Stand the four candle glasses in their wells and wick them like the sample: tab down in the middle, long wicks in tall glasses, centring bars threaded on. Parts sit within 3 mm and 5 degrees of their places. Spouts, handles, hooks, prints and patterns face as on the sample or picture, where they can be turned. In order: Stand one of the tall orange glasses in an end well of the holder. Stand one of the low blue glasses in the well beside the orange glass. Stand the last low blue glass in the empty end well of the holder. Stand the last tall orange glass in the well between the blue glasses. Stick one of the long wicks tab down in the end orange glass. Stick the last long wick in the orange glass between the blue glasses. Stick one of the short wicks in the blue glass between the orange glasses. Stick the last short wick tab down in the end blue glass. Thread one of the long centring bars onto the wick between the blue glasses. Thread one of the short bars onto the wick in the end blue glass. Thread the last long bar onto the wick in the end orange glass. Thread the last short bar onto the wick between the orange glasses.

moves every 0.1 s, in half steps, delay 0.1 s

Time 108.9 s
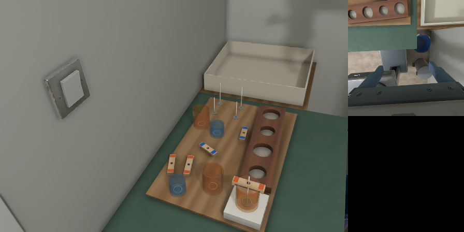C537 R619590441500600500539500592110e663508367

hold
R487504501
R467512504
R441524508501500501500
R418532514
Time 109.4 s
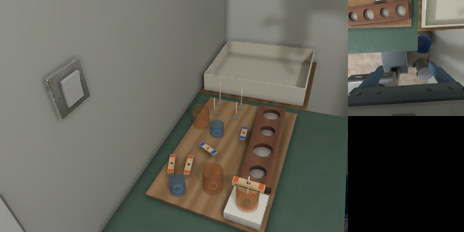C537 R612593442499600500539500592110e656508369

R405536515500500503500
R401540514500500503500
R404540514503500503500
R402540515503500503468
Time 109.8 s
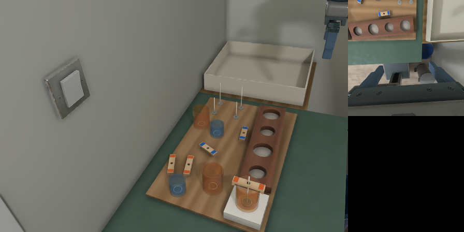C537 R591601445498600501539500592110e636512373

R402540515501500504500
R402542515
R404540514501500504500
R402542515
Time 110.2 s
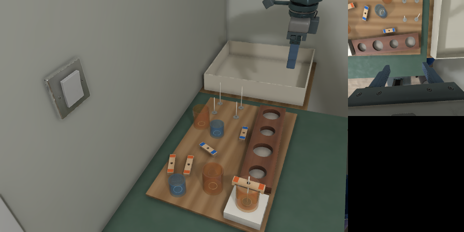C537 R570610447496600501539500592078e619520378

R404542517503500503500e425550518
R404544514503500503500
R404544514501500504500
R405544515501500504500
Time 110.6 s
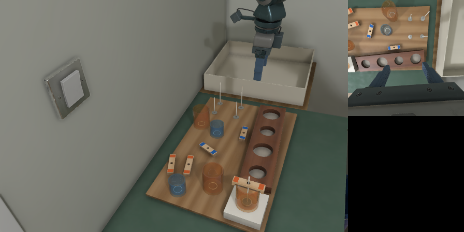C537 R549620450495600502539500592078e603532383

R407546517
R407548514503500503500
R407550514
R408552515501500504500
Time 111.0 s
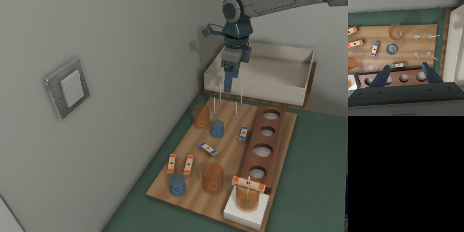C537 R529631453493600503539500592078e591547389

R412556514501500504500
R419560515501500504500
R438554511501500504500
R462546507
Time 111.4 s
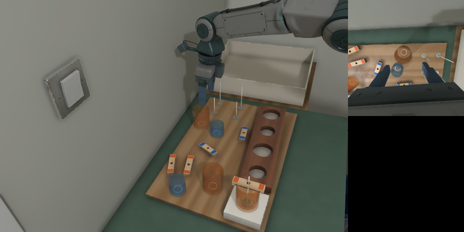C537 R512643456491600503539500592078e582566397

R482526504
R494510503
R499500501501500501500
hold
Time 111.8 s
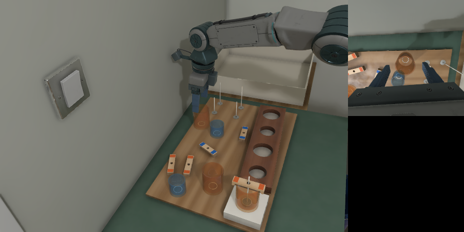C537 R510647456490599504539500592078e581570398

hold
R501512499
R503530494500502500500
R503542494
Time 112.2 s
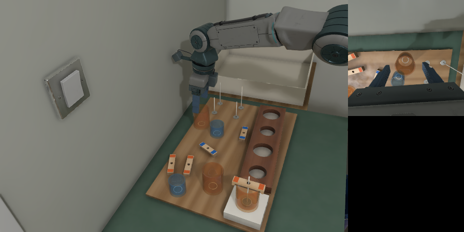C537 R510650456490599504539500592078e581570398

R501544496e490518493
R501536499500500503500
R500524500
R501510501500500500500
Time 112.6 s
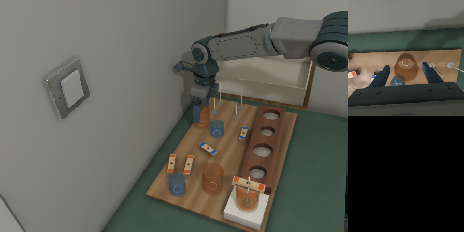C537 R510657455489599504540500592078e580573397

hold
R500502500
R500500500500500500469
hold
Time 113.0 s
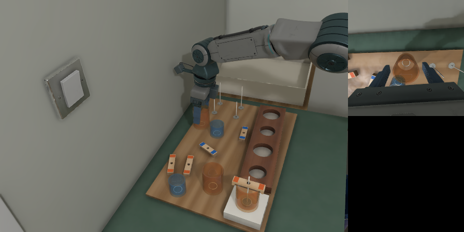C537 R510658455490599504540500592067e579573397

hold
hold
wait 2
R501480501
R506456500
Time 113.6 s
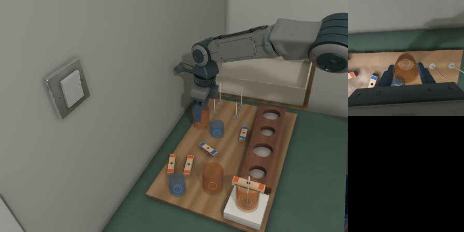C537 R510657455490599504540500592056e580573397

R523426500
R542412500
R565420500
R585440500
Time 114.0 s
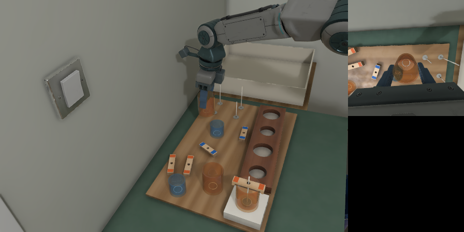C537 R519641456489599504540500592056e585558394

R596462500
R602476500e545428477
R605492500
R605504500
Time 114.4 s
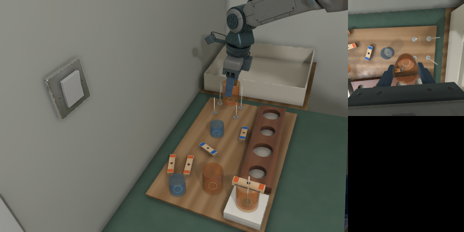C537 R540636456489599505540500592056e595541389

R605516500
R602526500
R592538502
R579546500
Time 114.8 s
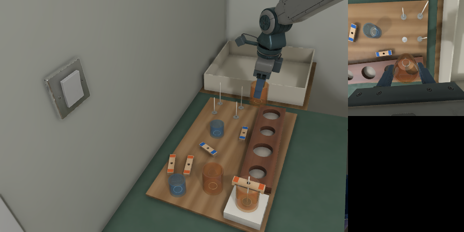C537 R562641456489599505540500592056e604533390

R554546500
R527538499
R508522500e491510506
hold
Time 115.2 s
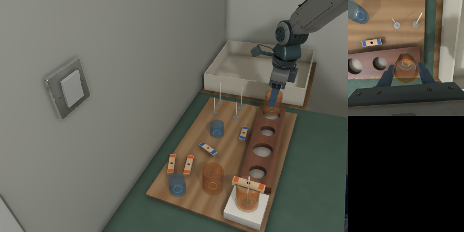C537 R569650457490599504540500592056e605534393

hold
R501496501
hold
hold
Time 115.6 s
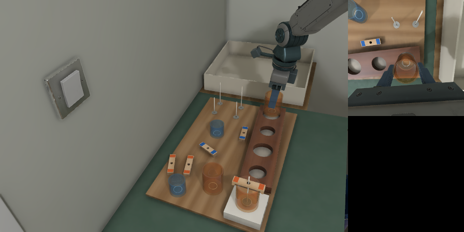C537 R569650457490599504540500592056e605534393

R500502500
R499508501
R499514501
R500518500
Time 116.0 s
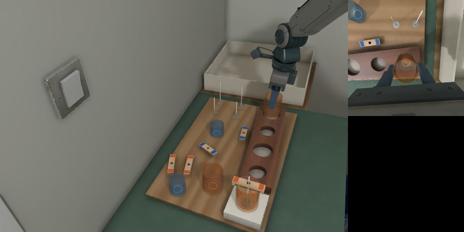C537 R569652457490599505540500592056e604535394

R501518499
R500518500
R500512500
R500506500
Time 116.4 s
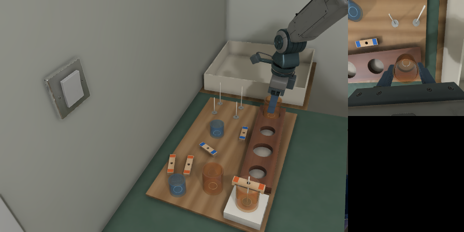C537 R569656457490599504540500592056e603537396

hold
hold
R500502500500500500511
hold
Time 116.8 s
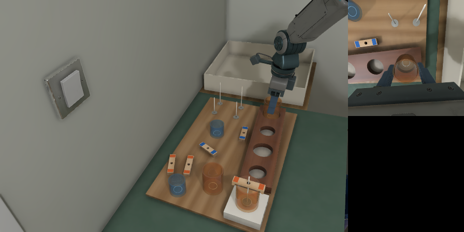C537 R569656457490599505540500592060e603537396

hold
hold
R501488499
R500468500
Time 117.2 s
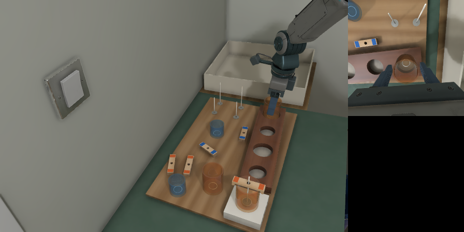C537 R569655457490599505540500592067e603537396

R492442497499500499500
R476422493499500496500
R451424484499500496500
R425448476497500494500
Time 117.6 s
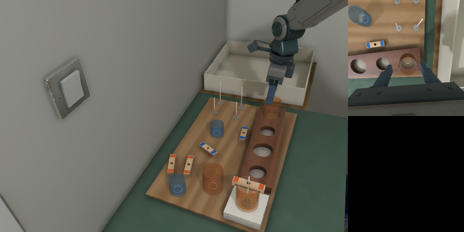C537 R564641455491600504540500592067e605533389

R408480473497500494500e456530476
R402506470497500494500e446544483
R402524470499500496500e445552490
R404534471499500496500e445560496
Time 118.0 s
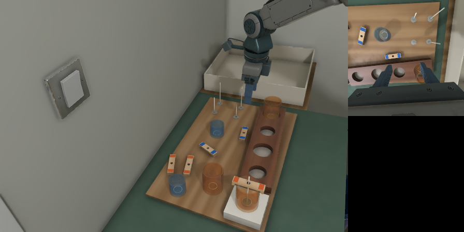C537 R544640449496600502540500592067e594541386

R408544473497500497500e446566500
R414548473497500497500
R431546479
R452538486499500499500
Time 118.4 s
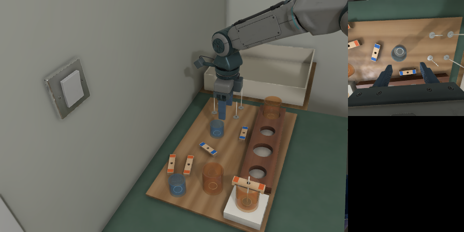C537 R526650443499600500540500592067e584555386

R475524494
R492510497
hold
hold
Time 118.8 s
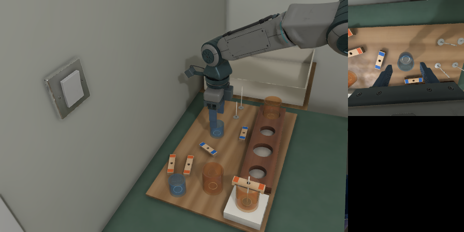C537 R522653442499600500540501592067e582559386

hold
R500518503
R500536500
R500544500
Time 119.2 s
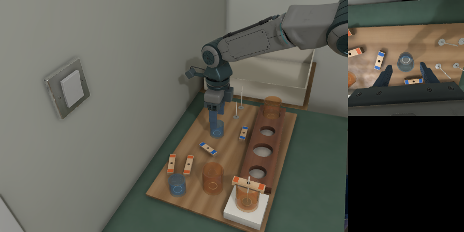C537 R522657442499600500540501592067e581561387

R500538500
R500528500
R500518500
hold
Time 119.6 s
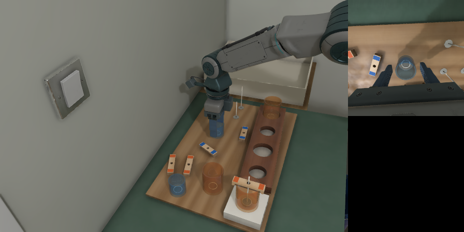C537 R522663442499600500540501592067e580564388

hold
R500500500500500500470
hold
hold
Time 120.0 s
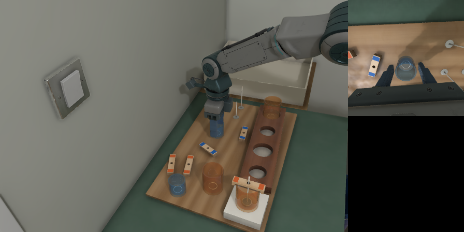C537 R522664442499600500540501592045e580564388

hold
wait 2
R508480500
R523458497
R554448492
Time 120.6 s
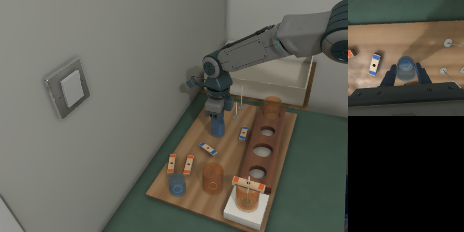C537 R524660442499600500540501592045e581560387

R583452485
R602464483e547418470
R608476480
R608492480
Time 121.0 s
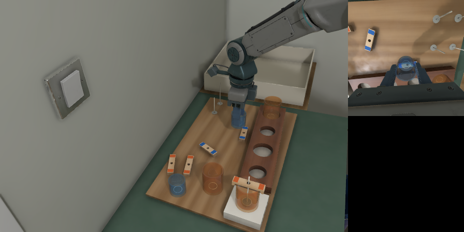C537 R544652438498600500540501592045e591543382

R602502483
R574516489
R544524493
R518518496
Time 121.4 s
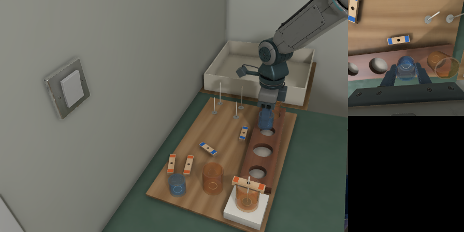C537 R561654436499600500540501592045e598536382

hold
R500500500
hold
hold
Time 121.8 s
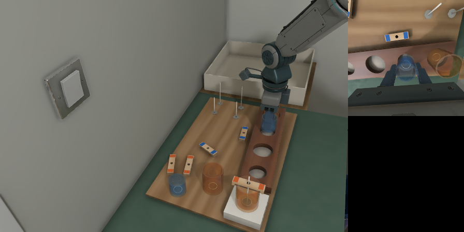C537 R561655436499600500540500592045e598536382

hold
R500504500
R499510501
R497516500
R499518499
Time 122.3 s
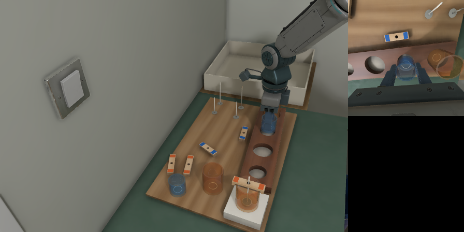C537 R561657436499600500540500592045e597537383

R500520500
R501518501
R501514501
R500508500
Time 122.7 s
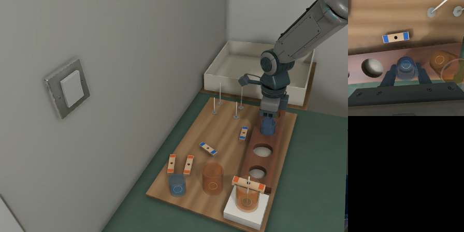C537 R561661436499600500540500591045e595539384

hold
hold
R500502500500498500512
hold
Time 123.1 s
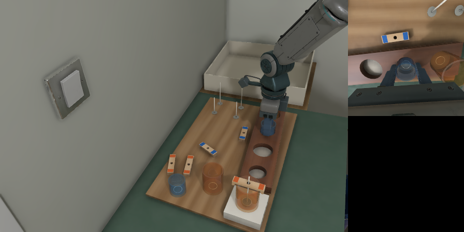C537 R561662436499600500540500592045e595539384

R500502500500500500500
hold
R500486500
R499466499
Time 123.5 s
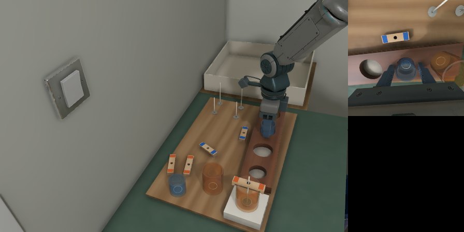C537 R561662436499600500540500592057e595539384

R487446490
R465434476e510478459
R442436462
R427450449
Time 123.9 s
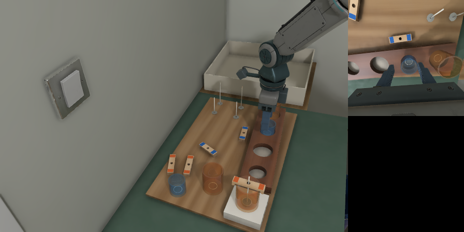C537 R556650432499600500540500592057e598535377

R420464445
R415476443
R414484442500500500511
R412490440
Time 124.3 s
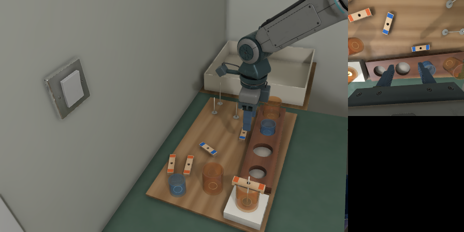C537 R538642420499600500540500592059e593537369

R412494440
R412498440e462542470
R412504440
R412508440
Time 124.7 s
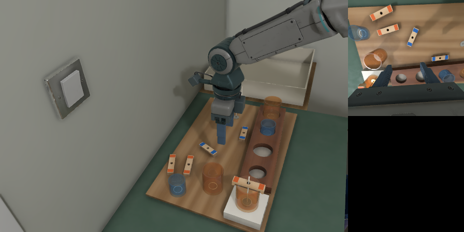C537 R520641407500600500540500592068e586546363

R412512443
R414516442
R417526445
R422534447
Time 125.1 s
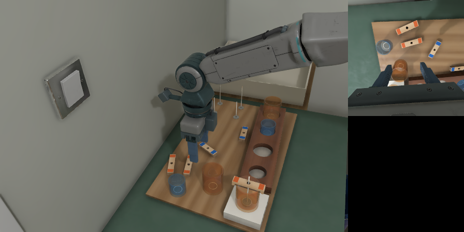C537 R501644394500600500539500592068e577560361

R438538460
R460538474
R483528489
R494512497
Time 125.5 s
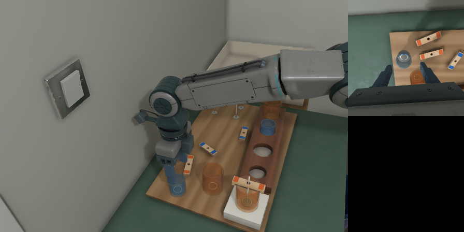C537 R490652386500600500539500592068e572573361

hold
R500500500
hold
R500510500500502500500
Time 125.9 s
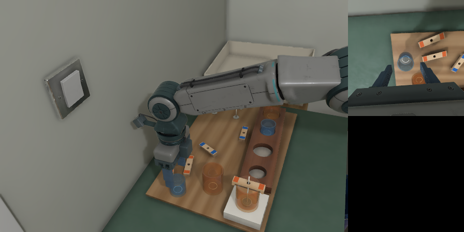C537 R490653386499600500540501592068e572573361

R500526500
R500540500
R500542500
R500532500
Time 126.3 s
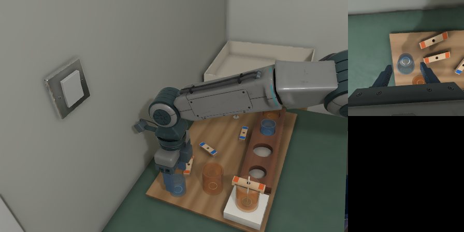C537 R490660386500600500540500591068e571577362

R500522500
R500512500
R500504500
hold
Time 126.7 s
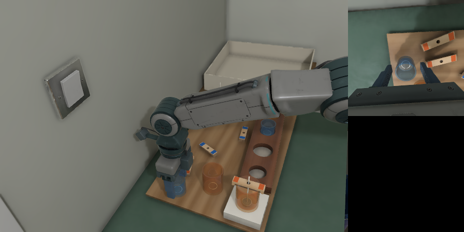C537 R490664386500600500540500591068e570578362

R500500500500500500469
hold
R500500500
hold
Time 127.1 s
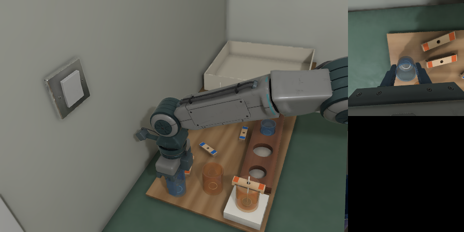C537 R489664386500600500540500591045e570578362

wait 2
R501478499500500500490
R503454500
R513424501e516450487
R527410504
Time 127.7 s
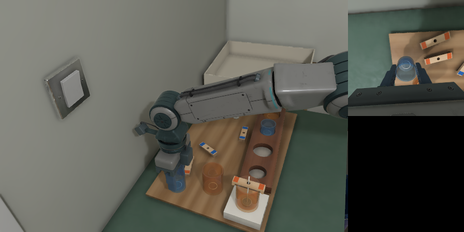C537 R491655386499600500540500592045e572572361

R548410506
R571426512
R589450513
R600476513
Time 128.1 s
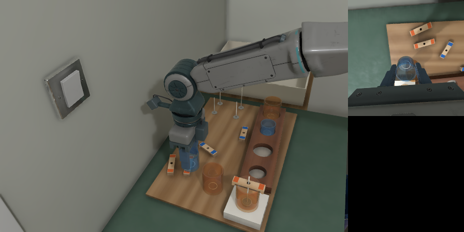C537 R504639388499600500540501591045e582552356

R606500513
R605516514e550442487
R602530514
R598540513
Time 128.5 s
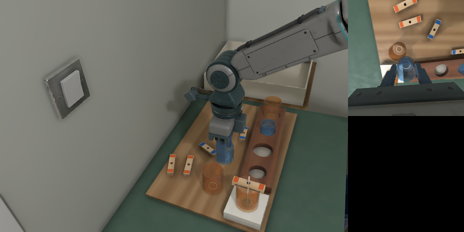C537 R526642391499600500541500591045e593538354

R590550512
R579554512
R555548507
R531536503
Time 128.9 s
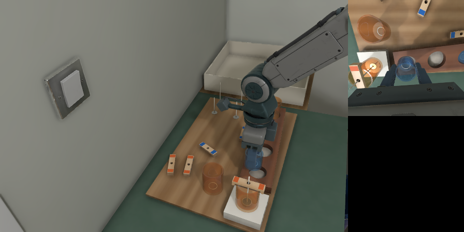C537 R543653394499600500541500591045e597534356

R513522501
R504508501
hold
hold
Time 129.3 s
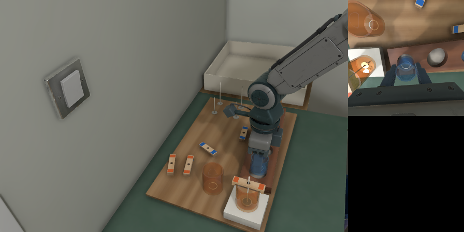C537 R545656394499600500541500591045e596535357

R499504499
R497508500
R499514501
R500518500
R500520500
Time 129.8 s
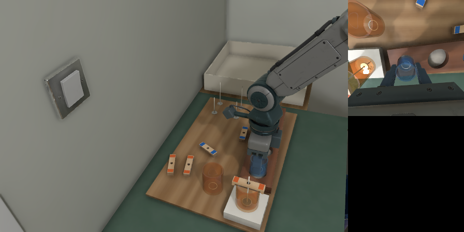C537 R544658394499600500541500591045e594536357

R500520500
R500514500
R500508500
hold
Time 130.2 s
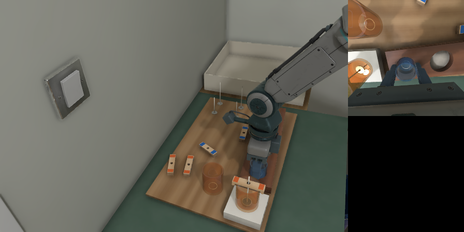C537 R544662394499600500541500591045e593538358

hold
R500500500500500500512
hold
hold
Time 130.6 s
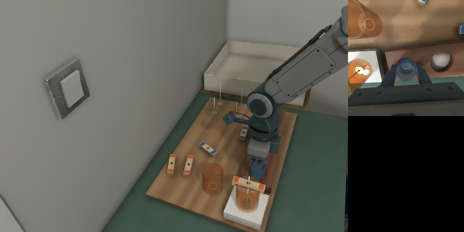C537 R544662394499600500541500591057e593538358

hold
R500496500
R500480500
R496458499e516482487
R475440494e516484482
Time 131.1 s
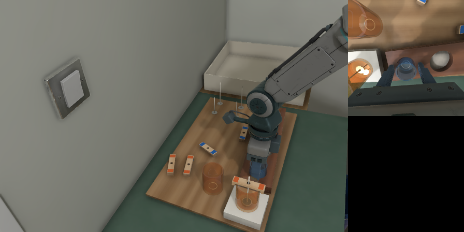C537 R544659394500600500541500591057e595536357

R449432491500500500521e509494483
R425446487e490512484
R410466483
R404486480
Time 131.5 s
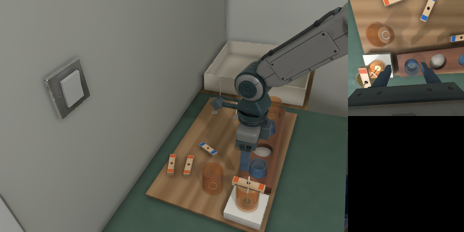C537 R532646391499600500541500591078e593538354

R408500481
R431510487
R455516491
R479510496
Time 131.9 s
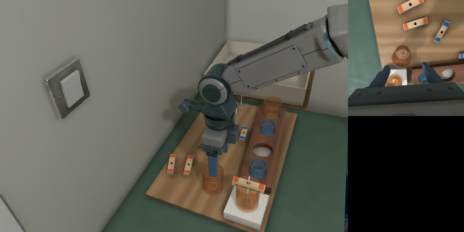C537 R515647388500600500540500591078e585548354

hold
hold
hold
R500518500
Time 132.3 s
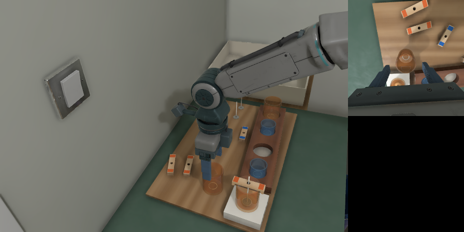C537 R513648387500600500540500591078e584548354

R500536500
R500544500
R501538501
R500528500
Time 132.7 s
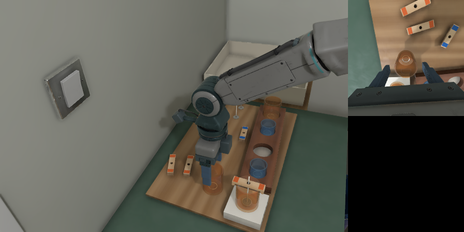C537 R513655387500600500540500591078e582552354

R500518500
hold
hold
R500500500499500501469
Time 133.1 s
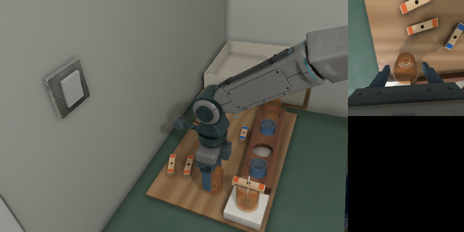C537 R513658387500600500541500591078e581553355

hold
hold
hold
hold
hold
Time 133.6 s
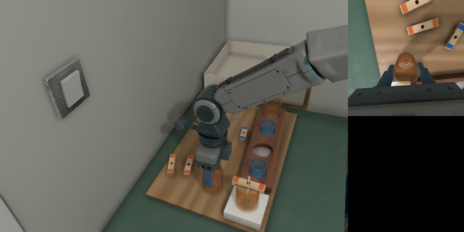C537 R513658387499600499541501591055e581553355

R504482501
R508462506
R527442518e525462497
R547436533
R564444541
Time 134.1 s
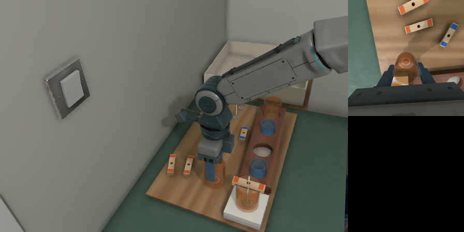C537 R517650390499600499540501591055e587545355

R572458550
R578472553
R579482554
R580492555
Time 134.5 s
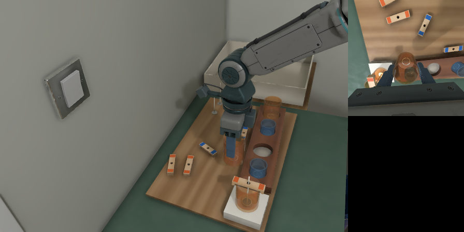C537 R533642401499600499541501591055e596534360

R578502553
R573518548
R562530543
R540534528
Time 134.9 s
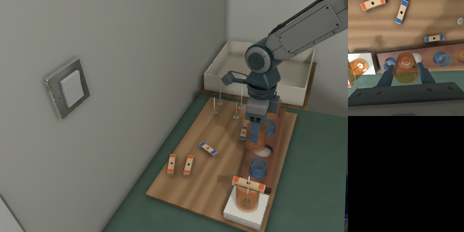C537 R549644412499600499541501591055e601530367

R518532513e487512510
R506518503e489510500
hold
hold
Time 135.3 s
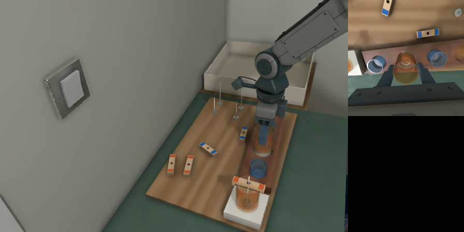C537 R552650415499600499541501591055e599532368

hold
R500498500
R500502500
R500506500
R500512500
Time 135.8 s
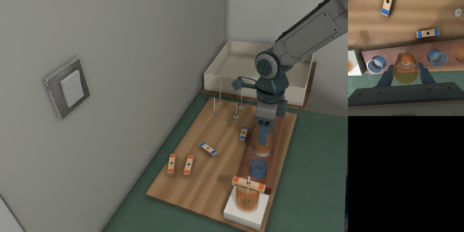C537 R552650415499600499541501591055e598532368

R500516500
R501518499
R501518499
R500514500
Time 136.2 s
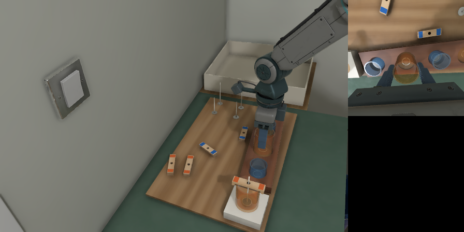C537 R553654415499600499541501591055e597534369

R499508501
R500504500
hold
hold
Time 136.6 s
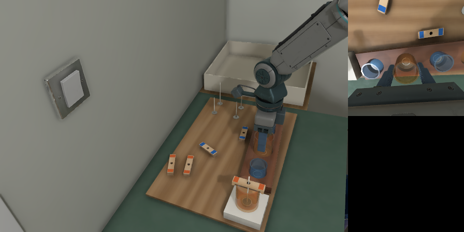C537 R552656415499600500541501591055e596535369

R501502499499500499512
hold
R500500500
hold
R501488501
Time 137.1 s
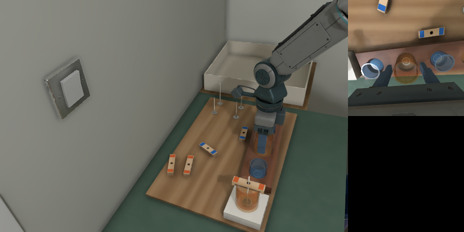C537 R552656415499600499541501591067e596535369

R500468503501500501500
R496442510501500504500
R490422527501500504500
R483420551503500506500
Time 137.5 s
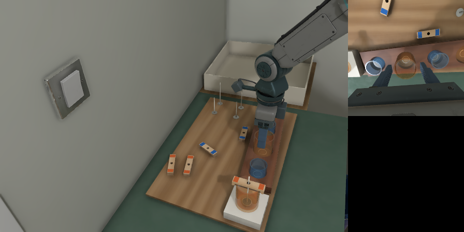C537 R552647416497600500541501591067e601530369

R476432572503500506500
R471450588503500506460
R469466596504500507460e483522542
R467478600504500507466e477532548
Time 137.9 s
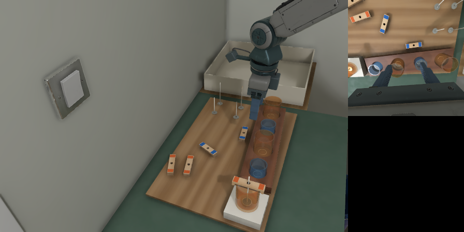C537 R546634432493600502540501591044e601531376

R466486602504500507500e474538557
R467496603503500508500e476544564
R467502603503500508500
R467508603504500507500
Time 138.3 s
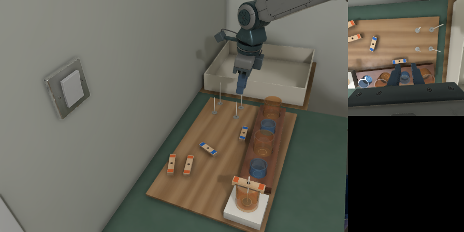C537 R539632454488599504540501592025e596541389

R466514602504500507500
R467522600504500507500
R470528595504500507500
R474530576503502506500
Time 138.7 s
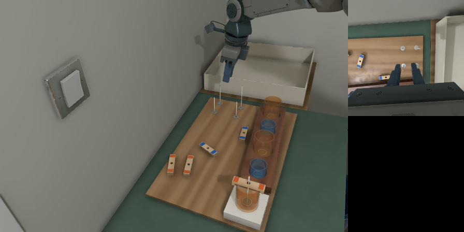C537 R532635476484598506540501592025e592557406

R483532551503502506500
R490524527501500504500
hold
R499500501
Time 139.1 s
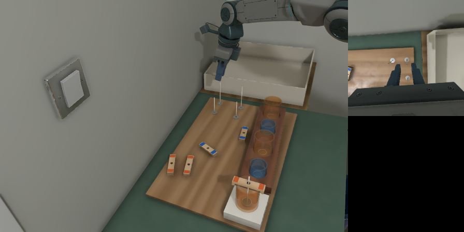C537 R529641486481598507540501591025e592565412

hold
hold
R501518499
R501536499
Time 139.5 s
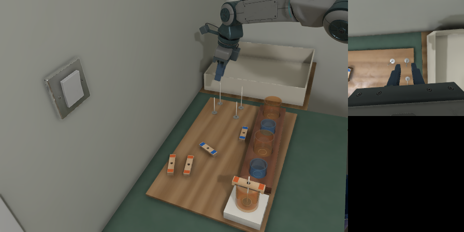C537 R529641486480598508540501591025e592565412

R500544500
R500540500
R501528499
R501516499
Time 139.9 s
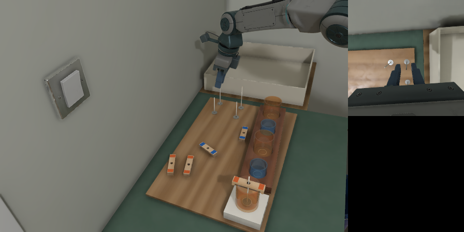C537 R529650485481598507541501591025e591568413

R500508500
hold
hold
R500498500501500501475
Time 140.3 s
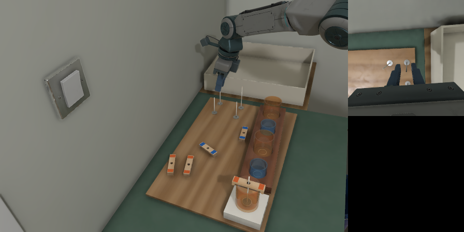C537 R529652485481598507541501591025e591569413

hold
R500500500
hold
hold
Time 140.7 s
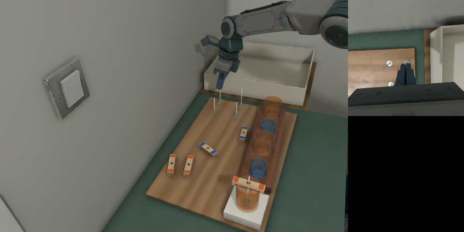C537 R529651485480598508541501591001e591568413

hold
R501478499
R506450497
R517422489
R530408479e516430465
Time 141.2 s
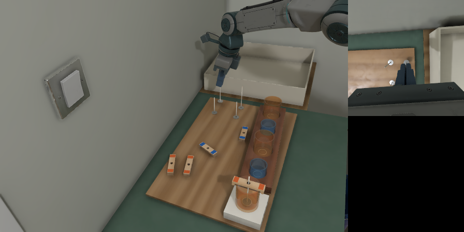C537 R530644485480598508541501591001e593562411

R545410466
R558422453
R574438446
R582454441
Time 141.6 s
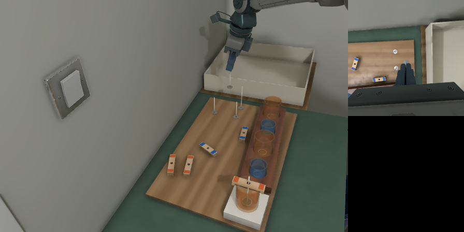C537 R540626477479597508541501591001e600542399

R585472435
R586490434
R585512438
R575528445
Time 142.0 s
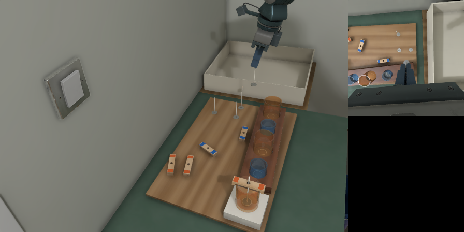C537 R559622464479597509541500591001e613526388

R551538463
R526538480e501500496
R509526494e492506500
hold
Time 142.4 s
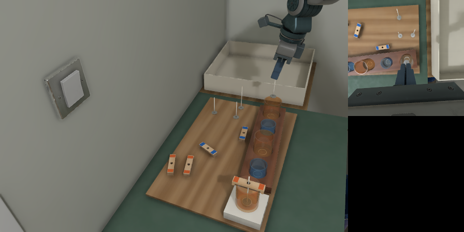C537 R568629457480598508541501591001e615524386

hold
R500500500
R500504500
R500522500501500499500
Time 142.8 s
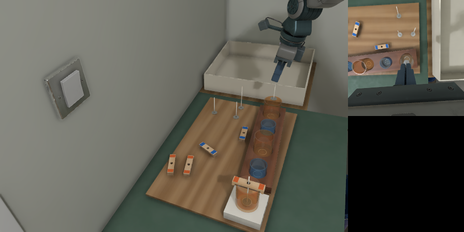C537 R568630457480598508541500591001e615524386

R500544500504500499500
R499560499
R500564500
R501554501
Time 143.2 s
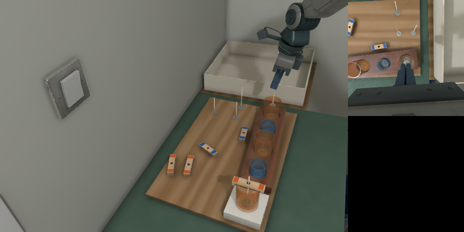C537 R568640457481598510541499591001e611528390

R500538500
R499522499
R500512500
R500508500
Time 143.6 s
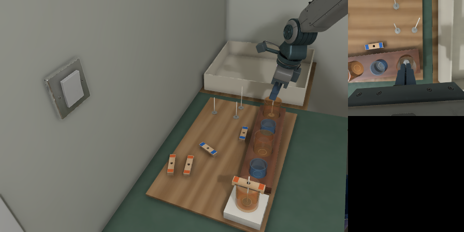C537 R568647457481598510541499591001e609530393

R500504500
R500506500
R500506500497500500500
hold
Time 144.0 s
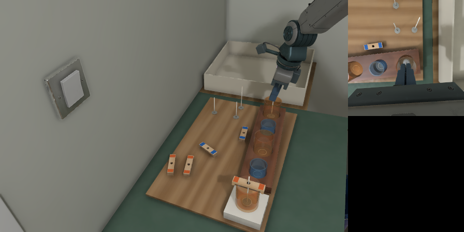C537 R568647457480598510541499591001e609531393

R500506500
R500506500
hold
hold
R500506500499500501500
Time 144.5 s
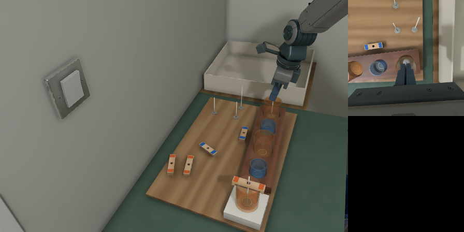C537 R568648457480598509541500591001e609531393

hold
hold
hold
R500506500500498500515
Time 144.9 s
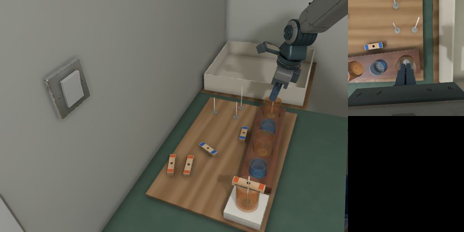C537 R569648457480598509541501591001e610531394

hold
hold
hold
R500486500
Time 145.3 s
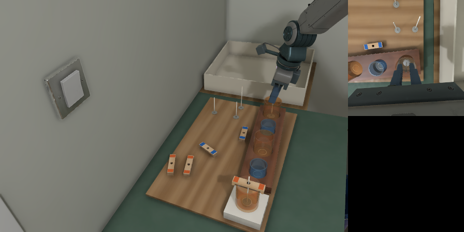C537 R569648457480598508540501592016e610531394

R500468500499502499500
R491444508497502494500
R477428523494500489500
R459438541494500486509e465526498
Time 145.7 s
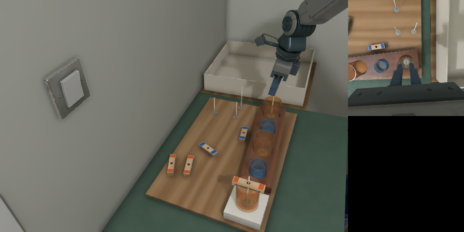C537 R566637459484598506541501591016e609530391

R440468556493500484500
R431502563493500484500
R432528565494500486500
R445536552497500489500
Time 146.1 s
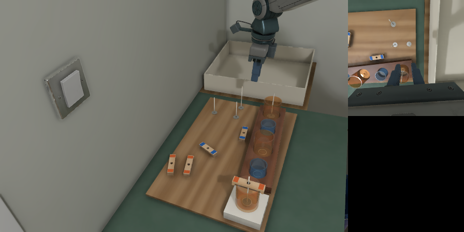C537 R553636472495600501541501591025e597545400

R463534534497500492500
R482524518
R493512507
R499502501500500500500
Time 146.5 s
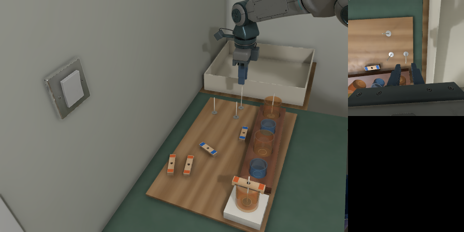C537 R548641477499600500541500591025e593555406

hold
hold
R500518500
R500536500
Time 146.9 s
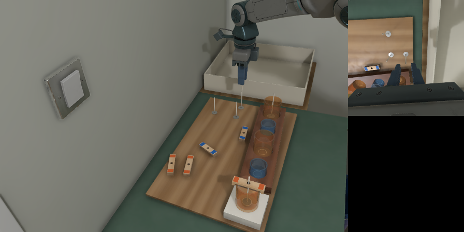C537 R548642477500600500541500591025e593556406

R500544500
R500538500
R501528499
R500516500
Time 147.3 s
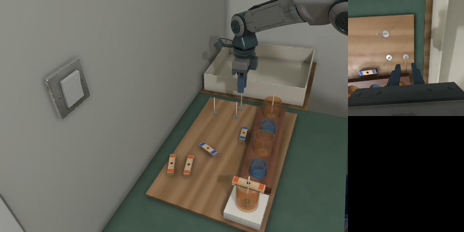C537 R548650476500600500541500591025e592559407

R500508500
hold
hold
R500498500500500500475
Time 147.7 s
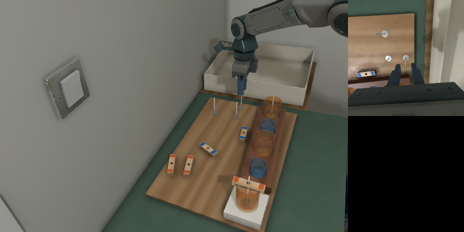C537 R548652477500600500541500591025e591560407

R500500500
hold
hold
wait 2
R500482497
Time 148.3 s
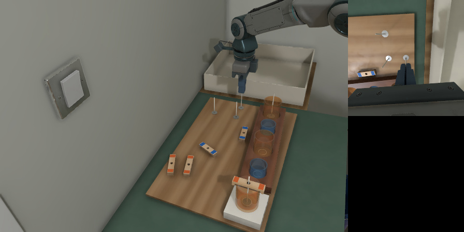C537 R548651476500600500541500591001e591560407

R500462489
R503444466e506456463
R506438441e509440443
R504442422e513432434
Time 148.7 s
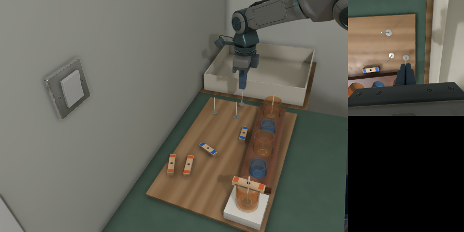C537 R548643472500600500541500591001e593551400

R507452414e517434432
R507460411e521440431
R507466408e524446431
R507470405e527448434
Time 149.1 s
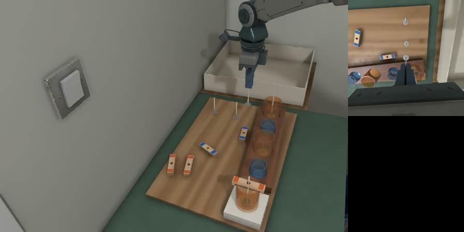C537 R549633453499600500541500591001e598537385

R509476404e530452436
R507480402e531458438
R507486402e533462442
R507492405e531468446
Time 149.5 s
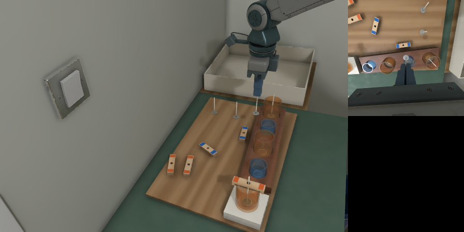C537 R551628432499600500541500591001e605528372

R507500414e527474453
R504510436
R503516463
R501512484
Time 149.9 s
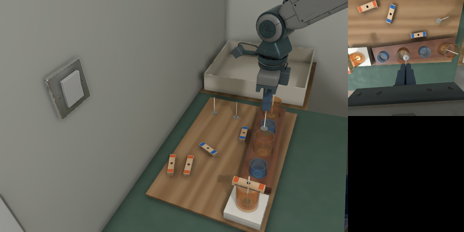C537 R553628416500600500541500591001e608524364

hold
hold
hold
R497524500501500499500
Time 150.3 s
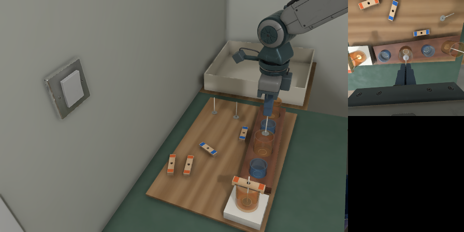C537 R553629415500600500541500591001e608524364

R497546500504500499500
R499562499
R500564500
R500554500
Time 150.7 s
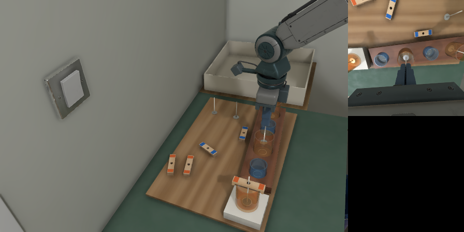C537 R552641415501600502541498591001e602529365

R500538500
R501522499
R500512500
R500508500
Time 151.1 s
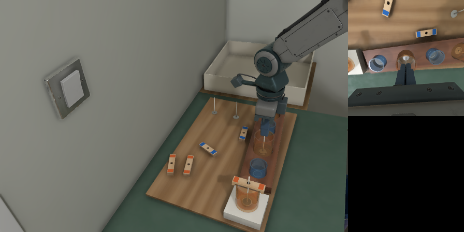C537 R552647415500600502541498591001e600531366

R501506501499500501500
hold
hold
R500506500499500499500
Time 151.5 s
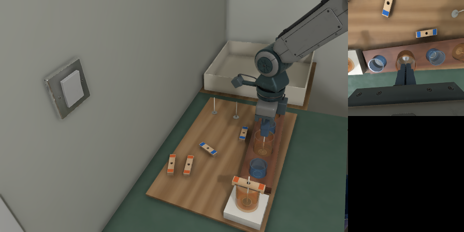C537 R552647415500600501541499591001e600531367

hold
hold
R500506500500500500500
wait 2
R500506500500500500515
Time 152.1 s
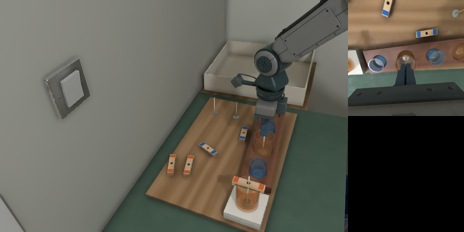C537 R552648415500600500541500591001e600531368

hold
hold
hold
R501488499
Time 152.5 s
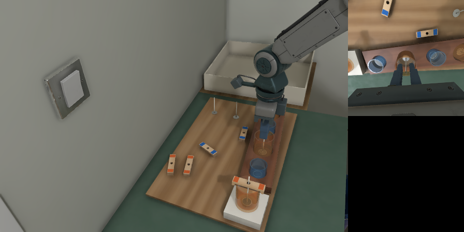C537 R552648415500600500541500591016e599531368

R500468500
R499446513
R491430534e518486501
R484436561e503500517
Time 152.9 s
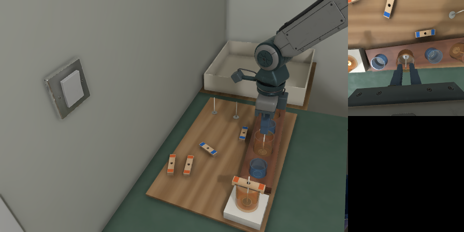C537 R552640417500600500541500591016e603528367

R480460585e484518538
R479484600500500500509e470534555
R476502603
R476514600
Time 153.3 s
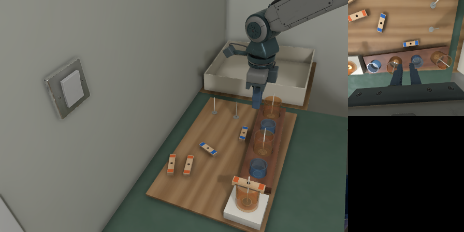C537 R548632435500600500541500591025e598535378

R476524600
R479534595
R480548585
R484552564
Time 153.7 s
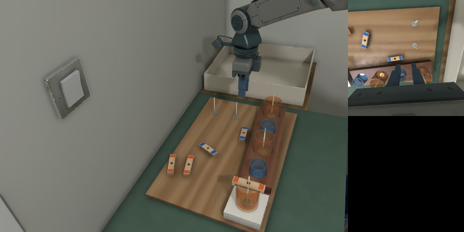C537 R542639456500600500541500591025e591548393

R491548537
R497532514
R499514504
hold
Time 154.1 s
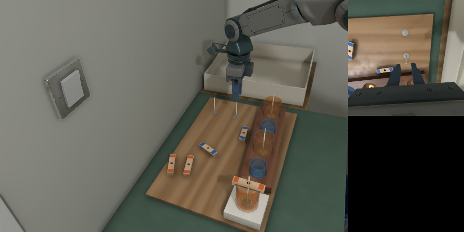C537 R541647463500600500541500591025e589554398

hold
hold
R501518499499500501500
R501536499
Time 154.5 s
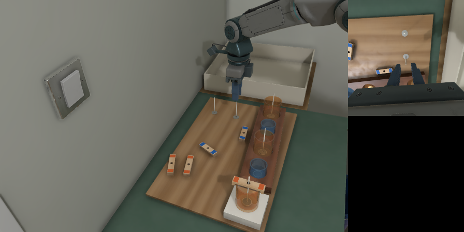C537 R541649463499600500541501591025e589555398

R501542499
R500536500
R501526499
R500518500
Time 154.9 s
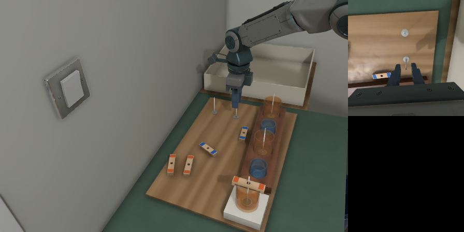C537 R541657463499600499541501591025e588558400

R500508500
hold
R500500500500500500475
R500500500
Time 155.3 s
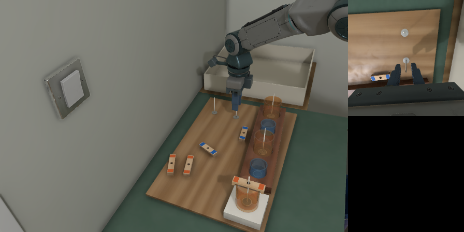C537 R541658463499600499541501591017e588559400

hold
hold
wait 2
R504480496e499490487
R510460487e506472477
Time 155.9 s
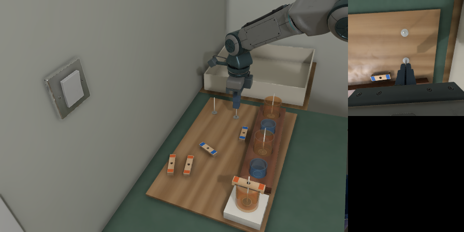C537 R541657463499600499541501591001e588558399

R523444466
R540438446
R551442429
R555454422
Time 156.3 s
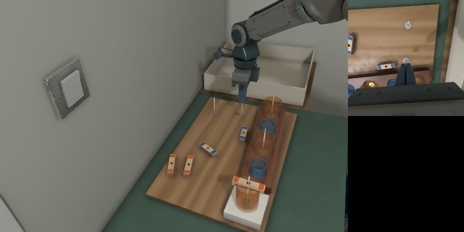C537 R547645455499600500541501591001e594543389

R555470422
R554484427
R540502444
R524516468
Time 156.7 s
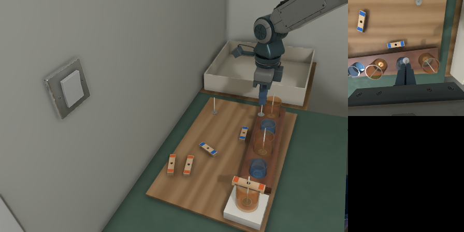C537 R559640439499600500541501591001e603531379

R510516487
R503506494
hold
hold
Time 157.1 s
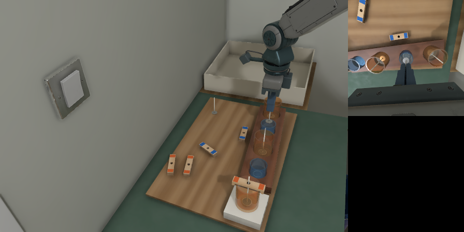C537 R561642436499600500541501591001e603530378

R499518501
R499538501503500500500
R499550501
R500548500501500499500e475524506
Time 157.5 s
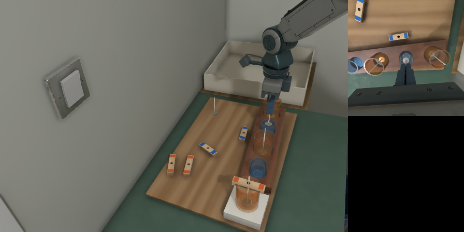C537 R561647436499600501541500591001e600533380

R501534501
R500518500
R501508499
R500506500
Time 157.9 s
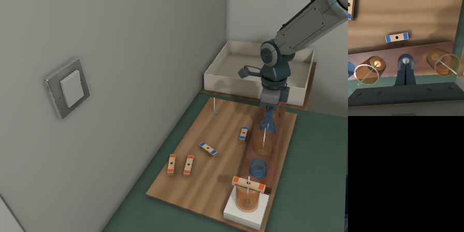C537 R561654436500600501541499591001e597536381

R500504500499500501500
R500506500
hold
hold
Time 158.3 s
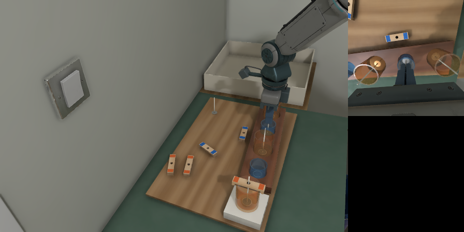C537 R561654436499600500541500591001e597536381

hold
R499506501499500501515
hold
hold
R500500500500500500500
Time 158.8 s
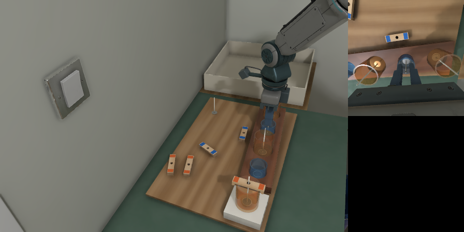C537 R561655436499600499541501591016e597536382

R500486500
R499464501
R483448517501500501500
R456446544501500504500
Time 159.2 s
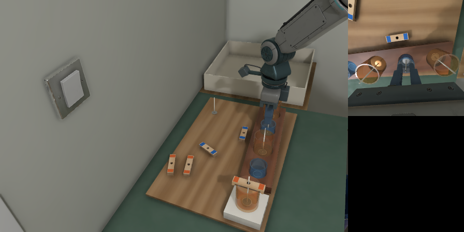C537 R560650436499600500541501591016e599534381

R432462565501500504509
R422488575503500506500
R418506579503500506500
R416514580503500506500e457578554
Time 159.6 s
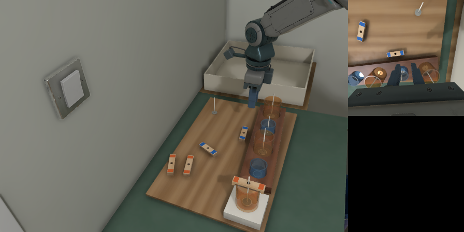C537 R546644450495600501541501591025e593544389

R418516579503500506500e462586555
R419514578503500506500e470592561
R431510569503500506500
R449508551503500506500
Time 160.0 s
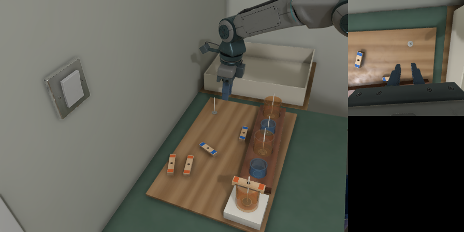C537 R528646466492600503541501591025e587563402

R467504530
hold
R497500503
hold
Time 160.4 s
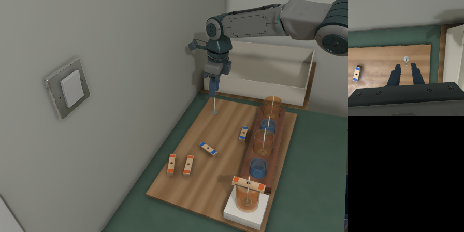C537 R523647472490599503541501591025e586569406

hold
R500518500
R500536500
R501544501
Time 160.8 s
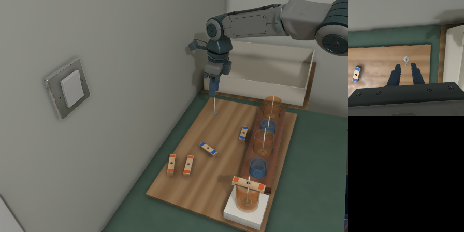C537 R523650472490599503541501591025e585570406

R501538501
R501528499
R500518500
R500508500
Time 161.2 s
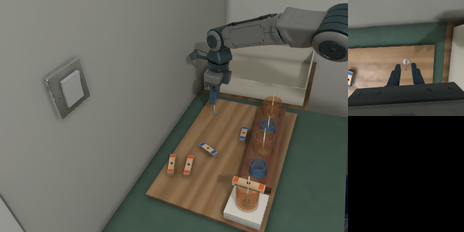C537 R523657472490599504541501591025e585573407

hold
hold
R500498500500500500475
R500500500
hold
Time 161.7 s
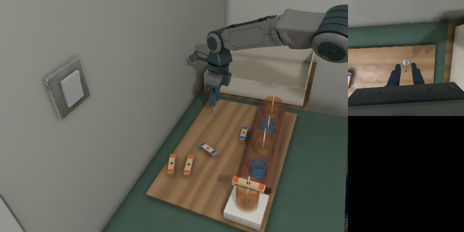C537 R523658472490599504541501591011e585573407

hold
hold
hold
R501480496
R503456489
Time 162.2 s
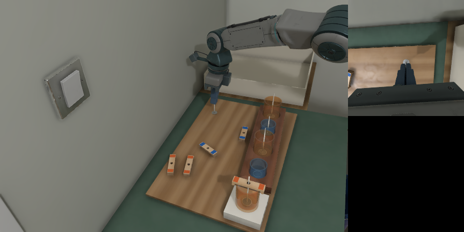C537 R523657472490599503541501591001e585572407

R509436463
R519434436
R523442415e513408422
R524456405e517416418
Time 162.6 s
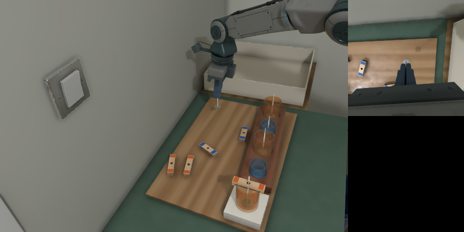C537 R526643460490599504541501591001e587555395

R526468401e523424421
R529476398e527430425
R529482395e530438428
R527488397e533446431
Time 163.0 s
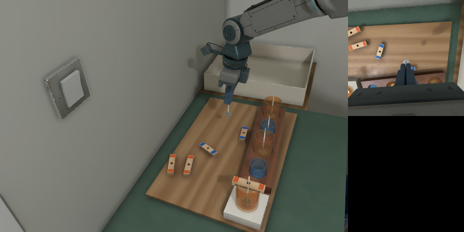C537 R532638438490599504541501591001e593540379

R527492397e534452435
R529496395e534456438
R529500395e534462441
R527504397e536468445
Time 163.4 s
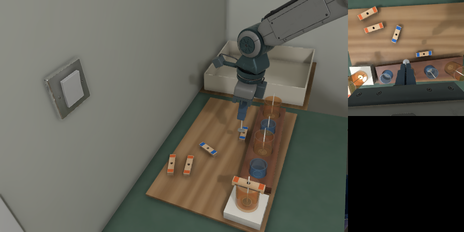C537 R538637415490599504541501591001e601530365

R527512400e531474449
R526518410e526480455
R519522434e514490469
R511522458e504498484
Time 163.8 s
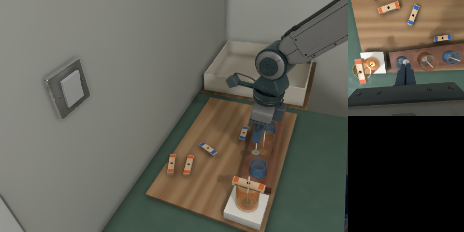C537 R543640396490599504541500591001e606526356

R506516480e499502493
Re499502499
hold
hold
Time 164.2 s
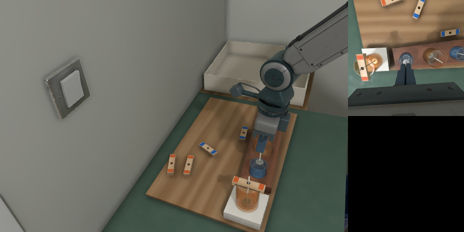C537 R544642394490599504541500591001e606526355

R500518500
R497538500503500500500
R497550500
R500548500
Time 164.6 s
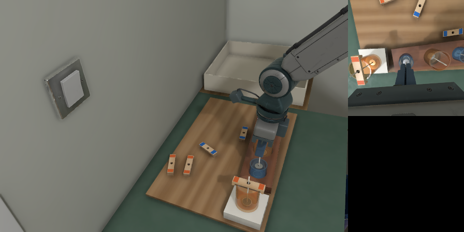C537 R544649394490599505541499591001e602529355

R501532501
R500518500
R499508499
R500506500
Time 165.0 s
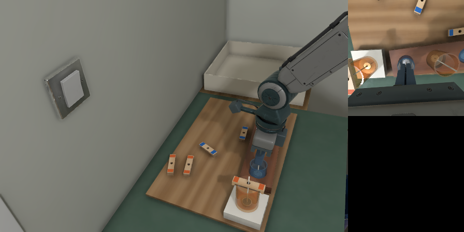C537 R544654394490599505541499591001e600531356

hold
R500506503
R500506503497500500500
hold
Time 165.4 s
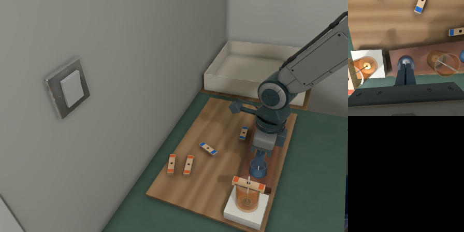C537 R544654394490599504541501591001e599531357

hold
R500506500
hold
hold
R500506500500500500515
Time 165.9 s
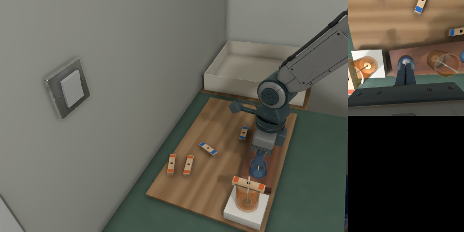C537 R544654394490599504541501591001e600531357

hold
hold
hold
R499488501500498500500
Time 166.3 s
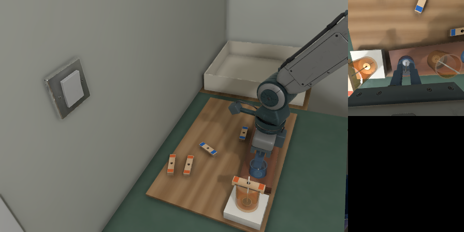C537 R544655394490599504541501591016e599532357

R493468504
R470460510499496499500e499500490
R432470520499492496500e470526499
R404490525499488493540e446550514
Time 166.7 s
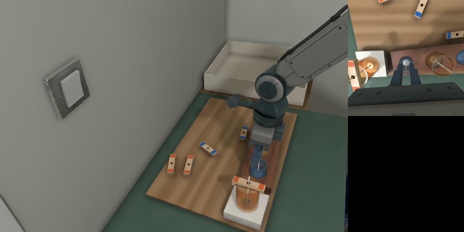C537 R539648395491600503539501592016e598533357

R397504532497488494540e436566524
R398512531499490496540e435576528
R400520529499490496540e436586535
R401530528499488496500e439594541
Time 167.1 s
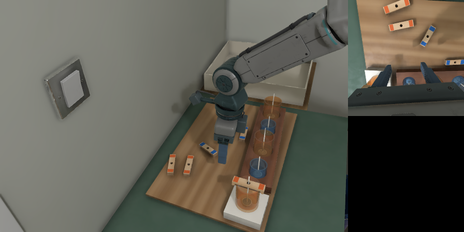C537 R517649401496600501531500595091e584549363

R405536529499488496500e442606547
R422540524499490499500e453598544
R449540514499494499500e470576530
R476526507500496500500
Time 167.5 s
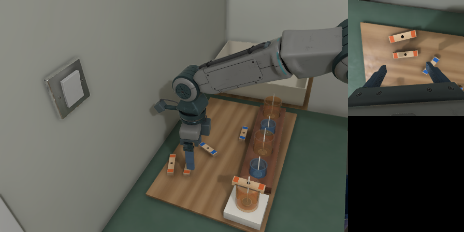C537 R499658407499600499523501597096e574569371

R492512503
hold
hold
hold
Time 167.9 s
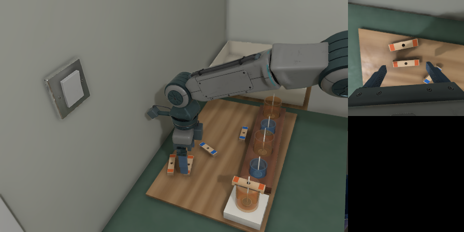C537 R498660407499600500522501598096e573571372

R500514500
R500528500
R500534500
R500530500
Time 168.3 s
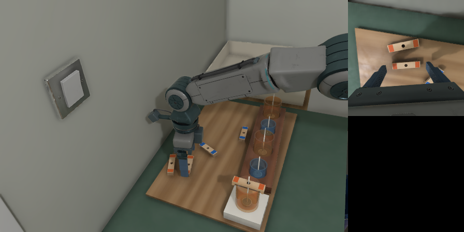C537 R497665407499600500522501598096e572574372

R500522500
R500514500
R500506500
hold
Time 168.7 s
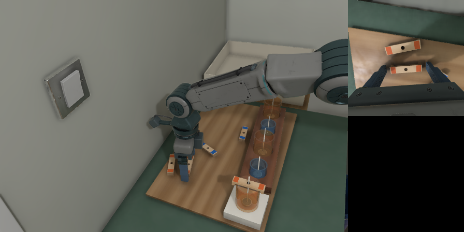C537 R498668407499600500522501598096e572576372

hold
R500500500500500500469
hold
hold
hold
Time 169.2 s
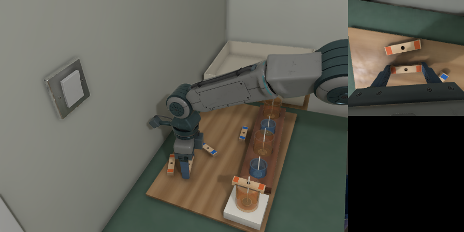C537 R498668407499600500522501598073e572576372

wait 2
R504478501500490500500
R513454501500478500500
R538434504500458500500
R564428507499442499500
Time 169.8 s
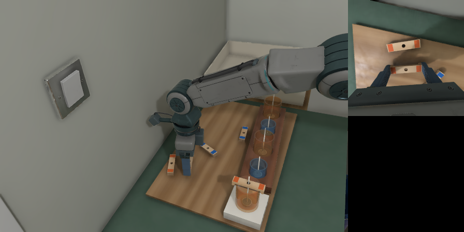C537 R500662407499600499510501599073e575567372

R581428510499436499500
R589438510500436500500
R595446510501434499500e564408502
R598452513501434499500e566418504
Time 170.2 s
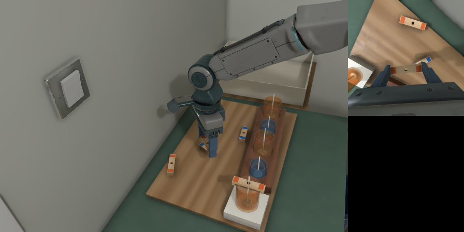C537 R517648410499600499464500593073e588545373

R600458513499434499500
R603464513499434499500
R602470512500436500500
R595480510500440500500
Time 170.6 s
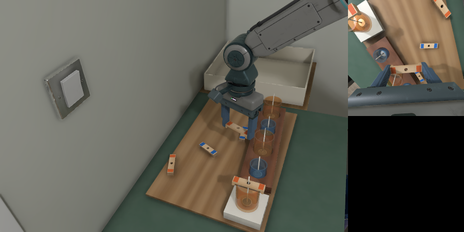C537 R539639413499600499424500565073e604529376

R572498510501452499500
R547512507501466499500
R521512501499482499500
hold
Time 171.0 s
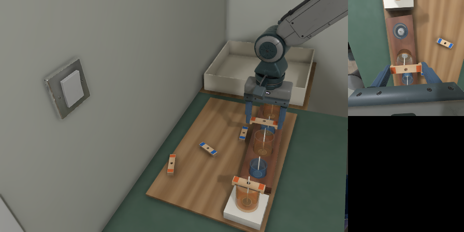C537 R552639414499600499407500537073e611524379

hold
hold
hold
R500506500
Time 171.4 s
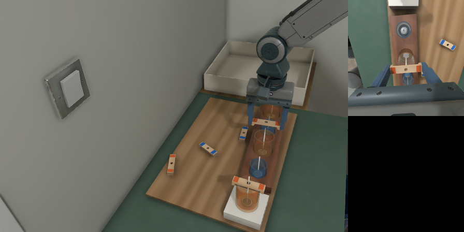C537 R553639414500600498407500537073e611525379

R500514500503502500500
R500524500
R500534500500500500500
R500538503
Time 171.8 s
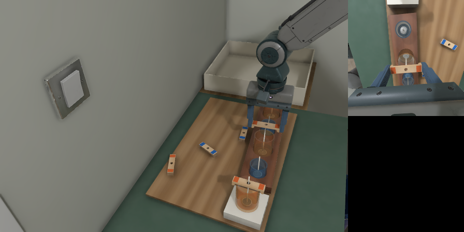C537 R553643414500600500407500538073e608526379

R500538503
R500528500
R500516500
R500508500
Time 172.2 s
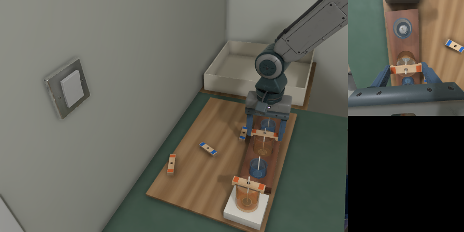C537 R552650415500600499407500537073e605529381

hold
hold
R500502500500500500512
hold
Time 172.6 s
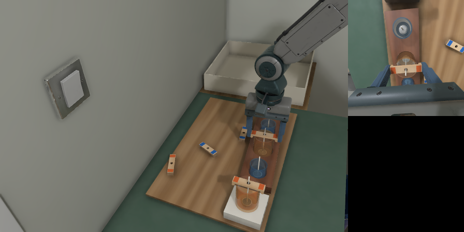C537 R552651415500600499407500537085e605529381

hold
hold
R500486500500502500500e503494489
R499464501500506500500
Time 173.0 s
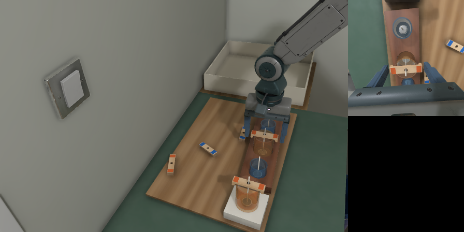C537 R552650415500600499407500538085e605529381

R479446504500514500500
R448438513500522500500
R419458518500526500500
R402492521500528500500
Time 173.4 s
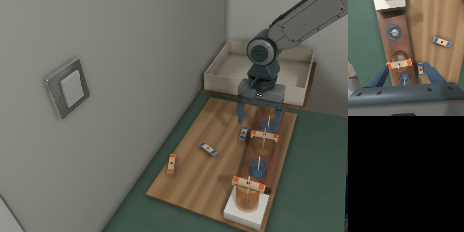C537 R542639417499600499414500551085e604529379

R397524524501530499500
R400546524500530500500
R409562520501528501500
R422572518501526501500
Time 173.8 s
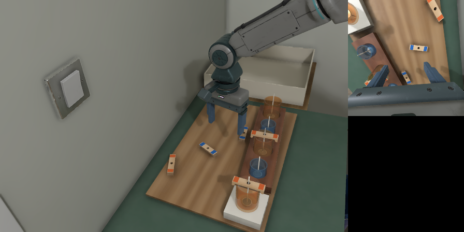C537 R521647421500600499427501568085e588547382

R441572511501524501500
R467562507499518501500e466560503
R487540504499510501500e482534499
R496516501501504501500e494512500
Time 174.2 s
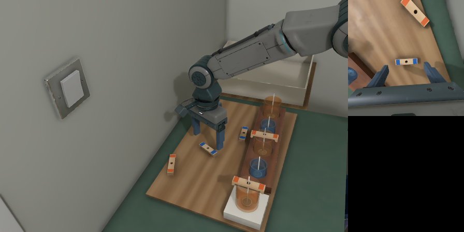C537 R513660423500600499437501577085e580560383

hold
hold
hold
R501516499
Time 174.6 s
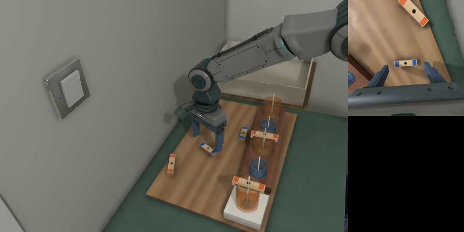C537 R513660423500600500437500578085e580560383

R503530500
R503534500
R500530500
R500522500
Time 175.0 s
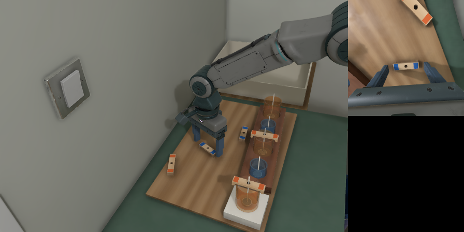C537 R513666423500600500437500578085e579563384

R500514500
R500506500
R500502500
hold
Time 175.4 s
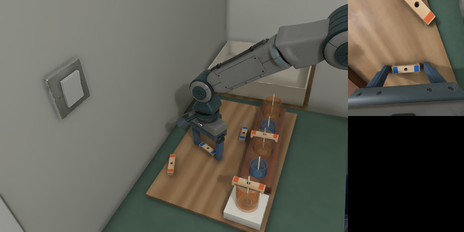C537 R513668423500600500437500578085e579564384

R500500500500500500470
hold
hold
hold
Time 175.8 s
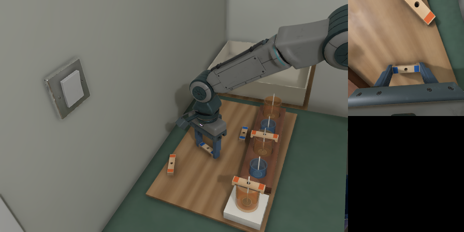C537 R513668423500600500437500578063e579565384

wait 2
R504480496500496500500
R513460490500490500500
R531442472500482500500
R547436456500476500500
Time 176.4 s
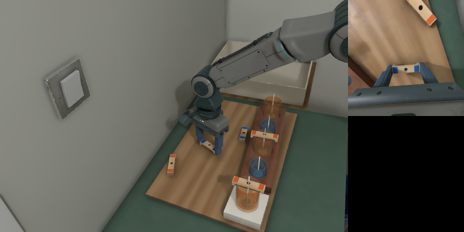C537 R516661420499600500432500573063e582557382

R558438445500472500500
R565444441499470499500
R568452435499470499500e555422462
R569458434500472500500e557430461
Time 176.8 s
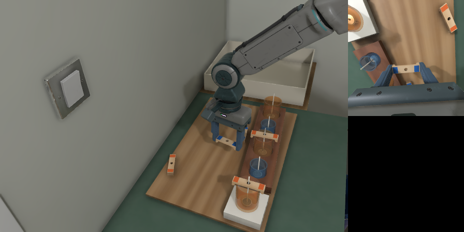C537 R530649408499600499417499556063e594538375

R569466434501472499500
R565476441500474497500
R550496456499480499500
R530512473500486500500
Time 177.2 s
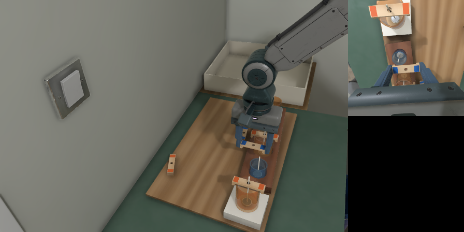C537 R543644395499600500409499540063e605527369

R513512487
hold
R501500499499500499500
hold
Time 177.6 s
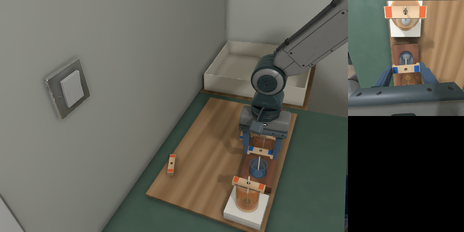C537 R545646394500600500407500538063e605527369

hold
R499504501
R499512501
R499524501
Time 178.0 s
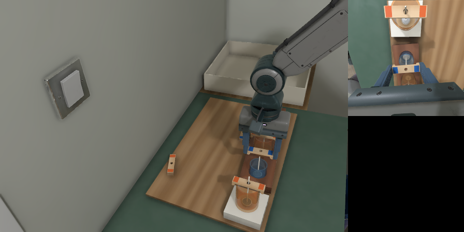C537 R545647394500600499407500538063e604528369

R500534500
R500540500
R500538500
R500528500
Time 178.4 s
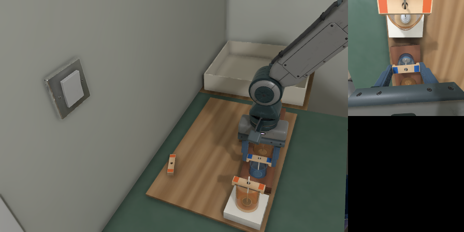C537 R544655394500600500407500538063e600531371

R500518500
hold
hold
R501502499500500500512
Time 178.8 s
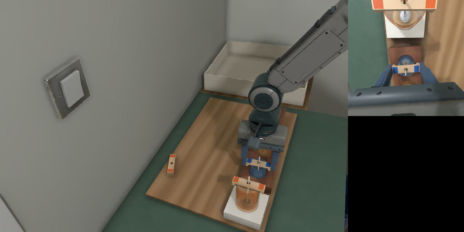C537 R544657394500600500407500538063e599532371

hold
R500500500
hold
R500496500
R499480501499506501500
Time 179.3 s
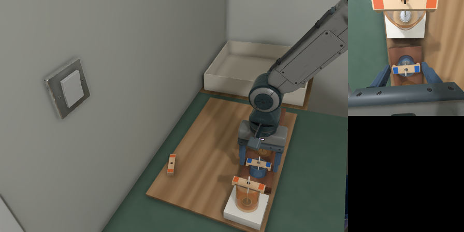C537 R544657394500600500407500538075e599532371

R493462501499514501500
R469446508499530504500
R443442514496544507500
R422458521494550508500e477516491
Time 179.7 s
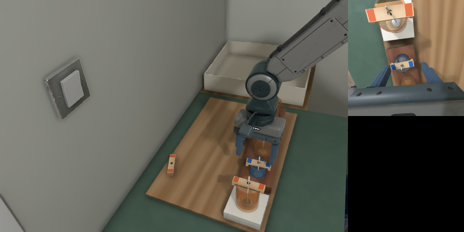C537 R538647395496600498417498556075e602530370

R409480525494552508521e458536494
R401498525496552507500
R400508527496552507500
R402516527494552508500
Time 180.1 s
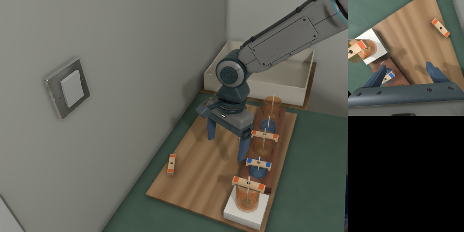C537 R517645400490599497445497583096e591540370

R404522528496552510500
R405528527496552510500
R407534525496552510500
R414540527497552508500
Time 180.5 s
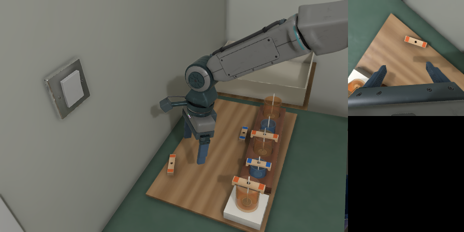C537 R497650406483599498481498598096e580557372

R422542524496548507500
R445540518496536507500
R469534511499524507500
R489518506500512503500
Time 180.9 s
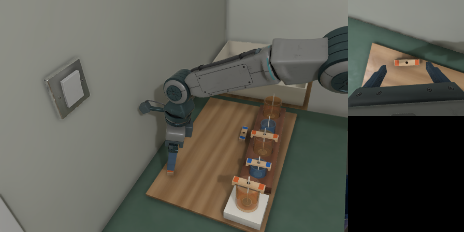C537 R485659409479598501509501600096e573572375

hold
hold
hold
R500514500501500501500
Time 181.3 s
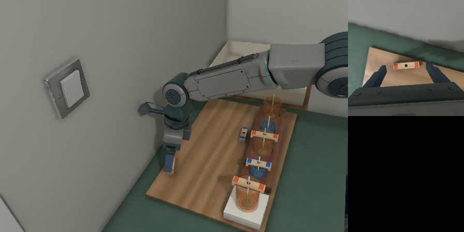C537 R485660409479598501510501599096e573573375

R500528500
R500534500
R501530501
R501522501
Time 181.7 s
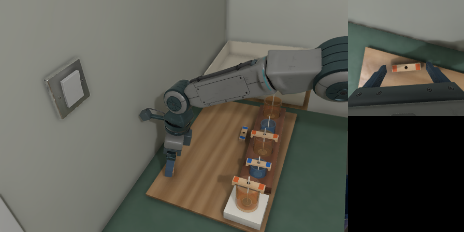C537 R484666409479598502511500599096e572576375

R500514500
hold
R500502500
R500500500499500501469
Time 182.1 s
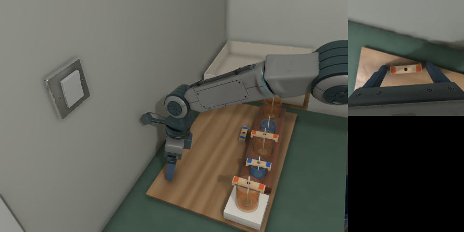C537 R484668409479598502511500599096e572577375

hold
R500500500500500500500
hold
hold
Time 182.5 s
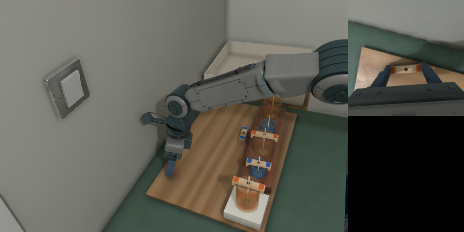C537 R484668409478598502511501599073e572577375

hold
R504480501500494500490
R510458504500488500500
R530440516500480500500e518444504
R551436526500470500500
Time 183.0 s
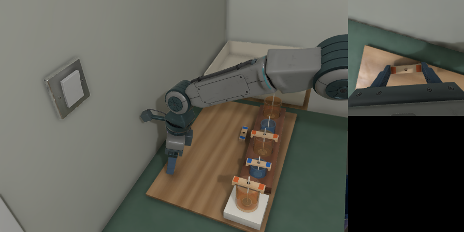C537 R486662410478598500504501600073e574570376

R566440536500466500500
R578450541499464499500
R582460543499464499500
R585466545501464499500
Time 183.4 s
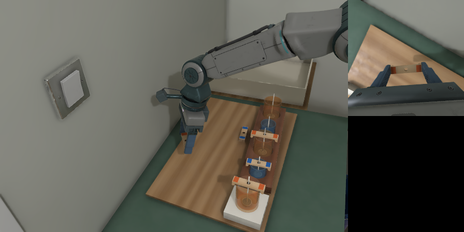C537 R501650418479598495479501598073e584553382

R585470545501464499500
R585474545499464499500
R586478547499464499500
R588480548500466500500e545466531
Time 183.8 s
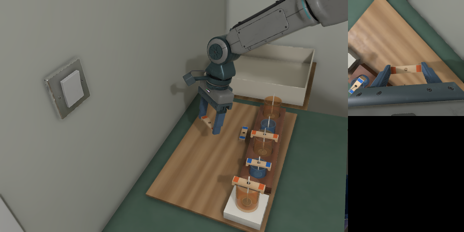C537 R519644428481598489454500589073e595543391

R589482547500466500500
R589484547501464499500
R588484548500464497500
R588486548499464499500
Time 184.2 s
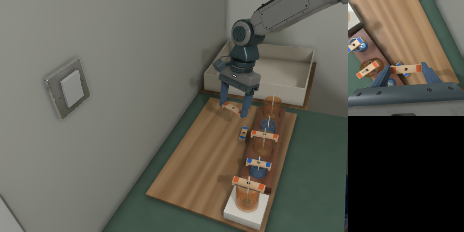C537 R538640439484598485432500573073e604537397

R588490548500464500500
R589492547500464500500
R586494547500466500500
R580498544500468500500
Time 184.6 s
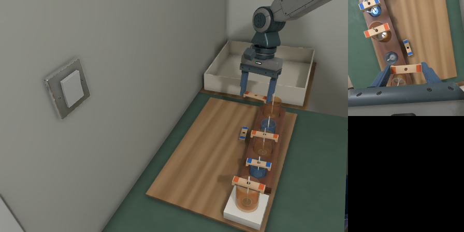C537 R557638449488598482415500553073e614533404

R562502534500476500500
R541504521499484499500
R518504510500492497500
hold
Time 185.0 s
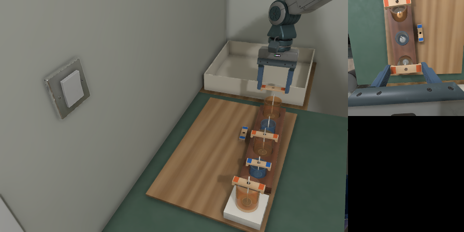C537 R569638456492598479408500539073e618533408

R500500500
R500500500501500501500
hold
hold
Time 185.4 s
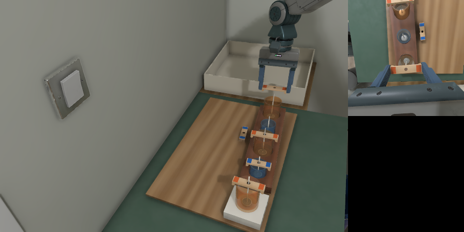C537 R569639456492598480408500538073e618533408

R500506500
R501514499499498499500
R501524499
R500534500e486514508
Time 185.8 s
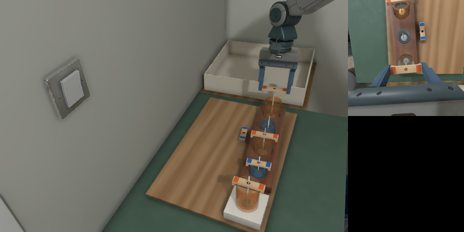C537 R569641456492598480407501537073e617534409

R500540500e486516508
R500538500e490516510
R501528501e494512508
R501516501e497506506
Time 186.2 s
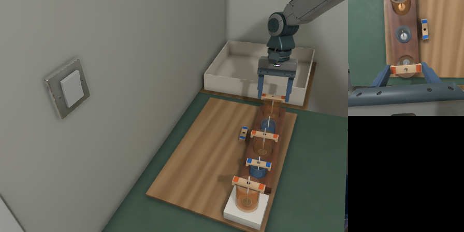C537 R569649456493598480407501537073e615538411

R500508500e499502501
hold
hold
R500502500500500500512
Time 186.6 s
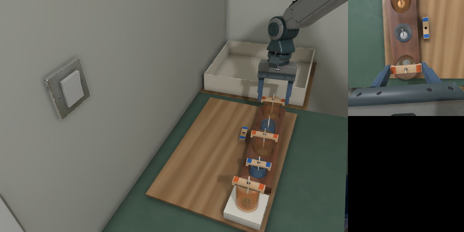C537 R569650456492598480407500538073e615538411

hold
hold
hold
R499490499500506500500
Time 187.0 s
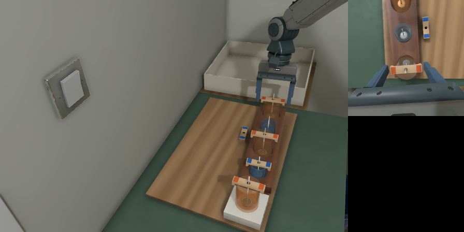C537 R569650456492598480407500538085e615538412

R496474499500514497500
R484466490503532492500
R468470479506552489500
R451482467506566486500
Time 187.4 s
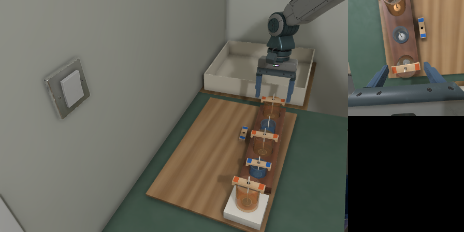C537 R567645455493598482415503553085e613535406

R445496464507572484500
R445510464507572484500
R448516465507572484500e442522448
R449524466506574486500e438530449
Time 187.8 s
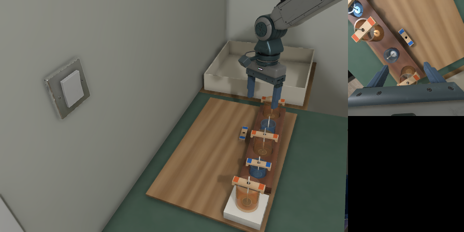C537 R555645447497599490454507589085e602538395

R452532466506574486500
R459540470507572484500
R468548476507570484500
R477548483506560489500
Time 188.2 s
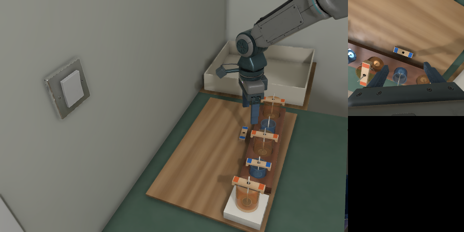C537 R546652440504600495507505600085e589547386

R489538491503544492500
R497522497503526494500
R500510500
R500502500500502500500
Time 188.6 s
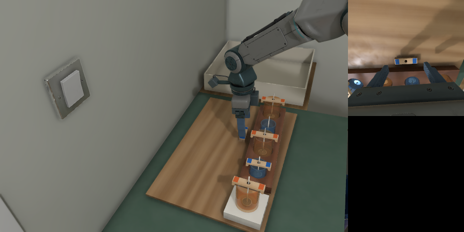C537 R543659438509599496535501594085e585552384

hold
hold
R500514500
R501530501
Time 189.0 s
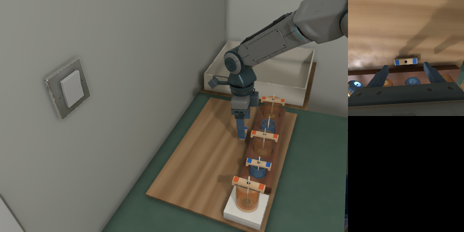C537 R543660438509599496535501594085e585553384

R501536501
R500530500
R499522499
R500514500
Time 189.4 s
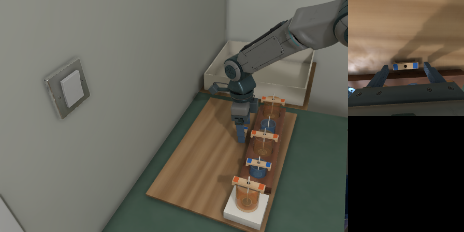C537 R543667438509599496535501594085e583556386

hold
hold
R500500500500500500470
hold
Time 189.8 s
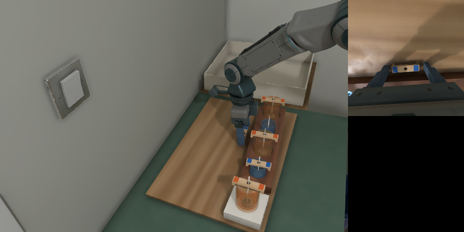C537 R543668438509599496535501594085e583557386

hold
hold
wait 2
R500478500500498500500
R500456500500492500500
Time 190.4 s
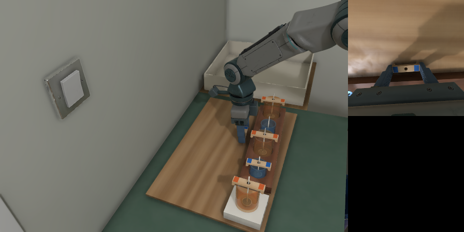C537 R543668438509599495535501594063e583556386

R503444500500466500500e517468486
R506446500500440500500
R510446499500426500500
R516446499500424500500
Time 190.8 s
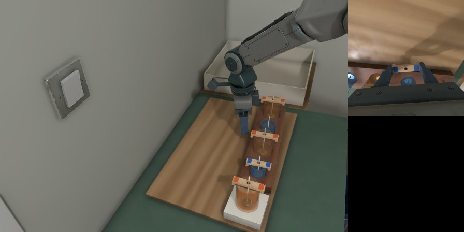C537 R544656438510600499505501600063e588548384

R521450499500424500500
R528456497500424500500
R540464494500424500500
R545472492500424500500
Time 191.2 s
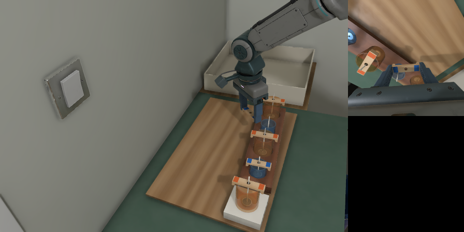C537 R549646438508600504450500586063e598536384

R548486492501426499500e545458497
R547498493501430499500e540466500
R534508494500444500500e528478506
R521512496500462500500
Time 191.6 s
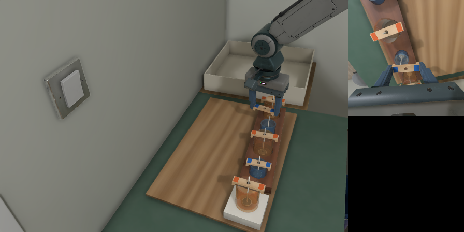C537 R559644436505599509413500549063e607529384

R510510499500480500500
hold
hold
hold
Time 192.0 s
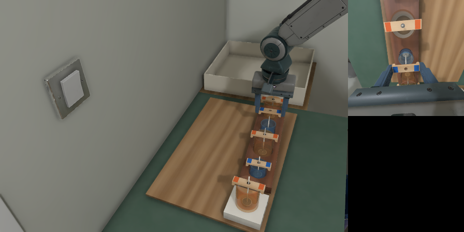C537 R561645436504600509407500537063e608528385

R499504501
R500512500
R500524500
R500534500
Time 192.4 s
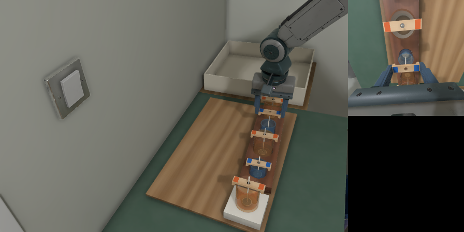C537 R561648436504600509407500537063e607530386

R500540500499500499500
R500538500
R500528500
R500516500
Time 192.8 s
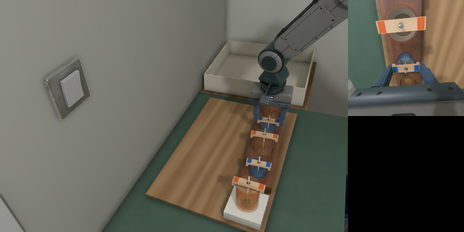C537 R561656436504600509407501537063e603533388

R500506500
hold
hold
R500500500500500500512
hold
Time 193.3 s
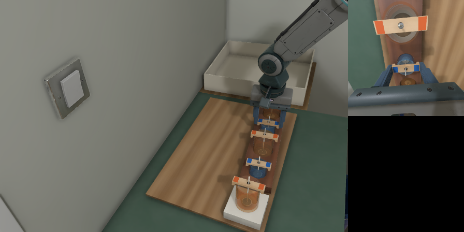C537 R561656436504600509407501537063e603534389

hold
hold
R500498500
R500482500
R501460499
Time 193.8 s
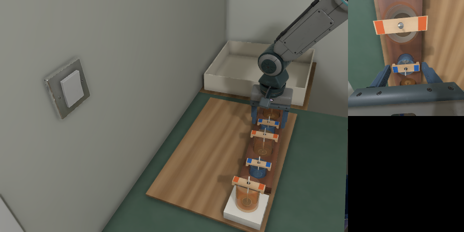C537 R561655436504600509407501537075e603533388

R504432499
R509416494
R513410490
R518418487
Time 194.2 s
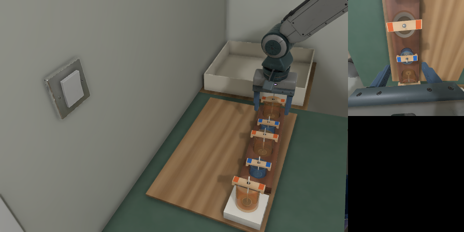C537 R563638435504600509407500537075e612525384

R520438486
R518462487
R510484493
R503496497
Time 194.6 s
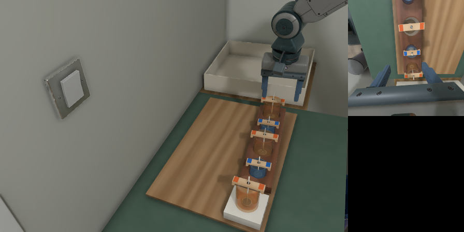C537 R566629433504600509407500537075e619520380

hold
hold
hold
hold
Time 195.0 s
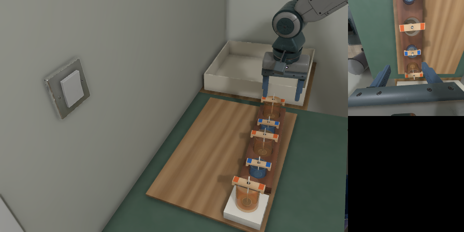C537 R566629432504600509407501537075e619520380

hold
hold
hold
hold
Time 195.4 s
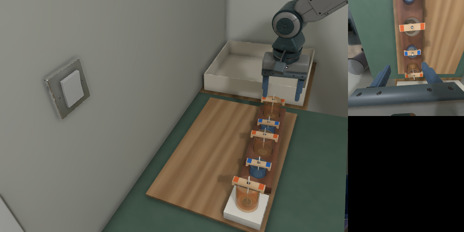C537 R566629432504600509407501537075e619520380

done
